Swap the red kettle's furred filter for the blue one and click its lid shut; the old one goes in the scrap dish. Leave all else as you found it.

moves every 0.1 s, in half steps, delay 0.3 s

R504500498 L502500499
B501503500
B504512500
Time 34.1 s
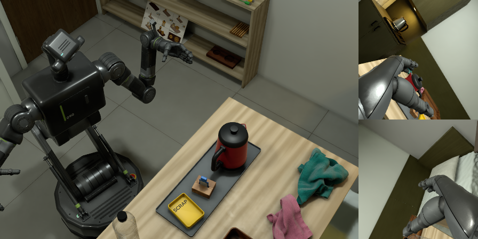C552 R355793414594495466467514407096t515488623i521606624m504606625r487607622l472604602e287864453 L489820586513488402401499487096t515512623i521394624m504394625r487393622l472396602e444901611

R504498500 B507523500
B511534500
B514543499
B517552499
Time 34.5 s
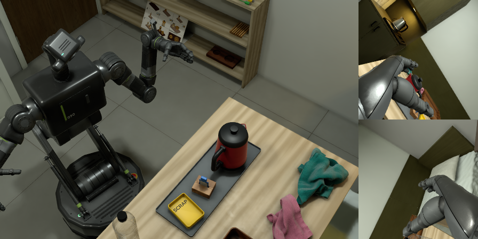C552 R357793415594494466467514407096t515488623i521606624m504606625r487607622l472604602e289864454 L491819586513488402401499487096t515512623i521394624m504394625r487393622l472396602e446901611

B518557499
B519561500
B520561500
B520560500
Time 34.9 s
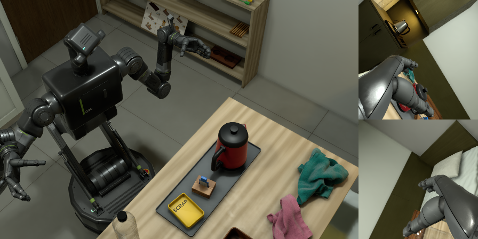C552 R377793424594495465466514407096t515488623i521606624m504606625r487607622l472604602e306864461 L511820595513488402401499487096t515512623i521394624m504394625r487393622l472396602e464901618

B518557499
B516552499
B514544499
B511534500
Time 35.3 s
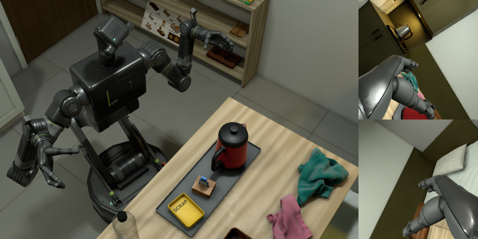C552 R403793434594495465466514407096t515488623i521606624m504606625r487607622l472604602e332864472 L538820606513488402401498487096t515512623i521394624m504394625r487393622l472396602e489901629

B508523500
B504512500
hold
hold
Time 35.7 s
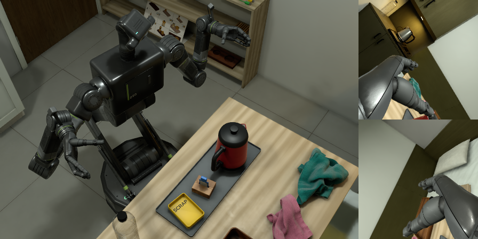C552 R421793442594495465466514407096t515488623i521606624m504606625r487607622l472604602e351864480 L556821613513488402401498487096t515512623i521394624m504394625r487393622l472396602e509901637

hold
hold
hold
hold
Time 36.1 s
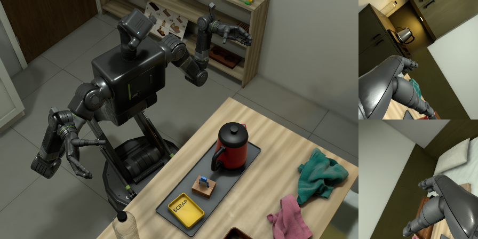C552 R421793442594495465466514407096t515488623i521606624m504606625r487607622l472604602e354864481 L556820613513488402401499487096t515512623i521394624m504394625r487393622l472396602e512901638

hold
L501498497
hold
hold
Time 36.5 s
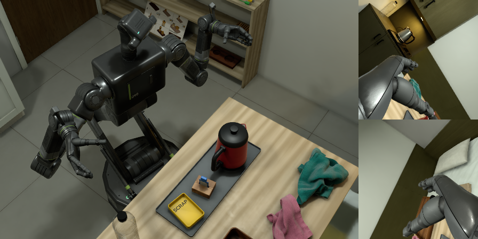C552 R422793442594495465466514407096t515488623i521606624m504606625r487607622l472604602e354864481 L556820613513488402401499487096t515512623i521394624m504394625r487393622l472396602e512901638

Lt500501500i500498500
Lt500507497i500492496m500495498r500498499
Lt498514492i500486492m500487492r500491495l500495497
Lt500520488i500480487m500484489r500488492l499491494
Lt500517487i500481485m500485488r500480486l498484486
Lt500511490i500488490l498484484
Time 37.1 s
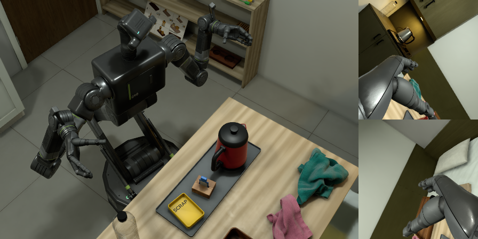C552 R422793442594495465466514407096t515488623i521606624m504606625r487607622l472604602e354864481 L556820613513488402401499487096t515513623i521393624m504393625r487393621l472396602e512901638

Lt500505494i500494493m500492493
Lr500496496
Ll499496495
hold
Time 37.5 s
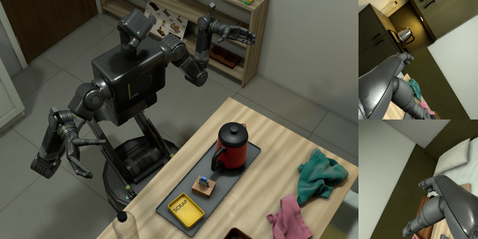C552 R422793442594495465466514407096t515488623i521606624m504606625r487607622l472604602e354864481 L556820613513488402401499487096t515535609i521372610m504375612r487373609l471382592e512901638

L504494496m500499500l499497496
L510484488501502497500
L513472480502506495500e521484519
L516462470502508495500e525478528
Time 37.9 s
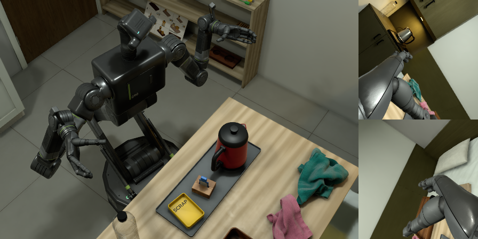C552 R422793442594495465466514407096t515488623i521606624m504606625r487607622l472604602e354864481 L556820613513488402401499487096t515536606i521370607m504370608r487369605l470377586e512901638

L519456462502510495500e534470532
L518450451503510492500e540462536
L517444440504512491500e545454540
L514442426505514493500e551442544
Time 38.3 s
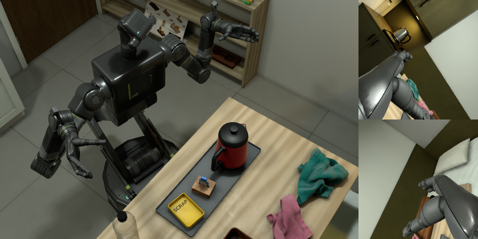C552 R422793442594495465466514407096t515488623i521606624m504606625r487607622l472604602e354864481 L558814609509489401400502491096t515536606i521370607m504369608r487369605l470377586e516898642

L513446413507516492500e553434543
L508452404510516493500e552426541
L503460394511516495500e551414539
L499474386513518496500e548410534
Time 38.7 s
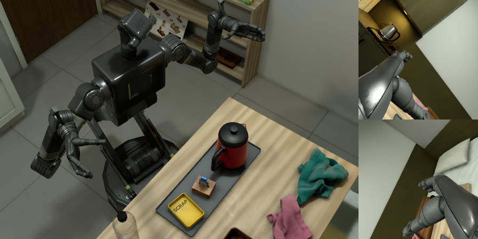C552 R422793442594495465466514407096t515488623i521606624m504606625r487607622l472604602e354864481 L562801594497493400400509503096t515536606i521370607m504369608r487369605l470377586e529884653

L496490384516518496500e546404529
L491506384516516496500e539400525
L489522387519514497500
L488536394520514499500
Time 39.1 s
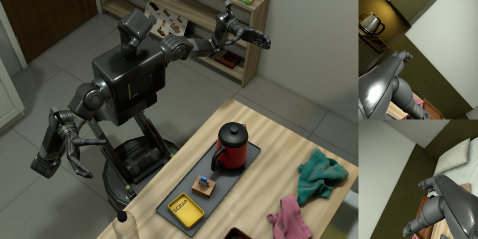C552 R422793442594495465466514407096t515488623i521606624m504606625r487607622l472604602e354864481 L561795574485501401402512515096t515536606i521370607m504369608r487369605l470377586e537869659

L488548405521512501500
L489558420521512501500
L491564433522510500500
L496566446521508501500
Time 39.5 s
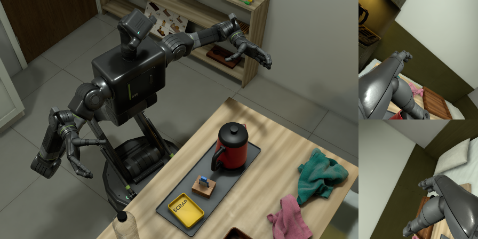C552 R422793442594495465466514407096t515488623i521606624m504606625r487607622l472604602e354864481 L559800550473515405405511529096t515536606i521370607m504369608r487369605l470377586e546846663

L496562460518506500500
L499556471516504501500e504440489
L501548479513504500500e501446488
L501538488511504499500e498456492
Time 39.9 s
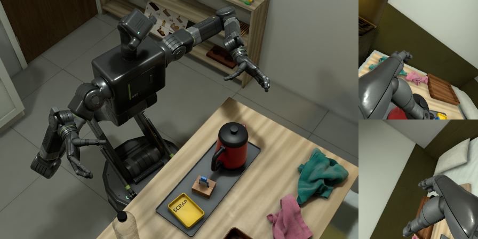C552 R422793442594495465466514407096t515488623i521606624m504606625r487607622l472604602e354864481 L556816534465531412408505538096t515536606i521370607m504369608r487369605l470377586e549823661

L501528493509502500500e499470494
L500514496
L501508497503500501500
hold
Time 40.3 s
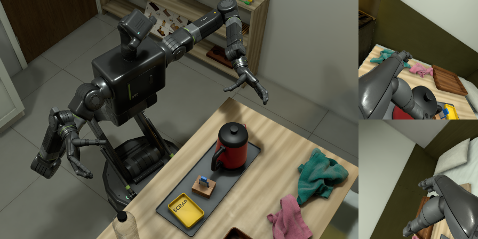C552 R422793442594495465466514407096t515488623i521606624m504606625r487607622l472604602e354864481 L556826530462539416409501542096t515536606i521370607m504369608r487369605l470377586e549813659

hold
hold
Ri499500500m500496500
Ri497500500m500476497r500484501l500495502
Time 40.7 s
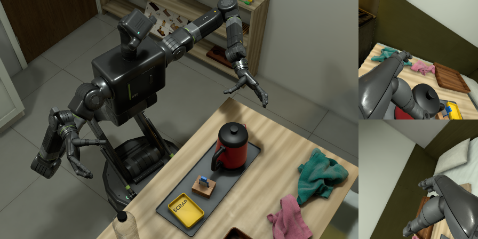C552 R422793442594495465466514407096t515488623i521606624m504606625r487607622l472604602e354864481 L556828530462540417409500542096t515536606i521370607m504369608r487369605l470377586e550813658

Ri496500500m501449480r500456492l502471507
Ri495500500m502445456r502438465l506442491 L500500500
Rm502465456r503452448l507441463
Rm501487473r502478457l505467455
Rl501493466
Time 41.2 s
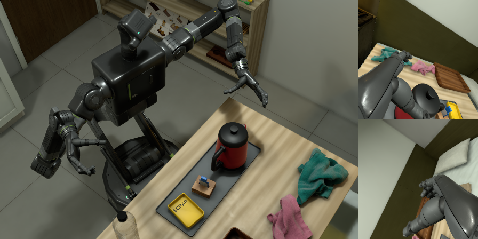C552 R422793442594495465466514407083t515488623i518605624m505567615r487575619l473586608e354864481 L556828530462540417409500542096t515536606i521370607m504369608r487369605l470377586e550813658

Rm500499495r500500495l500500489
Rr500500498l501500498
R512504505499496503500t500505502i500489502r500501497l500500498 L504506498500502500500
R534510514496490506500t500511502i500483502 L506518495500508500500
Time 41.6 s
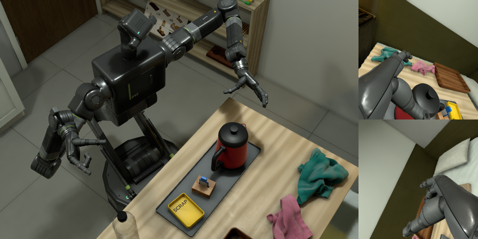C552 R422793442594495465466514407072t515488623i515605624m506543578r490540570l478539563e354864481 L556828530462540417409500542096t515536606i521370607m504369608r487369605l470377586e550813658

R554518522496484509500t500511501i500484501l500500498 L509532491500514500500
R563522527495482512500t500512500i500489500 L513540489502516499500
R572526531494478514500t500510500i500489500 L513542487502516499500
R584528539494474514500t500511500i500490500 L513542487500516500500
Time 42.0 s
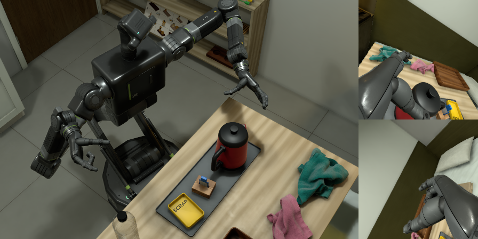C552 R427795444595497470470512405058t515495625i515592626m506544574r490540567l478539560e354864481 L556830529459540418411500545096t515536606i521370607m504369608r487369605l470377586e550812658

R591532539492472515500t500511500i500496500 L514542488500516500500e492392430
R594532540493472517500t500501500i500499500 L515540490500516500500e497418426
R594532540493472517500t500507500i501489499m500500499r500500498l500500499e512462474 L512542487500518500500e508460431
R593532543492472515500t499500500i500498500m501500500r500500499e531472469 L513542489500518500500e516486438
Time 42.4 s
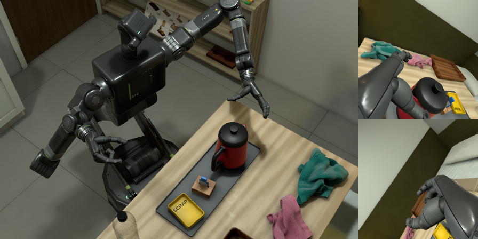C552 R446802454599507489489504401036t515510625i515579626m506544574r490540567l479539560e354860480 L559841527448541425418500557096t515536606i521370607m504369608r487369605l470377586e549794647

R593530543492470515500t500503500m501500500e553488462 L513542489498516501500e520498445
R595530542491470518500t500503499m500500501r500500501l501500500e576502460 L513542489498516501500e521508447
R595530542491472518500t500503500 L512542487500516500500e521514447
R595530542493472517500 L510542488502516499500e520516450
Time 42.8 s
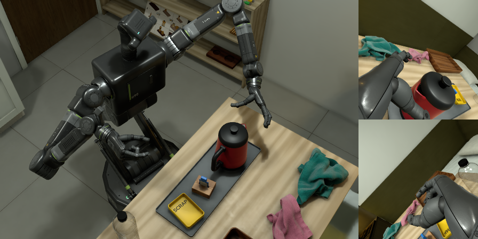C552 R464809462598518506507499400031t515513625i516574625m506543574r490540565l478539559e357855475 L561849525439541432425500567096t515536606i521370607m504369608r487369605l470377586e551789636

R593532543493472517500 L508542489500516500500
R594530545492472515500 L504540487500516500500
R593530543492472515500 L500540487500514500500
R593530543492472515500 L492538484500512500500
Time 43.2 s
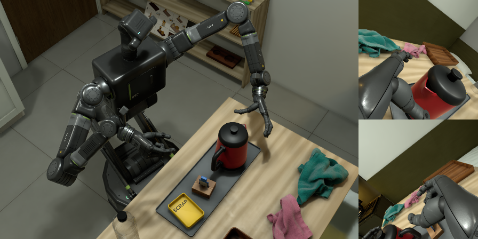C552 R485817472591532526529495404029t515516625i515577626m506543575r490540566l479539559e375856467 L563859522431541440434500575096t515536606i521370607m504369608r487369605l470377586e555791625

R591530544492472515500 L487534484500508500500
R591530544492472515500 L484526486
R592530546493474517500 L484514490
R594530545493474517500 L489504496500500500500
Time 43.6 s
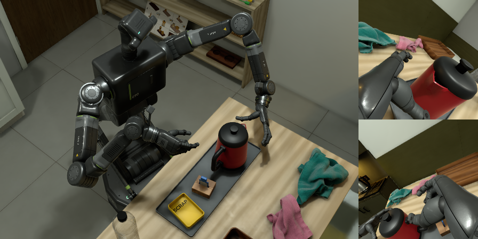C552 R508825483578546544551494414029t515516625i515577626m506543575r490540566l479539559e400856464 L563869519425541448443500582096t515536606i521370607m504369608r487369605l470377586e560798613

R585526540492474515500
R575522534493478513500e578488517
R563520529494482510500
R555518526496484509500
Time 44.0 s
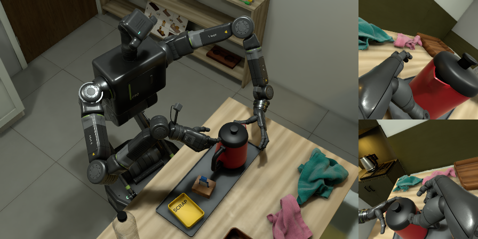C552 R525832492563556554567497425029t515516625i515577626m506543575r490540566l479539559e415854465 L561871517424540448443500582096t515536606i521370607m504369608r487369605l470377586e560800612

R536510518496488506500
R513504507
R501498502
hold
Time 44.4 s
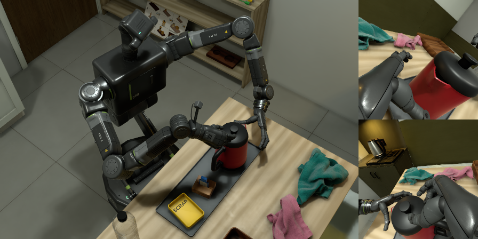C552 R539837499550563559577500436029t515516625i515577626m506543575r490540566l479539559e430851468 L561871518425541448443500582096t515536606i521370607m504369608r487369605l470377586e560800612

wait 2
R496498500
R493496499 L496496500
hold
R496496500
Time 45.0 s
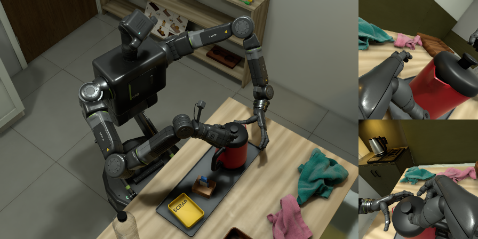C552 R540838499549564559577500436029t515516625i515577626m506543575r490540566l479539559e432850469 L561871518425541448443500582096t515536606i521370607m504369608r487369605l470377586e560800612

hold
hold
L488502495
L479506488
L472510485
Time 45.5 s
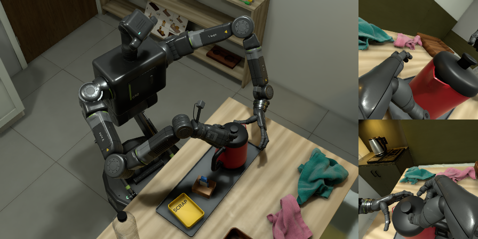C552 R540837499549564559577500436029t515516625i515577626m506543575r490540566l479539559e432850469 L561871517425541448443500582096t515536606i521370607m504369608r487369605l470377586e560800612

L471512481
L471514481
L469514482
L471512483
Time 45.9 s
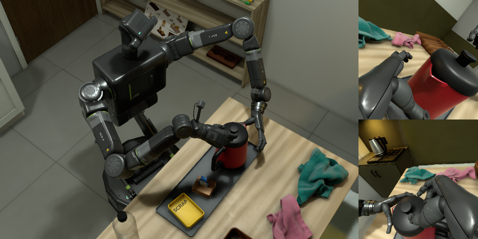C552 R540837499549564559577500436029t515516625i515577626m506543575r490540566l479539559e432850469 L557873515425541448443500582096t515536606i521370607m504369608r487369605l470377586e561801611

L478508487
L486502494
hold
hold
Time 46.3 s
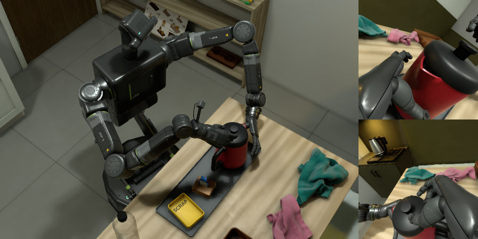C552 R540837499549564559577500436029t515516625i515577626m506543575r490540566l479539559e432850469 L551876511425541448443500582096t515536606i521370607m504369608r487369605l470377586e562804609

L498498501
R498498501 Lt500497503i500503503m500503503r500503503l501504504
R499502503 Lt500495505i500505505m500505505r500505504l502505506
R501506506 Lm500505504r500505504l501505506
R504508509 Lt500497503i500505504m500506504r500505504l500505505
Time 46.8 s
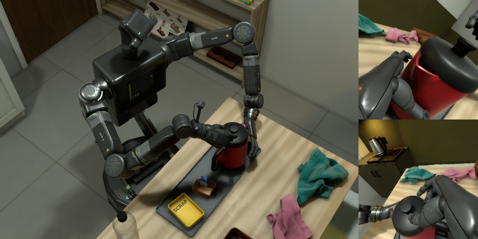C552 R540837499549564559577500436029t515516625i515577626m506543575r490540566l479539559e432850469 L550877510425541448443500582096t515536606i521370607m504369608r487369605l470377586e562805609

R504506509 Li500506504m500506504r500505504l500505505
R504508509 Lt500502497i500506504m500505504r500504504l500505504
R504508507 Lt500503497i500505504m500504504r500505504l500505504
R502508508 Li500504503m500504503r500505504l500504503
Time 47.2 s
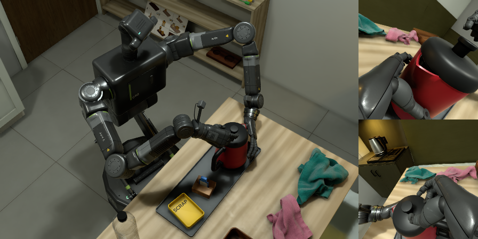C552 R541839501549564559577500436029t515516625i515577626m506543575r490540566l479539559e433851470 L550877511425541448443500582096t515532611i521375612m504375613r487375609l472384594e562805609

R503508510 Li500504503m500505503r500506504l500504503
R504508509 Li500505503m500506503r500506504l500506504
R504508509 Li500504503m500505503r500506503l500506504
R504508507 Li500499500m500504503r500506503
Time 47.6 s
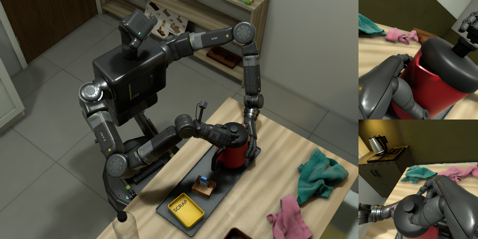C552 R542841502549564559577500436029t515516625i515577626m506543575r490540566l479539559e434852470 L550877510425541448443500582096t515534609i521382617m504381618r487381614l472390599e562805609

R504508507 Lt500496503i500502501m500500499r500503502l500497497
R503508510 Lt500488508i500508503m500503500r500501501
R503508510 Lt501478512i500515504m500507500r500504501
R504508509 Lt501471512i500519505m500509502r500506502
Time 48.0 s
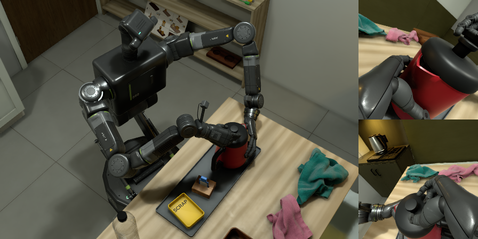C552 R544843504549564559577500436029t515516625i515577626m506543575r490540566l479539559e435853471 L550877510425541448443500582096t515534609i521384619m504386621r488388619l471397603e562805609

R504508507 Lt501475508
R502508508 Lt501469508i499522507m500512504l500501500
R501506506 Li499523507r500504501l500501501
Lt500467507i499526508m500515505l500502501
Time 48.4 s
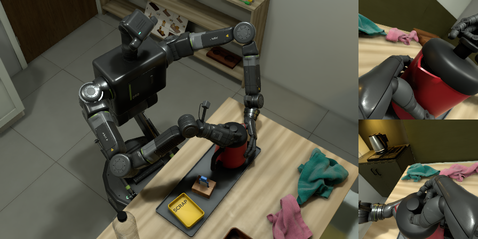C552 R545846506549564559577500436029t515516625i515577626m506543575r490540566l479539559e436854472 L550877510425541448443500582096t515523617i521388620m504389621r488391620l472396602e562805609

L496500497t500468506r500505501
L495502498t499468506m500515503
L495504498
hold
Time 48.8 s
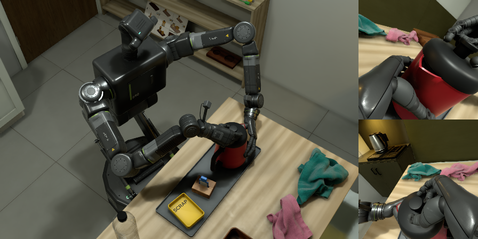C552 R546847507549564559577500436029t515516625i515577626m506543575r490540566l479539559e436855473 L550877511425540448443500582096t516521619i521388622m504389623r487392620l473398604e562805609

hold
R496500500502500499500t500503500i500497500 Lt497470505i499525506m500514502r501503501
Rt500505500i500495500 Lt497472505
R494500501t500505500i500495500
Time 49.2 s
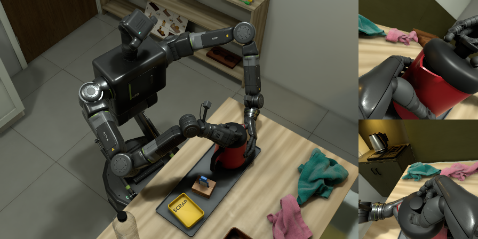C552 R546847507549564559577500436029t515516625i515577626m506543575r490540566l479539559e436855473 L550877511425540448443501582096t517521619i521388622m504389624r487392620l472398603e562805609

R493498499t500505500i500494500 Lt496474505i499524506m500514502r500504501
R493498499t499505500i500494500 Lt496475504
Rt499505500i500494500 Lm500513502
Rt499506500i500494500 Lt495476504
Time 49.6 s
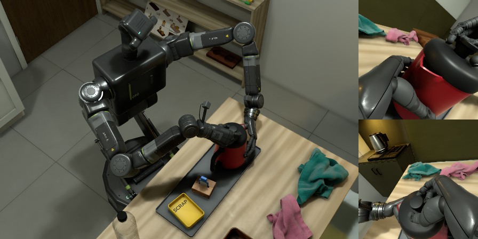C552 R545847507549563560577500436023t516520625i515573626m506543575r490540566l479539559e436856473 L550877511425540448444500583096t517520620i522388621m505389624r488392620l472398603e562805609

Rt499506500i500494500 Lr500505502
Rt499507500i500494500
Rt499506499
Rt499503499i500496499 Lt494477504r500507502
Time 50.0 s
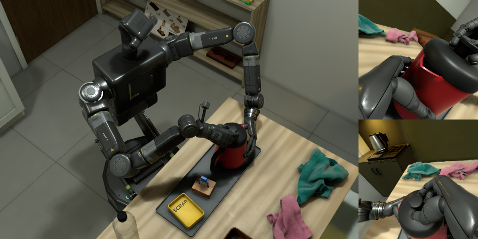C552 R545847507549563560577500436013t516526625i516565626m506543575r490540566l479539559e435856473 L550877511425540448444500583096t517520620i522388621m505389623r488392620l472398603e562805609

Rt500514496i502485495m500500498r500500498l500500499
R497492499t502523492i504477491m500500497r500500497l500500497 L496508497
R497484499t500516496i502484495m500500497l501500497 L496512500
R496474502t501516495i502483494m500500497r500500497 L496516500t493478504r501507502
R496472502t501514496i502485495m500500497r500500497l501501497 L496518500
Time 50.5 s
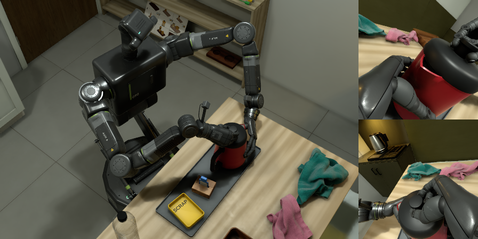C552 R545847507549563560577500436009t516529625i515563626m506544574r490540565l479539559e435856473 L550877511425540448444500583096t517520620i522388621m505389623r488392621l472398603e562805609

R497466499m500500497 L496516500
R498460496t502517495i503482494m500500497r500500497 L496512500t490478504
R499462498t502520493i503479492m500500497r500501497l500500498 L496508500
R497470499t503523492i504476490m500500497l500500498 L496506500t489479504
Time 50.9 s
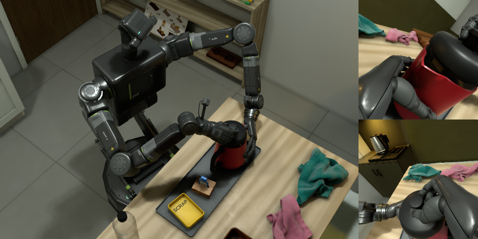C552 R545843508549563560577500436008t515530624i516563626m506544570r490540562l479540555e436853472 L550878510425540448444501583096t519521620i523388621m506389623r489392621l472398603e562806608

R498480501t503526490i505473488m500500497r500501497
Rt503528489i503470486m500500497l500501499
Rt503529488i500469485r500501498l500501499
Rt504529488i505470486m500501498
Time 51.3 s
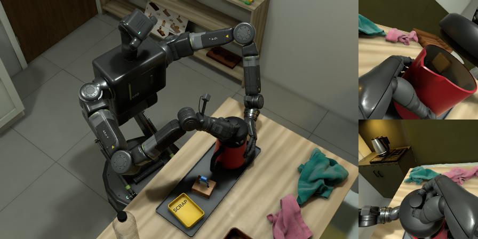C552 R545836507549563560577500436007t516531624i521562626m506544566r490541558l479540552e438848472 L550877510425540448443500582096t518521619i523389622m505389624r489392621l472398603e562806608

R496498497t504526490i505472488r499501499l500501499
R500500482500502500500t503522492i503476490r499501499
R504502462502506499500t502519493i504479492e496506500 Lt489479504i498524506m500511502r500507502
R509504437501510497500t501517494i503481493e493508499
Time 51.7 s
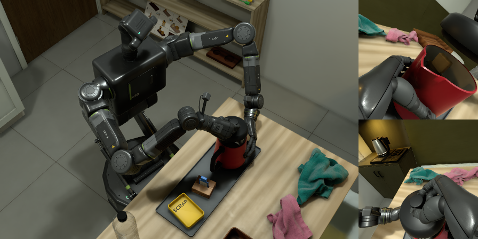C552 R545835507549563560577500436007t516531624i516562625m506544563r490542556l478541551e438848472 L550877510425540448443500582096t517521619i523389622m505389624r489393621l472398603e562806609

R513508418501514497500t501516495i503483494r500501500
R514516403501516497500t501515496i503484495
R514524403501516497500t501514496
R514536408502518499500i502485495
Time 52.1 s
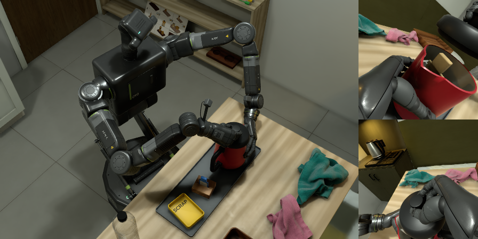C552 R547836497553562558574500432008t517530624i515562625m506545563r490542556l478542551e437849472 L550877510425540448443500582096t517521619i523389622m506389624r489393621l472398603e562806609

R514548411502518499500t501513496
R513560418501518497500i502486495 Lr501508502
R512564425501518497500
R509572428501518497500
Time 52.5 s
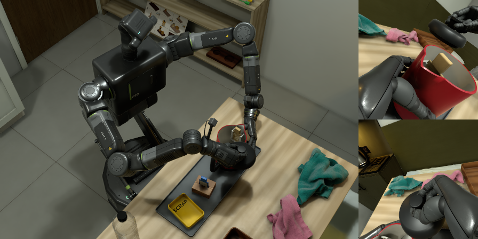C552 R551843476560561551565500424009t517530624i515562625m506545563r490543556l478542551e435850471 L550877510425540448443500582096t517521619i523389622m506389624r489393621l472398603e562806609

R509576433501518497500i502487496
R509578437502516499500e509530518
R511576441502516499500 Lt489480504
R507574452499514498500
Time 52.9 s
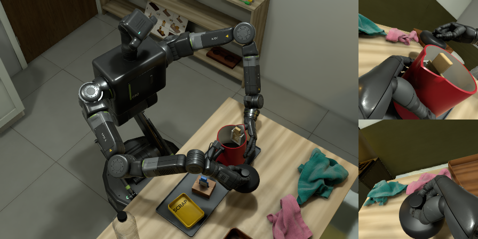C552 R554858459567560544554500416009t517530624i516562625m506545563r490543556l478542551e434855472 L550877510425540448443500582096t517521619i523389622m506390624r489393621l472398603e562806609

R505568464499510498500
R499562480t500512497
R499552494
R498536501
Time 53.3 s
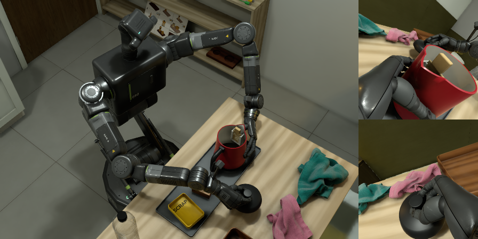C552 R557875448572559537546500411009t517530624i516562625m506545563r490543556l478542551e436860475 L550877510425540448443500582096t517522619i523389622m506390624r489393621l472398603e562805609

R498520501
Lt489481503i497524506r500509503
hold
hold
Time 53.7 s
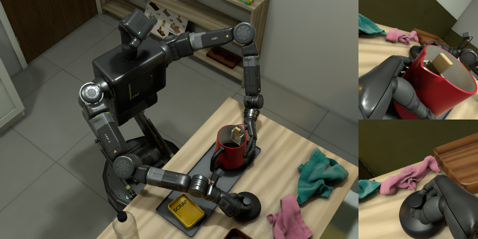C552 R557886446573559536545500410009t516530624i516562625m506545563r490543556l478542551e437864478 L550877510425540448443500582096t517522619i523389622m506390624r489393621l472398603e562805609

R497502499t501506498i501493498
Rt501500500i500499500
Rt500499500i500501500 Li498525506r501511502
R498502501t500499500i500502500
Rt500498500i500503500
Rt500497500i500503500
Rt499490500i499511500m500498503r500498503l500499503
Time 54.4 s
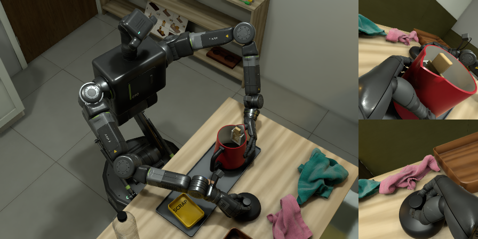C552 R557886446573559536544500410011t516528624i516563625m506545563r490543556l478542551e437864478 L550877510425540448443500582096t517521619i522389622m506390624r489393622l472398603e562806609

Rt498483500i499519500m500498507r500497505
Rt498477499i499525499m500499509r500498509l501498506
Rt498480499i499522498r500499508
R497498499t498485498i499515498m500501504r500500508l500500505
R496492500t499497500i500499501m500500502r500500507l500499504
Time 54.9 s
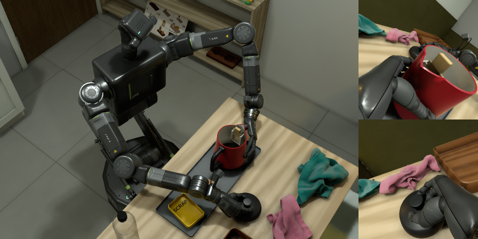C552 R557886446573559536544500410028t516516624i515576625m506543568r490541560l478541554e437864478 L550877510425540448443500582096t517521619i522389622m506390624r489393622l472398603e562806609

R492482497t500507501i500492502m500500502r500501505l500500504
R487468496t501510501r500500501l501499502
R483454497i500495501r500500499l501500500 Lt490481504i498525506m499510501r500510503
R479442504500498500500i500498500r500499497l500500499
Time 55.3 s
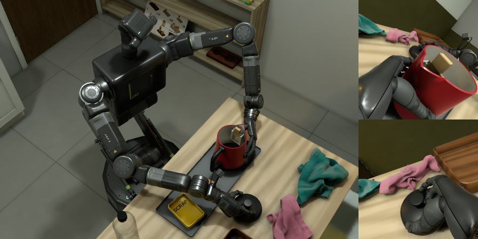C552 R557886446572559536544500410052t514500623i515591625m506543573r490540570l478539560e437864478 L550877510425540448443500582096t517522619i522389622m506390624r489393622l472398603e562806609

R481434529500492500500r500500498
R485428559500486500500r500500498l500500499e483494488
R486428576500484500500r500500498
R487430578500484500500r500500498
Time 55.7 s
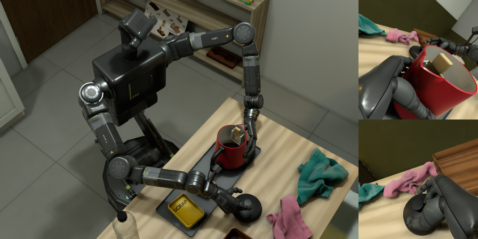C552 R553875446572559537545500411040t515509624i515584626m506543574r490540569l479539560e434862475 L550877510425540447443500582096t517522619i522390622m505391624r489394622l472398603e562806609

R486432580500484500500
R488436584500484500500
R486444589500482500500
R486452592498482501500
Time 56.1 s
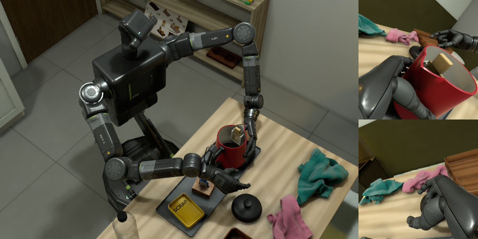C552 R551860463567559544555500416039t515510624i515584626m506543574r490540567l479539560e431860472 L550877510425540447443500582096t516522619i522390622m505391624r489394622l472398603e562806609

R485458595499484503500
R486464597501484502500
R487474596500484500500
R488480589500484500500e519504511
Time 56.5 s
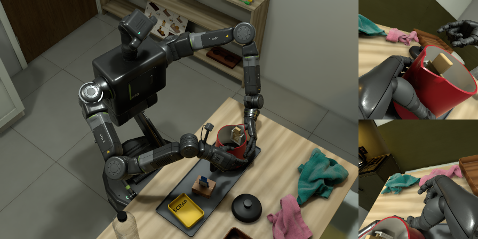C552 R548849482561560551565499424039t515510624i515584626m506543574r490540566l479539560e431857471 L550877510425540448443500582096t517522619i522390622m505391624r489394622l472398603e562806609

R488486566500488500500
R491490545500492500500
R495494521
hold
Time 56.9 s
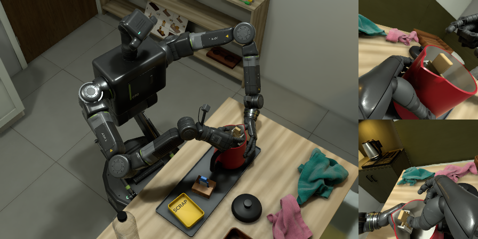C552 R545844503555560558573500431039t515510624i515584626m506543574r490540566l479539560e434856472 L550877510425540448443500582096t517522619i522390622m505391624r489394622l472398603e562806609

hold
R503508505t500503501i500498500
R508518512t500505501i500496500
R513526516t500505500i500496500
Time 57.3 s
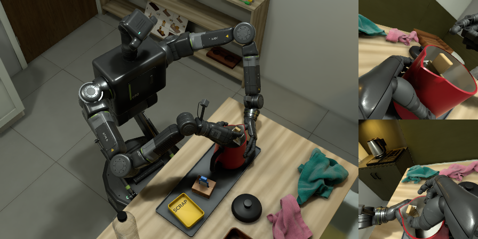C552 R545843507553561559574500433039t515510624i515584626m506543574r490540566l479539560e436856473 L550877510425540448443500582096t517522619i522390622m505391624r489394622l472398603e562806609

R513528518i500495500
R513528518t500498500i500499500
R512524514t500503500i501495500m500500499r500501499
R508518512t500501500i500499500m499500500r500501500
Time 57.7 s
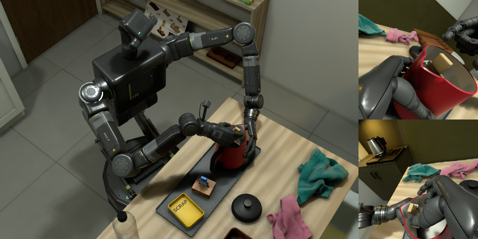C552 R548849510553561559574500433032t515515624i515580626m506543574r490540566l479539560e438858475 L550877510425540448443500582096t517522619i522390622m505391624r489394622l472398603e562806609

R505512511t500504500i500496500
R503506505t500501500i500501500 Lm500508501
hold
R497498499m501500500
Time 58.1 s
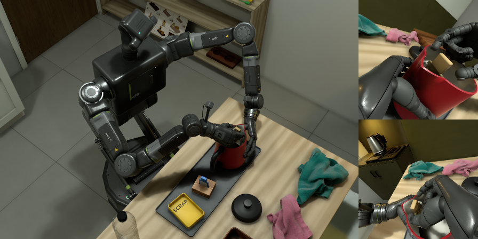C552 R550853513553560559574500433029t515516624i515577626m506543574r490540566l479539560e439861477 L550877510425540448443500582096t517522619i522390622m505391624r489394622l472398603e562806609

hold
Rt500503500i500497500
R496498500500502500500t500505500i500495500
Ri500495500
Rt500504500i500494500
Rt500504500i500494500
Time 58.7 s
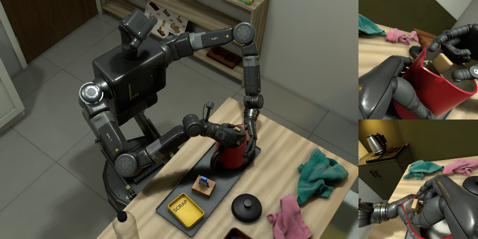C552 R550854513553560559574500433028t515517624i515577626m507543574r490541566l479539560e439861477 L550877510425540448443500582096t517522619i522390622m506390624r489394622l472398603e562806609

R496498500502500499500t500504500i500494500
Rt500504500i500494500
Rt500504500i500494500
Rt499505500i500494500
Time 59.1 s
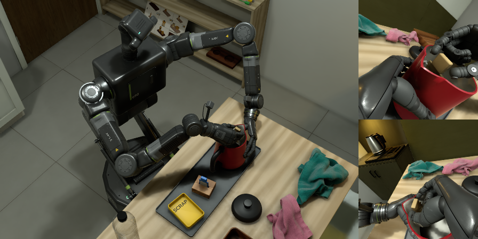C552 R550854513554560559574500432019t516522625i515570626m507543574r490541566l479539560e439861477 L550877510425540448443500582096t517522619i522390622m506390624r489394622l472398603e562806609

Rt500505500i500499500
Rt500505499i501492498
Rt501518495i503480493m500500498r500500498l500500498
R498496501t503529488i506469486m500500497r500500497
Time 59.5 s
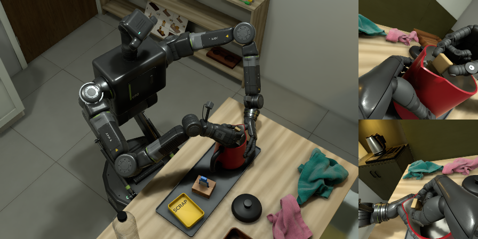C552 R550854513554560559574500432012t515527625i515565626m507543574r490541566l479539560e439861477 L550877510425540448443500582096t517522619i522390622m506390624r489394622l472398603e562806609

R498490501t503533486i506466483m500500497l501500497
R496480502t504533486i507465484m500500497r500500497
R496466500m500500497r500500497l501501497
R497456499m500500497
R497450499i507466483m500500497r500500497l500500498
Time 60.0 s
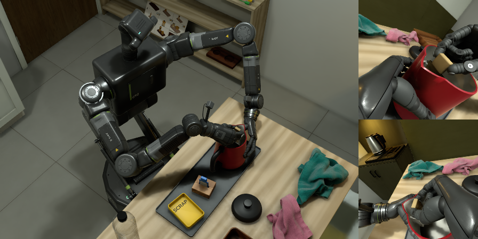C552 R550853513554560559574501432009t514529624i515563626m507543571r490540563l479539557e439861477 L550877510425540448443500582096t517522619i523390622m506390624r489394622l472398603e562806609

R496448500m500500497l500500498 Lt491481504i497526506
R496450500
R496452500t506533486m500500497r500501497l500501498e514478502
R497452499
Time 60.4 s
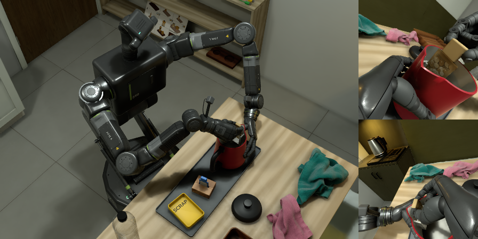C552 R550844513554560559574501432009t514529624i515562626m507544567r490540560l479540554e441855476 L550877510425540448443500582096t517522619i522390622m506390624r489394622l472398603e562806609

R497456499
R497464499m500501498r500501499l500501499
R497470499
R497482499
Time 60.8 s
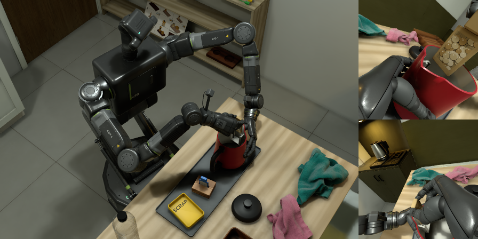C552 R550835513554560559574500432009t516529624i515562626m507544564r490541557l478541552e444851476 L550877510425540448443500582096t517522619i522390622m505390624r489394622l472398603e562806609

Rr499501499
hold
hold
R488498490499506503500t503528489i506471487
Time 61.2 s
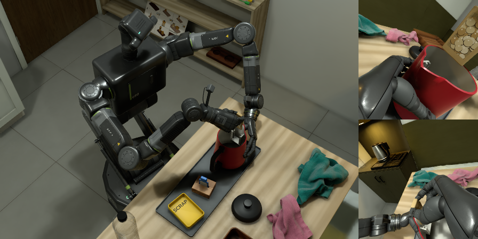C552 R550830513554560559574500432010t516529624i515562626m507545563r490542556l478542551e445847476 L550877510425540448443500582096t517522619i522390622m505390624r489394622l472398603e562806609

R478496478500514504500t502524492i504475490e480486483
R464496464500522504500t502521493i504478492e468474471
R452496453499528507500t502519494i501480492
R447496444498532510500t506517495i493481492
R446496442500534509500t508516495i498482493
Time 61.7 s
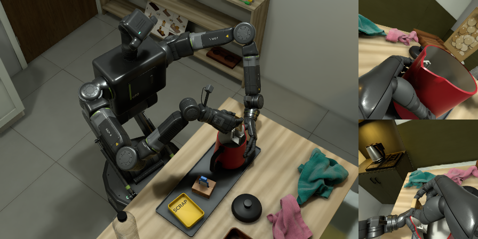C552 R546830508558561554567502425009t513529624i526561626m507545563r490542556l478542551e441844472 L550877510425540448443500582096t517522619i522390622m505390624r489394622l472398603e562806609

R446498442500534509500i500484494
R445498443499534512500t504516496i502485495
R446502444499536512500t500516496
R449506447498536510500t499515496i502486495
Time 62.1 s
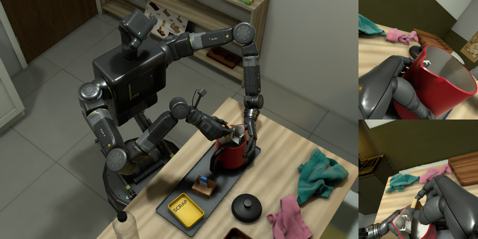C552 R537830497565565540549505413011t517527625i515562626m507545563r490542556l478542551e435841469 L550877510425540448443500582096t517522619i522390622m505390624r489394622l472398603e562806609

R451512446498534510500
R451516446501534511500
R453522450501534511500t499515496i502486496e475486490
R455526451498536510500e470470488
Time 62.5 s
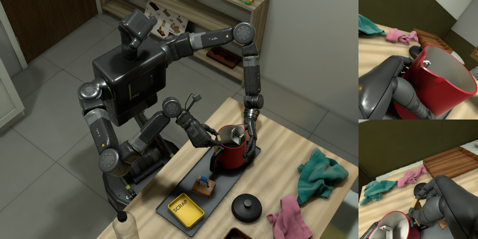C552 R524832482568571519520507402011t518527625i515562626m507545563r490542556l478542551e428837465 L550877510425540448443500582096t517522619i522390622m505390624r489394622l472398603e562806609

R455530451498536510500e467460487
R456536453501534511500t500514496e470462490
R456540453501534511500e474464493
R459542453499536512500e479464495
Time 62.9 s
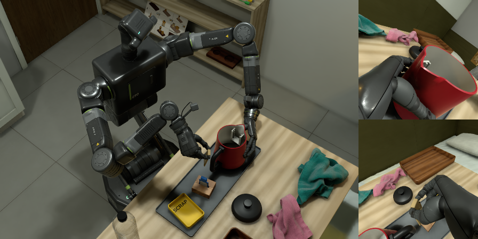C552 R516837472566575503496508400011t517528624i515563626m507545563r490542556l478542551e423834463 L550877510425540448443500582096t517522619i522390622m505390624r489394622l472398603e562806609

R460544455498536510500e485468496
R460546455500534509500e488470499
R459546453501534511500e491472500
R459546453501534511500e499474503
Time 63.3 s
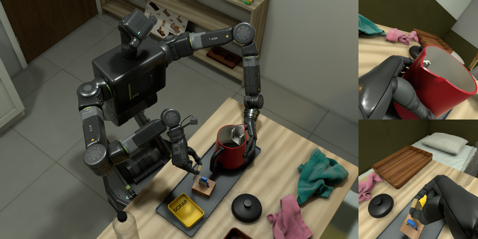C552 R507846461559580487470506405011t517528624i515563626m507545563r490542556l478542551e417826461 L550877510425540448443500582096t517522619i522390622m505390624r489394622l472398603e562806609

R462548454498534510500e504472504
R462550456498532510500e507474505
R471554468499526507500e512482505
R481558480500518504500e513500503
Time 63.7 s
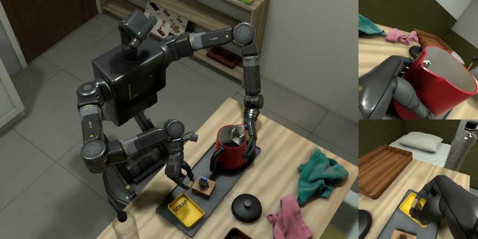C552 R498857450547584473446503416011t517528624i515563626m507545563r490542556l478542551e415820461 L550877510425540448443500582096t517522619i522390622m505390624r489394622l472398603e562806609

R493556490e512514501
R503550492
R512538487
R518528482
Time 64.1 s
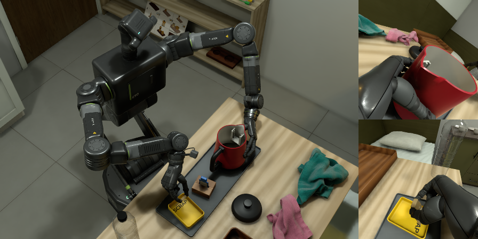C552 R492869444538586465432500426011t517528624i515563626m507545563r490542556l478542551e417817462 L550877510425540448443500582096t517522619i522390622m505390624r489394622l472398603e562806609

R520526481t499514496
R520528481 Li498527506m499507501
R518528482
R515528486
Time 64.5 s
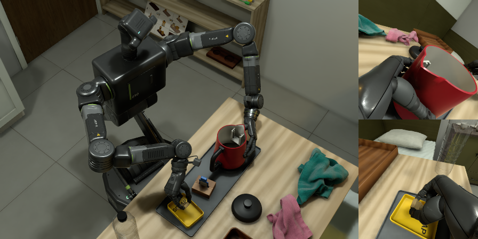C552 R496877440538586465432500426011t517528624i515563626m507545563r490542556l478542551e419821462 L550877510425540448443500582096t517522619i522390622m505390624r489394622l472398603e562806609

R512530487500500500500
R509534491
R507532492
R504528494
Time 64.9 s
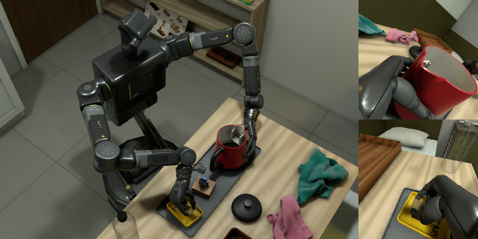C552 R500884437538586465432500426011t515528624i515563626m507545563r490542556l478542551e423825463 L550877510425540448443500582096t517522619i522390622m505390624r489394622l472398603e562806609

R501514497
R500504500
hold
hold
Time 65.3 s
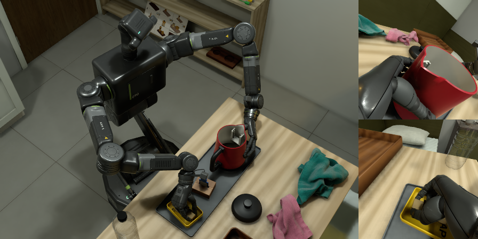C552 R501891435537586465432500426011t515528624i515563626m507545563r490542556l478542551e426829464 L550877510425540448443500582096t517522619i522390622m505390624r489394622l472398603e562806609

R498500501t502510498i502488497
R498498501t501503499i501496499
Rt500499500i500501500
Rt500499500
R497498499t500499500i500502500
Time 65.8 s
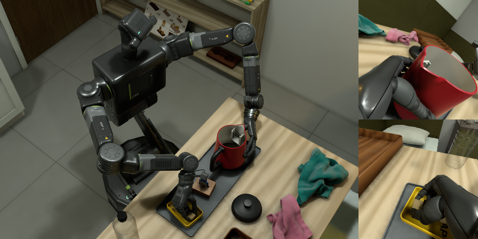C552 R501892435538586465432500426011t515528624i515563626m507545563r490542556l478542551e426829464 L550877510425540448443500582096t517522619i522390622m505390624r489394622l472398603e562806609

R497494499t500498500i500502500
R496480502t500495500i500507500m500500502r500499501l500499501
R494464505500498500500t500493500i500509499m500499506r501497503l500499504
R494456510501488497500t500495500i500507499r500498506l500499503
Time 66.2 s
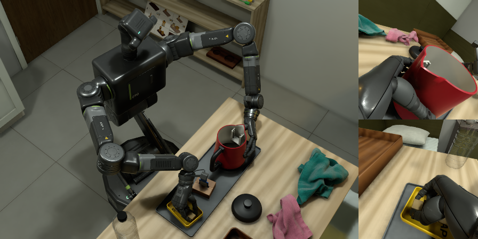C552 R501891435538586465432500426015t515525624i515566626m507545563r490542556l478542551e426829464 L550877510425540448443500582096t517522619i522390622m505390624r489394622l472398603e562806609

R496458513502478495500t501498500i500503499m499500506l501499505
R497470513501470493500m499500506r500500503l501499504
R500482513500464491500t500501500r500500502l501499504
R502486513502462490500m500500503r500500502
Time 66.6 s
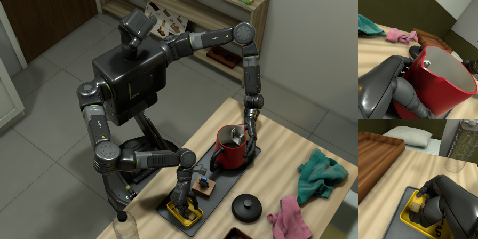C552 R501884437541585468437501422024t515520624i515574625m507544568r490540560l478540554e423825463 L550877510425540448443500582096t517522619i522390622m505390624r489394622l472398603e562806609

R502486513503462492500r500500502
R502486513503464492500i500499500m500500501r500500502l500500501
R504488513502464490500r500500502
R504488513502462490500
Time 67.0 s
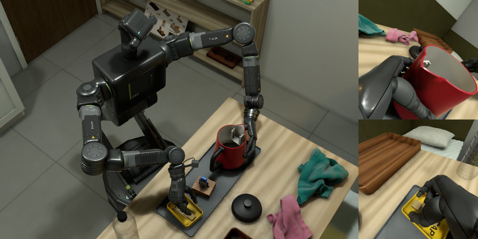C552 R502880440553583481460505409023t515520624i515574625m506544573r490540564l479539559e413823460 L550877510425540448443500582096t517522619i522390622m505390624r489394622l472398603e562806609

R504488513503462492500
R504486512501464493500
R504486512500464491500
R504486513502464490500
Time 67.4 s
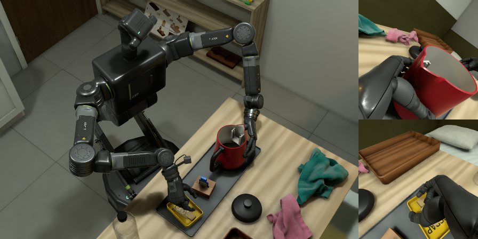C552 R503878443561579498487508401023t515520624i515573625m506543574r490540566l478539559e402823459 L550877510425540448443500582096t517522619i522390622m505390624r489394622l472398603e562806608

R504488513502464490500
R505486511502464490500e474494502
R504488512503462492500e481486503
R506486513503462492500
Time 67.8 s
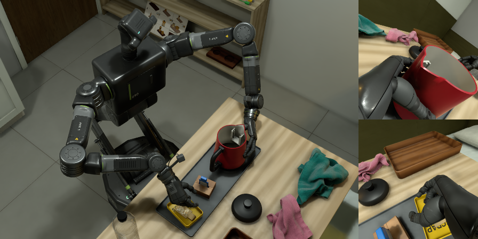C552 R505875447564575516515509401023t515520624i515573625m506543574r490540566l478539559e394823459 L550877510425540448443500582096t517522619i522390622m505390624r489394622l472398603e562806608

R507486514503464492500
R507488514501464493500
R506488513500464491500
R508486512500464491500e501526497
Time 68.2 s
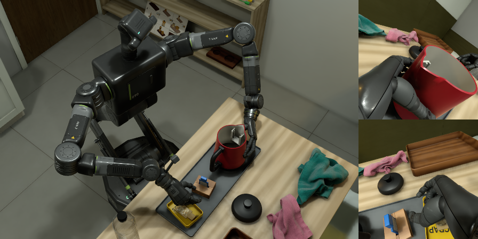C552 R507872451560571537545509411023t515520624i515573625m506543574r490540566l478539559e389820460 L550877510425540448443500582096t517522619i522390622m505390624r489394622l472398603e562806609

R506488513501464493500e500556496
R504488513503462492500e505562497
R507486514502462490500
R507488514500466491500
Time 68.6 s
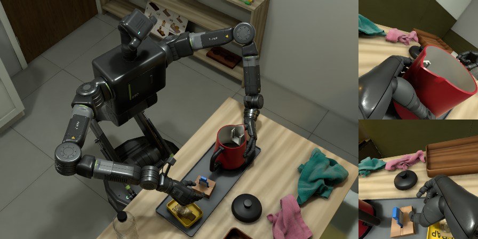C552 R508870453554567551565506424023t515520624i515573625m506543574r490540566l478539559e390821459 L550877510425540448443500582096t517522619i522390622m505390624r489394622l472398603e562806608

R506490513501472493500
R505490511501476493500
R503492510500480496500
R501496506501488497500
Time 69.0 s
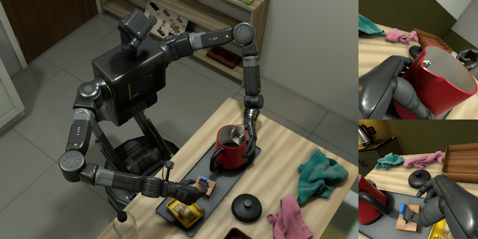C552 R509867456542564564582502443023t515520624i515573625m506543574r490540566l478539559e392833459 L550877510425540448443500582096t517522619i522390622m505390624r489394622l472398603e562806609

hold
hold
hold
hold
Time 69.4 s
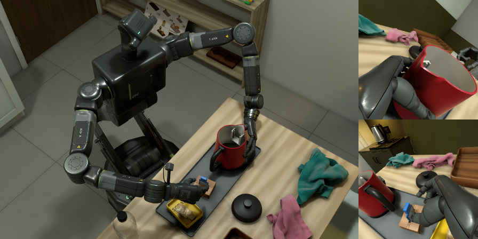C552 R510866458536562569589500453023t515520624i515573625m506543574r490540566l478539559e396837459 L550877510425540448443500582096t517522619i522390622m505390624r489394622l472398603e562806609

Li498528506m501507501
hold
R501500502
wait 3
R502504508
R505512515498500501500
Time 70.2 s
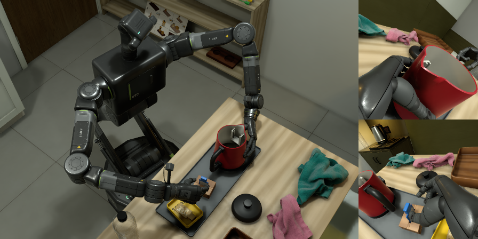C552 R510866458536562569588500453023t515520624i515573625m506543574r490540566l478539559e396837459 L550877510425540448443500582096t517522619i523390622m506390624r489394622l472398603e562806609

R507518519497500499500
R507518519
R508520521497498499500
R510520520
R507518519
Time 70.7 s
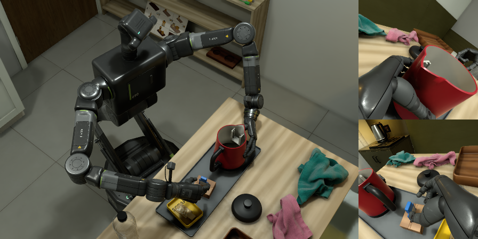C552 R511869461536563569588500453023t515520624i515573625m506543574r490540566l478539559e397838459 L550877510425540448443500582096t517522619i523390622m506390624r489394622l472398603e562806609

R506514517
hold
R500500504499500498500
hold
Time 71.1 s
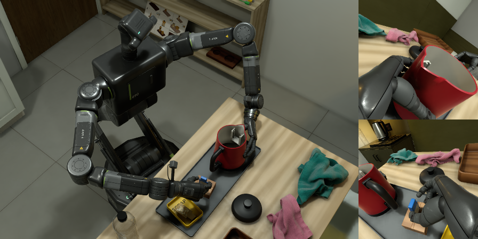C552 R513874465536563568589499454023t515520624i515573625m506543574r490540566l478539559e398840459 L550877510425540448443500582096t517522619i523390622m506390624r489394622l472398603e562806608

hold
hold
hold
R497498499501500502500t500505500i500496500
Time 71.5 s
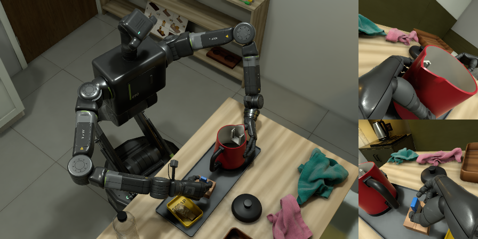C552 R514875466536563568589498454023t515520624i515573625m506543574r490540566l478539559e398841460 L550877510425540448443500582096t517522619i523390622m506390624r489394622l472398603e562806608

R497500499504500503500
Rt500505500 Lt492481504m499506500
Rt500504500i500496500
Rt500504500
Rt500504500i500496500
Rt500504500i500496500
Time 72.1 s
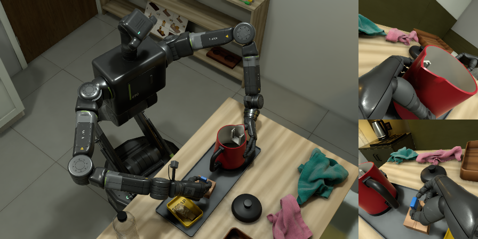C552 R514875466536563569589500454015t515526624i515569625m506543574r490540566l478539559e398841460 L550877510425540448443500582096t517522619i523390622m505391623r489394622l472398603e562806608

Rt500502500i500496500
Rt500504499i500497499
R498496501t501509498i501493498m500500497r500501498l500500498
R498484501t501513496i501489497r500500497l501500497
R497470499m500500497
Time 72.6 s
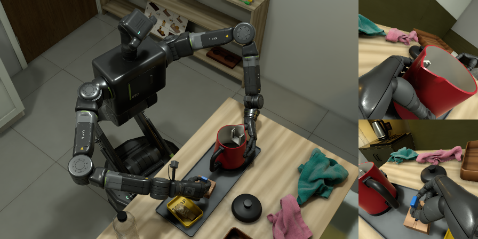C552 R514875466536563569589500454011t515529625i515566626m506543574r490540566l478539559e398841460 L550877510425540448443500582096t517522619i523390622m505391623r489394622l472398603e562806608

R497452499t501513496i502487496m500500497r500500497l501501497e500470496
R497438499t501512497m500500497r500500497
R498422501500502500500m500500497l500500498
R501412506500506500500m500500497r500500497l500500498
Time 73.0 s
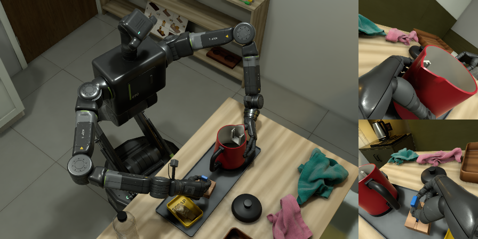C552 R514872466536563569589500454009t515531624i515566625m506543571r490540563l479539557e398839459 L550877510425540448443500582096t517522619i523390622m505391623r489394622l472398603e562806608

R508406516498508501500
R518404527499510503500t501513496i501488497m500500497r500501497l500501498e514432502
R531416545499510503500e525428505
R543426559498510501500
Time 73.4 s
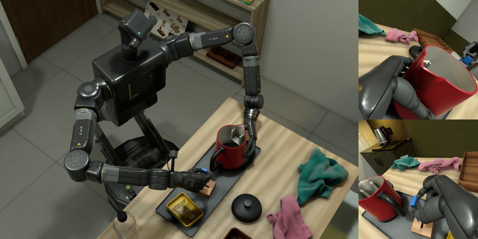C552 R514853466538563568587500451009t515530624i516565625m506544567r490540560l479540554e397827459 L550877510425540448443500582096t517522619i523390622m505391623r489394622l472398603e562806609

R550440569498510501500m500501498r500501499l500501498
R555448575498510501500
R557456579498510501500
R558466581498510501500t501512497r499501499e560424535
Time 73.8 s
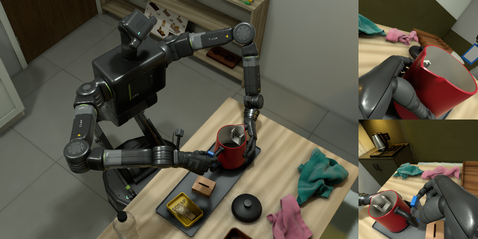C552 R521838475541564565584501446009t515531624i515566625m506544565r490541557l478541552e402815460 L550877510425540448443500582096t517522619i523390622m505391623r489394622l472398603e562806609

R559478582498512501500e568428542 Li497529506m500507501
R559492582498512501500e569434548
R558508581498510501500
R554518573498510501500
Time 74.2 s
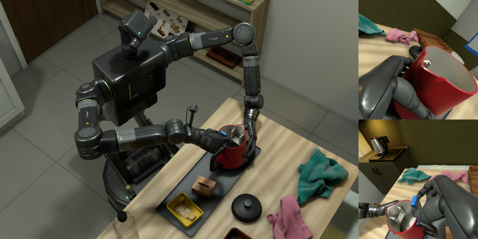C552 R534829491545566561580501440010t515531624i515566625m506545563r490542557l478542551e414800465 L550877510425540448443500582096t517522619i523390622m505391623r489394622l472398603e562806609

R539532556500508500500
R524538535
R509538513
R499530503500502500500
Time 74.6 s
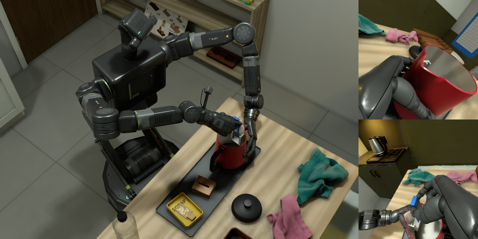C552 R547830508549567556575500434010t515530624i515566625m506545563r489542556l478542551e429789476 L550877510425540448443500582096t517522619i522390622m505391623r489394622l472398603e562806608

R496516500500502500500
hold
hold
hold
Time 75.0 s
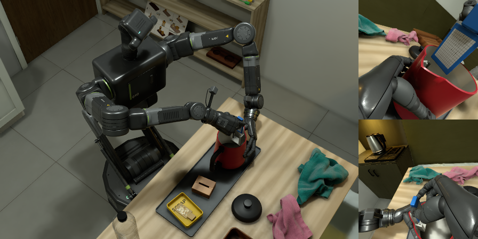C552 R550839513550567555574500432010t515530624i515566625m506545563r489542556l478542551e435791478 L550877510425540448443500582096t517522619i522390622m505391623r489394622l472398603e562806608

hold
hold
R496496497
hold
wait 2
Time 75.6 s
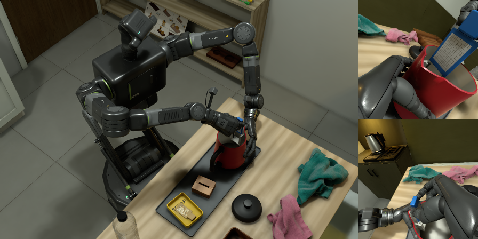C552 R550839513550567555574500432010t515530624i515566625m506545563r489542556l478542551e435791478 L550877510425540448443500582096t517522619i522390622m505391623r489394622l472398603e562806608

R494502501499500498500
R490504503498502496500e496502497
R492508502500502496500e498504496
R496510500e500508496
R497512499
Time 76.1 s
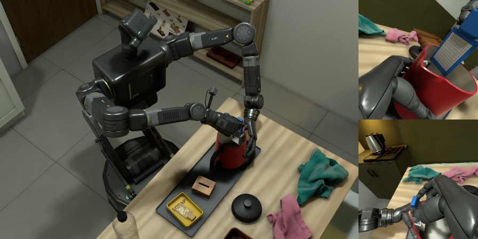C552 R550839513550567554574500432010t515530624i515566625m506545563r489542556l478542551e435791478 L550877510425540448443500582096t517522619i522390622m505391623r489394622l472398603e562806608

R498514501
R496512502
R496512500
R497508499
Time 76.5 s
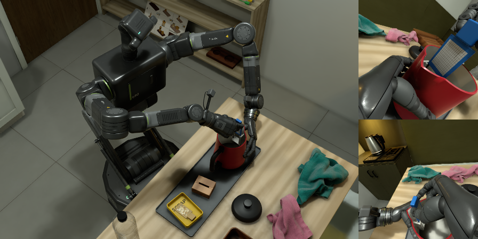C552 R549842513552566554573499432010t515530624i515566625m506545563r489542556l478542551e435793477 L550877510425540448443500582096t517522619i522390622m505391623r489394622l472398603e562806608

R498506501
hold
hold
R498510501t501515496i502485496r500501500
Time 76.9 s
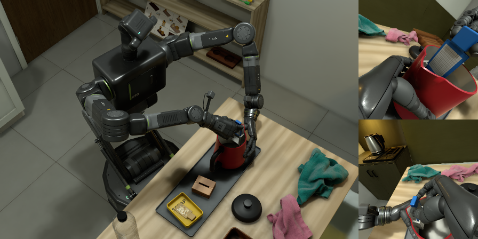C552 R549844513552566554573498432010t515531624i515566625m506545563r489542556l478542551e435795476 L550877510425540448443500582096t517522619i522390622m505391623r489394622l472398603e562806608

R498522501t502521493i503479493
R496528500i503478492
R496530500t501522492
R496530502i504478492
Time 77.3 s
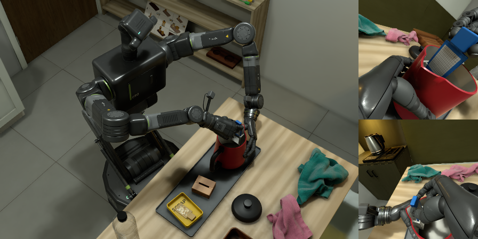C552 R549845513552566554573498432010t515531624i515566625m506545563r490542556l478542551e435795475 L550877510425540448443500582096t517522619i522390622m505391623r489394622l472398603e562806608

R498530501
R498532501 Lm501507502
R497530499
R496530500
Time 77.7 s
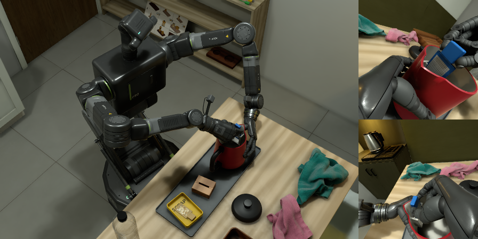C552 R549850513552566554573498432009t515531624i515565625m506545563r490543556l478542551e436800474 L550877510425540448443500582096t517522619i522390622m505391623r489394622l472398603e562806608

R498524501
R498508501
R498500501
R498498501
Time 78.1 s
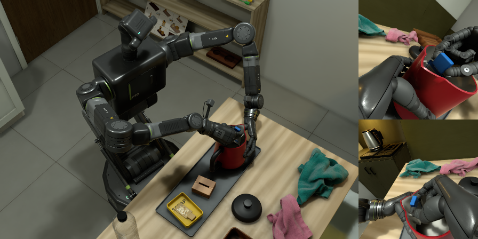C552 R549856513552566554573498432009t516531624i517566625m506545563r490543556l478542551e437806472 L550877510425540448443500582096t517522619i522390622m506391623r489394622l472398603e562806608

hold
hold
Rt500511497i500488497
R496498500t500499500i500499500
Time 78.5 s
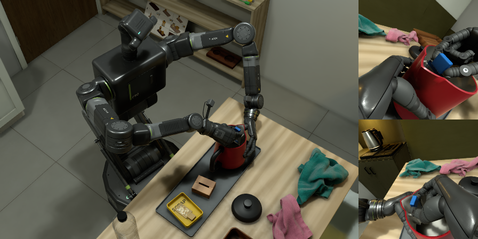C552 R549856513552566554573498432009t516531624i517565625m506545563r490543556l478542551e437806472 L550877510425540448443500582096t517522619i522390622m506391623r489394622l472398603e562806608

Ri500501500e502492504
Rt500498500i501501500
R498498501t500498500i501501500
R497496499t500497500i500502500
R494482496t500493500i500506500m500499504r500498503l500499503
R491466491t500493500i499506500m500500506r500497504
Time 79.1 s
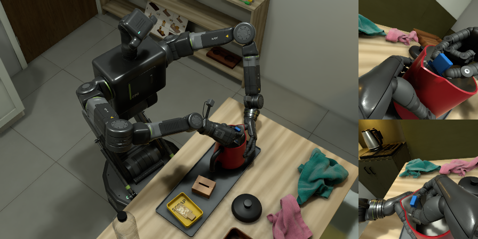C552 R549856513552566554573498432012t516529624i517568626m506545563r490543556l478542551e437804473 L550877510425540448443500582096t517522619i522390622m506391623r489394622l472398603e562805608

R490454476500502500500i499503500m500500506r500498506l501498506
R490454458500504500500t499498500m500500506r500500504l501499503
R491470433500508500500i499499500m500499505r500500503
R496490411502512499500r500500502l500500502
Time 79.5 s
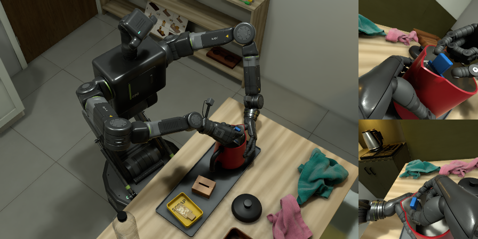C552 R548852512552566554573499432020t516523624i517573626m506544566r490541559l478541553e435801473 L550877510425540448443500582096t517522619i522390622m506391623r489394622l472398603e562805608

R497508401502514499500m500500502r500500502e484506490
R497518401501514497500r500500502e487514488
R497522405501514497500r500500502l500500502
R497526405500514500500m500500501
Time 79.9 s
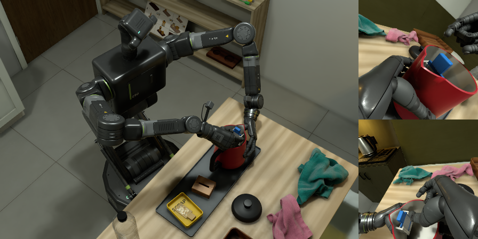C552 R547846498555566551569499427022t515521624i515573626m506543573r490540563l478540556e430796472 L550877510425540448443500582096t517522619i522390622m506391623r489394622l472398603e562806608

R497528403500514500500l501500501
R497528403502514499500e499538485
R497530405502514499500e499550480
R497534405502514499500e500560482
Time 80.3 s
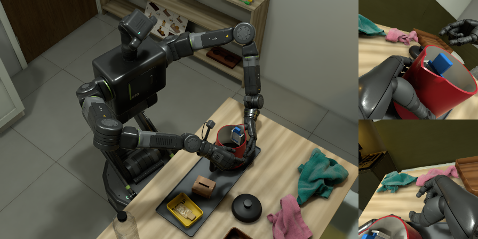C552 R548851477561565546561499421022t515521624i515573626m506543574r490540566l478539559e428799470 L550877510425540448443500582096t517522619i522390622m506391623r489394622l472398603e562806609

R499538409501514497500e504552489
R497546414501514497500e513550494
R501560435500512500500
R506562454500510500500
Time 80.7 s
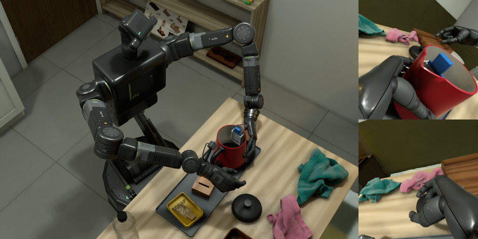C552 R548858456565564540553500415022t515521624i515573626m506543574r490540566l479539559e428809467 L550877510425540448443500582096t517522619i522390622m506391623r489394622l472398603e562806609

R510554479
R509536496
R503516501
R499504503
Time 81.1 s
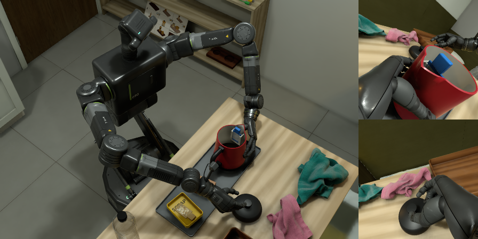C552 R548871441569564535545500411022t515521624i515573626m506543574r490540566l479539559e431820466 L550877510425540448443500582096t517522619i522390622m506391623r489394622l472398603e562806609

hold
R498498501
hold
hold
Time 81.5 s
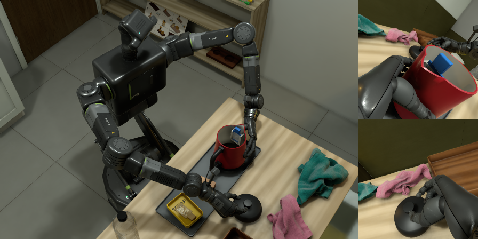C552 R550876440569564535545500411022t515521624i515573626m506543574r490540566l479539559e433824467 L550877510425540448443500582096t517522619i522390622m506391623r489394622l472398603e562806609

R504506504t500497500i499502500
R511514508t500495500i499504500
R515520508i500504500
R515522508
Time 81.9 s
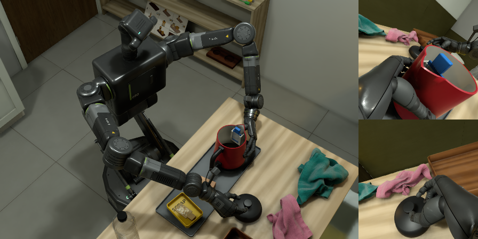C552 R550876440569564534545500411022t515521624i515573626m506543574r490540566l479539559e433824467 L550877510425540448443500582096t517522619i522390622m506391623r489394622l472398603e562806609

R516524510
R515520508
R515518508e514528511
R513516507e513528509
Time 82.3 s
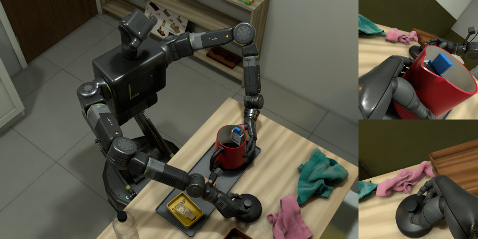C552 R553881442569564535545500411029t515517624i515577626m506543574r490540566l479539559e437827469 L550877510425540448443500582096t517522619i522390622m506391623r489394622l472398603e562806609

R504510504e507518505
R500500500
hold
hold
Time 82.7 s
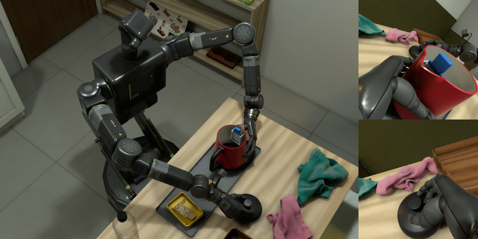C552 R557885444569564535545500411029t515516624i515577626m506543574r490540566l479539559e441832471 L550877510425540448443500582096t517522619i522390622m506391623r489394622l472398603e562806609

R496498502t500504500i500497500
R496500504501502497500t500506500i500494500e496506497
Re494510496
Rt500505500i500494500
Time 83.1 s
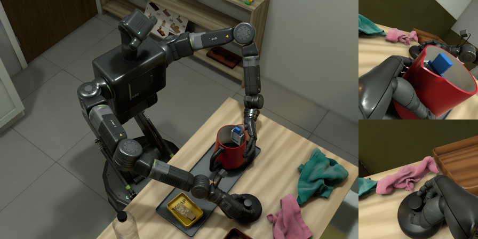C552 R557886444569564534545500411029t515516624i515577626m506543574r490540566l479539559e441833471 L550877510425540448443500582096t517522619i522390622m506391623r489394622l472398603e562806609

Rt500504500i500494500
R496498502t500504500i500494500
Rt500504500i500494500
Rt500504500i500494500
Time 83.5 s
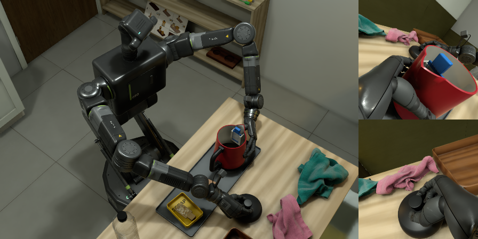C552 R557886444570563534544500410020t515522624i515571626m506543574r490540566l479539559e440834470 L550877510425540448443500582096t517522619i522390622m506391623r489394622l472398603e562806609

Rt500504500i500494500
Rt500501500i500498499 Li498529506m499507501
Rt501506498i501492497m500500499
R496494502t501512497i502487496m500500497r500500497l500500498
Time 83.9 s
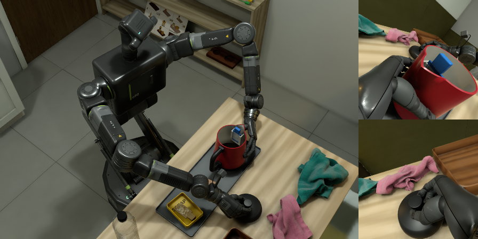C552 R557886444570563534544500410012t515527624i515565626m506543574r490540566l479539559e440834470 L550877510425540448443500582096t517522619i522390622m506391623r489394622l472398603e562806609

R497480504t502517495i503484495
R498460505500498500500m500500497r500500497l501500497
R493440517500496500500i502485495m500500497r500500497
R489426532500492500500m500500497l501501498
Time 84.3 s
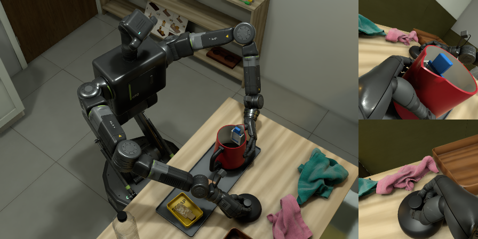C552 R557886444570563534544500410011t515527624i515562625m506544573r490540565l479539559e440834470 L550877510425540448443500582096t517522619i523390623m505391623r489394622l472398603e562806609

R486420547500488500500i502484495m500500497r500500497l500500498
R485418559500486500500
R485418563500484500500m500500497r500501497l500500498
R485418563502484499500
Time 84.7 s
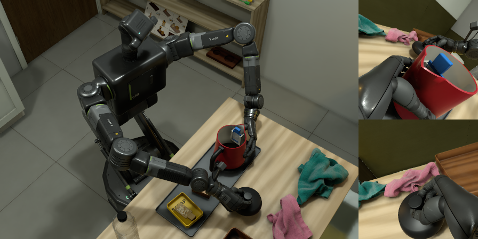C552 R556874448569563536547500412010t515528624i515562625m507544570r490540562l479540556e437826468 L550877510425540448443500582096t517522619i523390623m505391623r489394622l472398603e562806609

R484422566502484499500m500500497r500501497l500501498
R483422569500484500500
R484430575500484500500m500501497r500501498l500501498
R483438578500484500500
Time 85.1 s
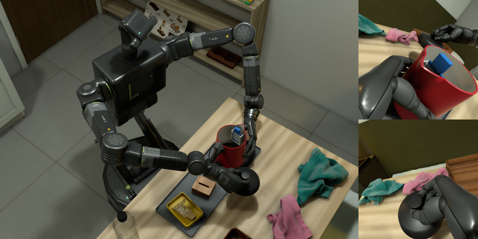C552 R554857461565563544556500417010t515528624i516562626m507544566r490541559l479540553e431816466 L550877510425540448443500582096t517522619i523390623m505391623r489394622l472398603e562806609

R480450586500482500500
R479456593500482500500
R478470596501484502500e493470508
R478482594502486499500e500474509
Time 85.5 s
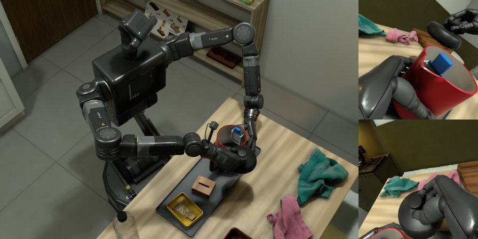C552 R550842477559563551565500424010t515528624i516562626m507545563r490542556l478541551e427808467 L550877510425540448443500582096t517522619i523390623m505391623r489394622l472398603e562806609

R481500583502486499500e505488506
R485514563500488500500
R490526534
R495528512
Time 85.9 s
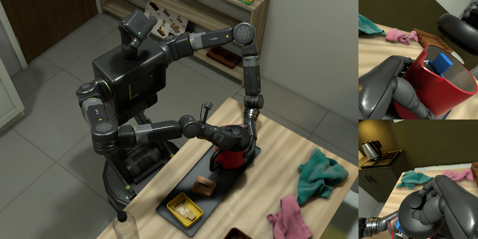C552 R546836498553563557574500432010t515528624i516562626m507545563r490542556l478541551e425801468 L550877510425540448443500582096t517522619i523390623m505391623r489394622l472398603e562806609

R496518502
hold
hold
hold
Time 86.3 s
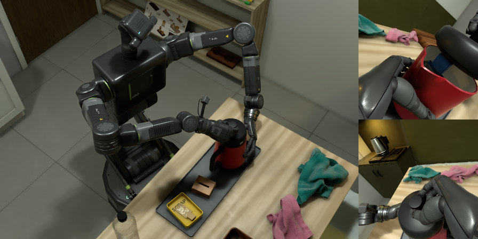C552 R544840507550563560577500436010t515528624i516562626m507545563r490542556l478541551e427803468 L550877510425540448443500582096t517522619i523390623m505391623r489394622l472398603e562806608

R499506498501500497500t503523492i504477490r499501500
R500514500503500496500t503530489i505471487
R500518500503500496500i504471486
R499516498t504530488i503470486
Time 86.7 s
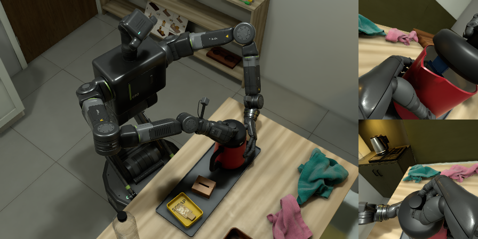C552 R544841507550563560577500436010t515528624i516562626m507545563r490542556l478541551e427803468 L550877510425540448443500582096t517522619i523390623m505391623r489394622l472398603e562806608

R497516499
R498516501
R498520501
R497524499
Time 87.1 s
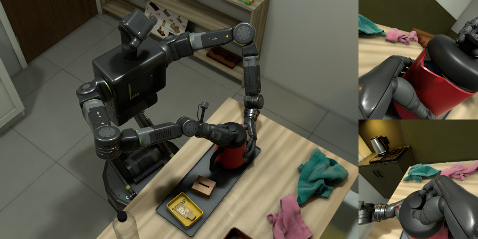C552 R545846507551561561577499436009t515529624i515561625m507545563r489543556l478541551e427808467 L550877510425540448443500582096t517522619i523390623m505391623r489394622l472398603e562806608

R496534497
R497540499 Lm501507501
R497530499e502506499
R499516498e504494503
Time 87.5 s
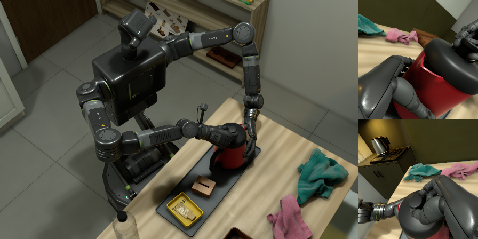C552 R544848507552560561577498436009t517529624i516561625m507545563r489543556l478541551e427810466 L550877510425540448443500582096t517522619i522390622m505391623r489394622l472398603e562806608

R500504500e504488504
R497494499e503484505
R497494499e499488503
Re502490504
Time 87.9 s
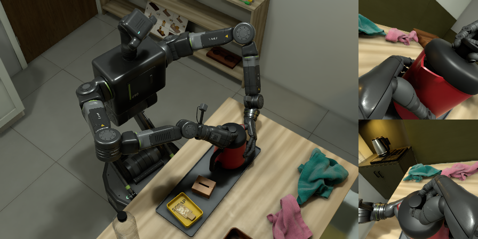C552 R545848507552560561577498437009t517529624i516561625m507545563r489543556l478541551e427810466 L550877510425540448443500582096t517522619i523390622m506391623r489394622l472398603e562806608

hold
hold
Rt503523492i504477490 L496504502t494485504i498522505m500505501r500507502
Rt501508498i501492498 L498498501t497495501i499507502m500502500r500502501
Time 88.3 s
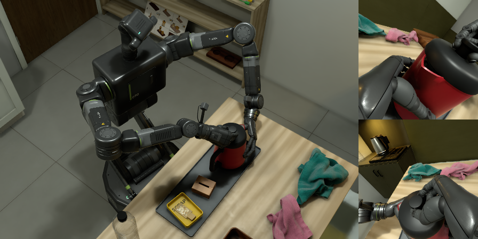C552 R545847507551561561577499436009t515529624i515561625m507545563r489543556l478541551e427808467 L550877510425540448443500582096t517522619i523390623m506391623r489394622l472398603e562806608

Rt500499500i500501500 Lt500501500i500499500m500499500r500499500
R497498499t500499500i500501500 Lt500501499i500499499m500499499r500499499l500498499
Rt500499500i500502500 Lt501502499i500499499m500498499r500498499l500497498
Rt500499500i500502500 Lt500503498i500497498m500498498r500498498l500497498
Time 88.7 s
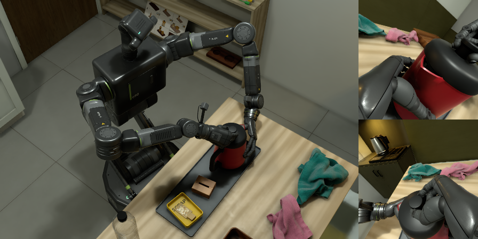C552 R545847507551561561577499436010t515528624i515562626m507545563r489543556l478541551e427808467 L550877510425541448443500582096t516523618i523390622m506390623r489393622l472398603e562805608

Rt500496500i500506500m500500502r500499501l500499501 Lt500504497i500493495m500494496r500493496l500493495
Rt500490500i500511500r500499504l501498503 Lt501507493i499488489m499489492r499490493l499488491
Rt500483500i500515500m500499507l501499505 Lt500509491i498483482m499488491r499483488l498485488
Rt500482500i500517500m500498508r500499507l501499503 Lt498508491i498486486m499487490r499483487l497486487
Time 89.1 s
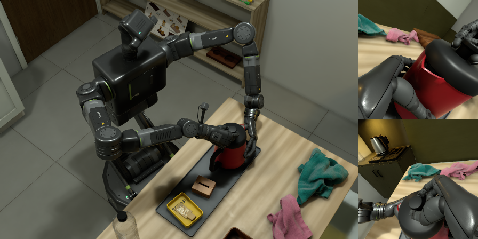C552 R545847507551561561577499436014t515525624i515564626m507545563r489543556l478541551e427808467 L551877510425541448443500582096t517526617i523387621m506388622r489391621l472395602e562805608

Rt500489500m500499508l500500502 Li499492493m499491493l498491490
R496498500t500497500r500499504l500500502 L498496501i500498500r499495495l499495494
R489488492l500500502 L508490507
R483476484r500500502 L518482513i500501501
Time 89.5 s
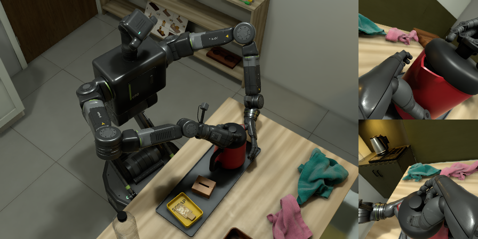C552 R545847507551561561577499436042t515507624i515584626m507543572r490541563l478539555e427808467 L550877510425541448443500582096t516536606i521369605m505372610r488370606l470377586e562805608

R477466476m500500501l501500502 L529474521
R472460471 L537470529
R468450467 L543464532
R466440463l500500501 L546458533
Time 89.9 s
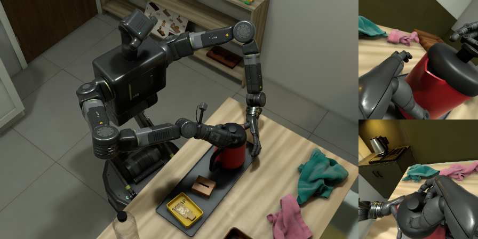C552 R542843503551561561577499436042t515507624i515586626m507543574r490541566l478539558e424804467 L554874513425541448443500582096t516537606i521370607m504370608r487370605l469375584e561802610

R463432462 L547452532
R468436467 L541454529
R475450472 L531464522
R483468484 L519476515
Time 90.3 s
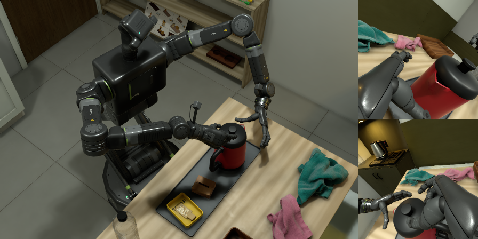C552 R536833497551561561577499436042t515507624i515586626m507543574r490541566l478539559e417800466 L563867519425541448443500582096t515537606i521370607m504370608r487369604l469375584e560798614

R491482491 L509486509
hold
hold
hold
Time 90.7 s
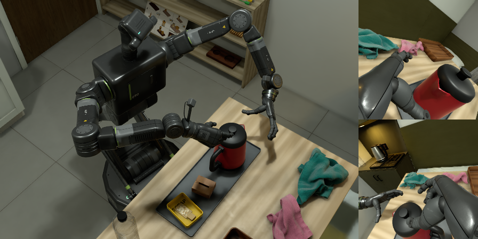C552 R532824492551561561577499436042t515507624i515586626m507543574r490541566l478539559e410800465 L570861523425541448443500582096t515537606i521370607m504370608r487369604l469375584e558794616

hold
hold
L496496500
hold
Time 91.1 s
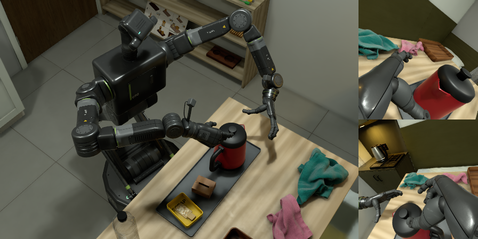C552 R532823491551561561577499436042t515507624i515586626m507543574r490541566l478539559e410800465 L570860524425541448443500582096t515537606i521370607m504370608r487369604l469375584e558794616

hold
L497498499
hold
hold
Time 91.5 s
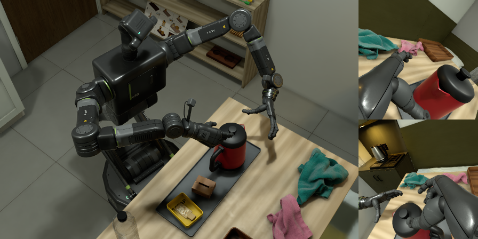C552 R532823491551561561577499436042t515507624i515586626m507543574r490541566l478539559e410800465 L570860524425541448443500582096t515537606i521370607m504370608r487369604l469375584e558794616

done
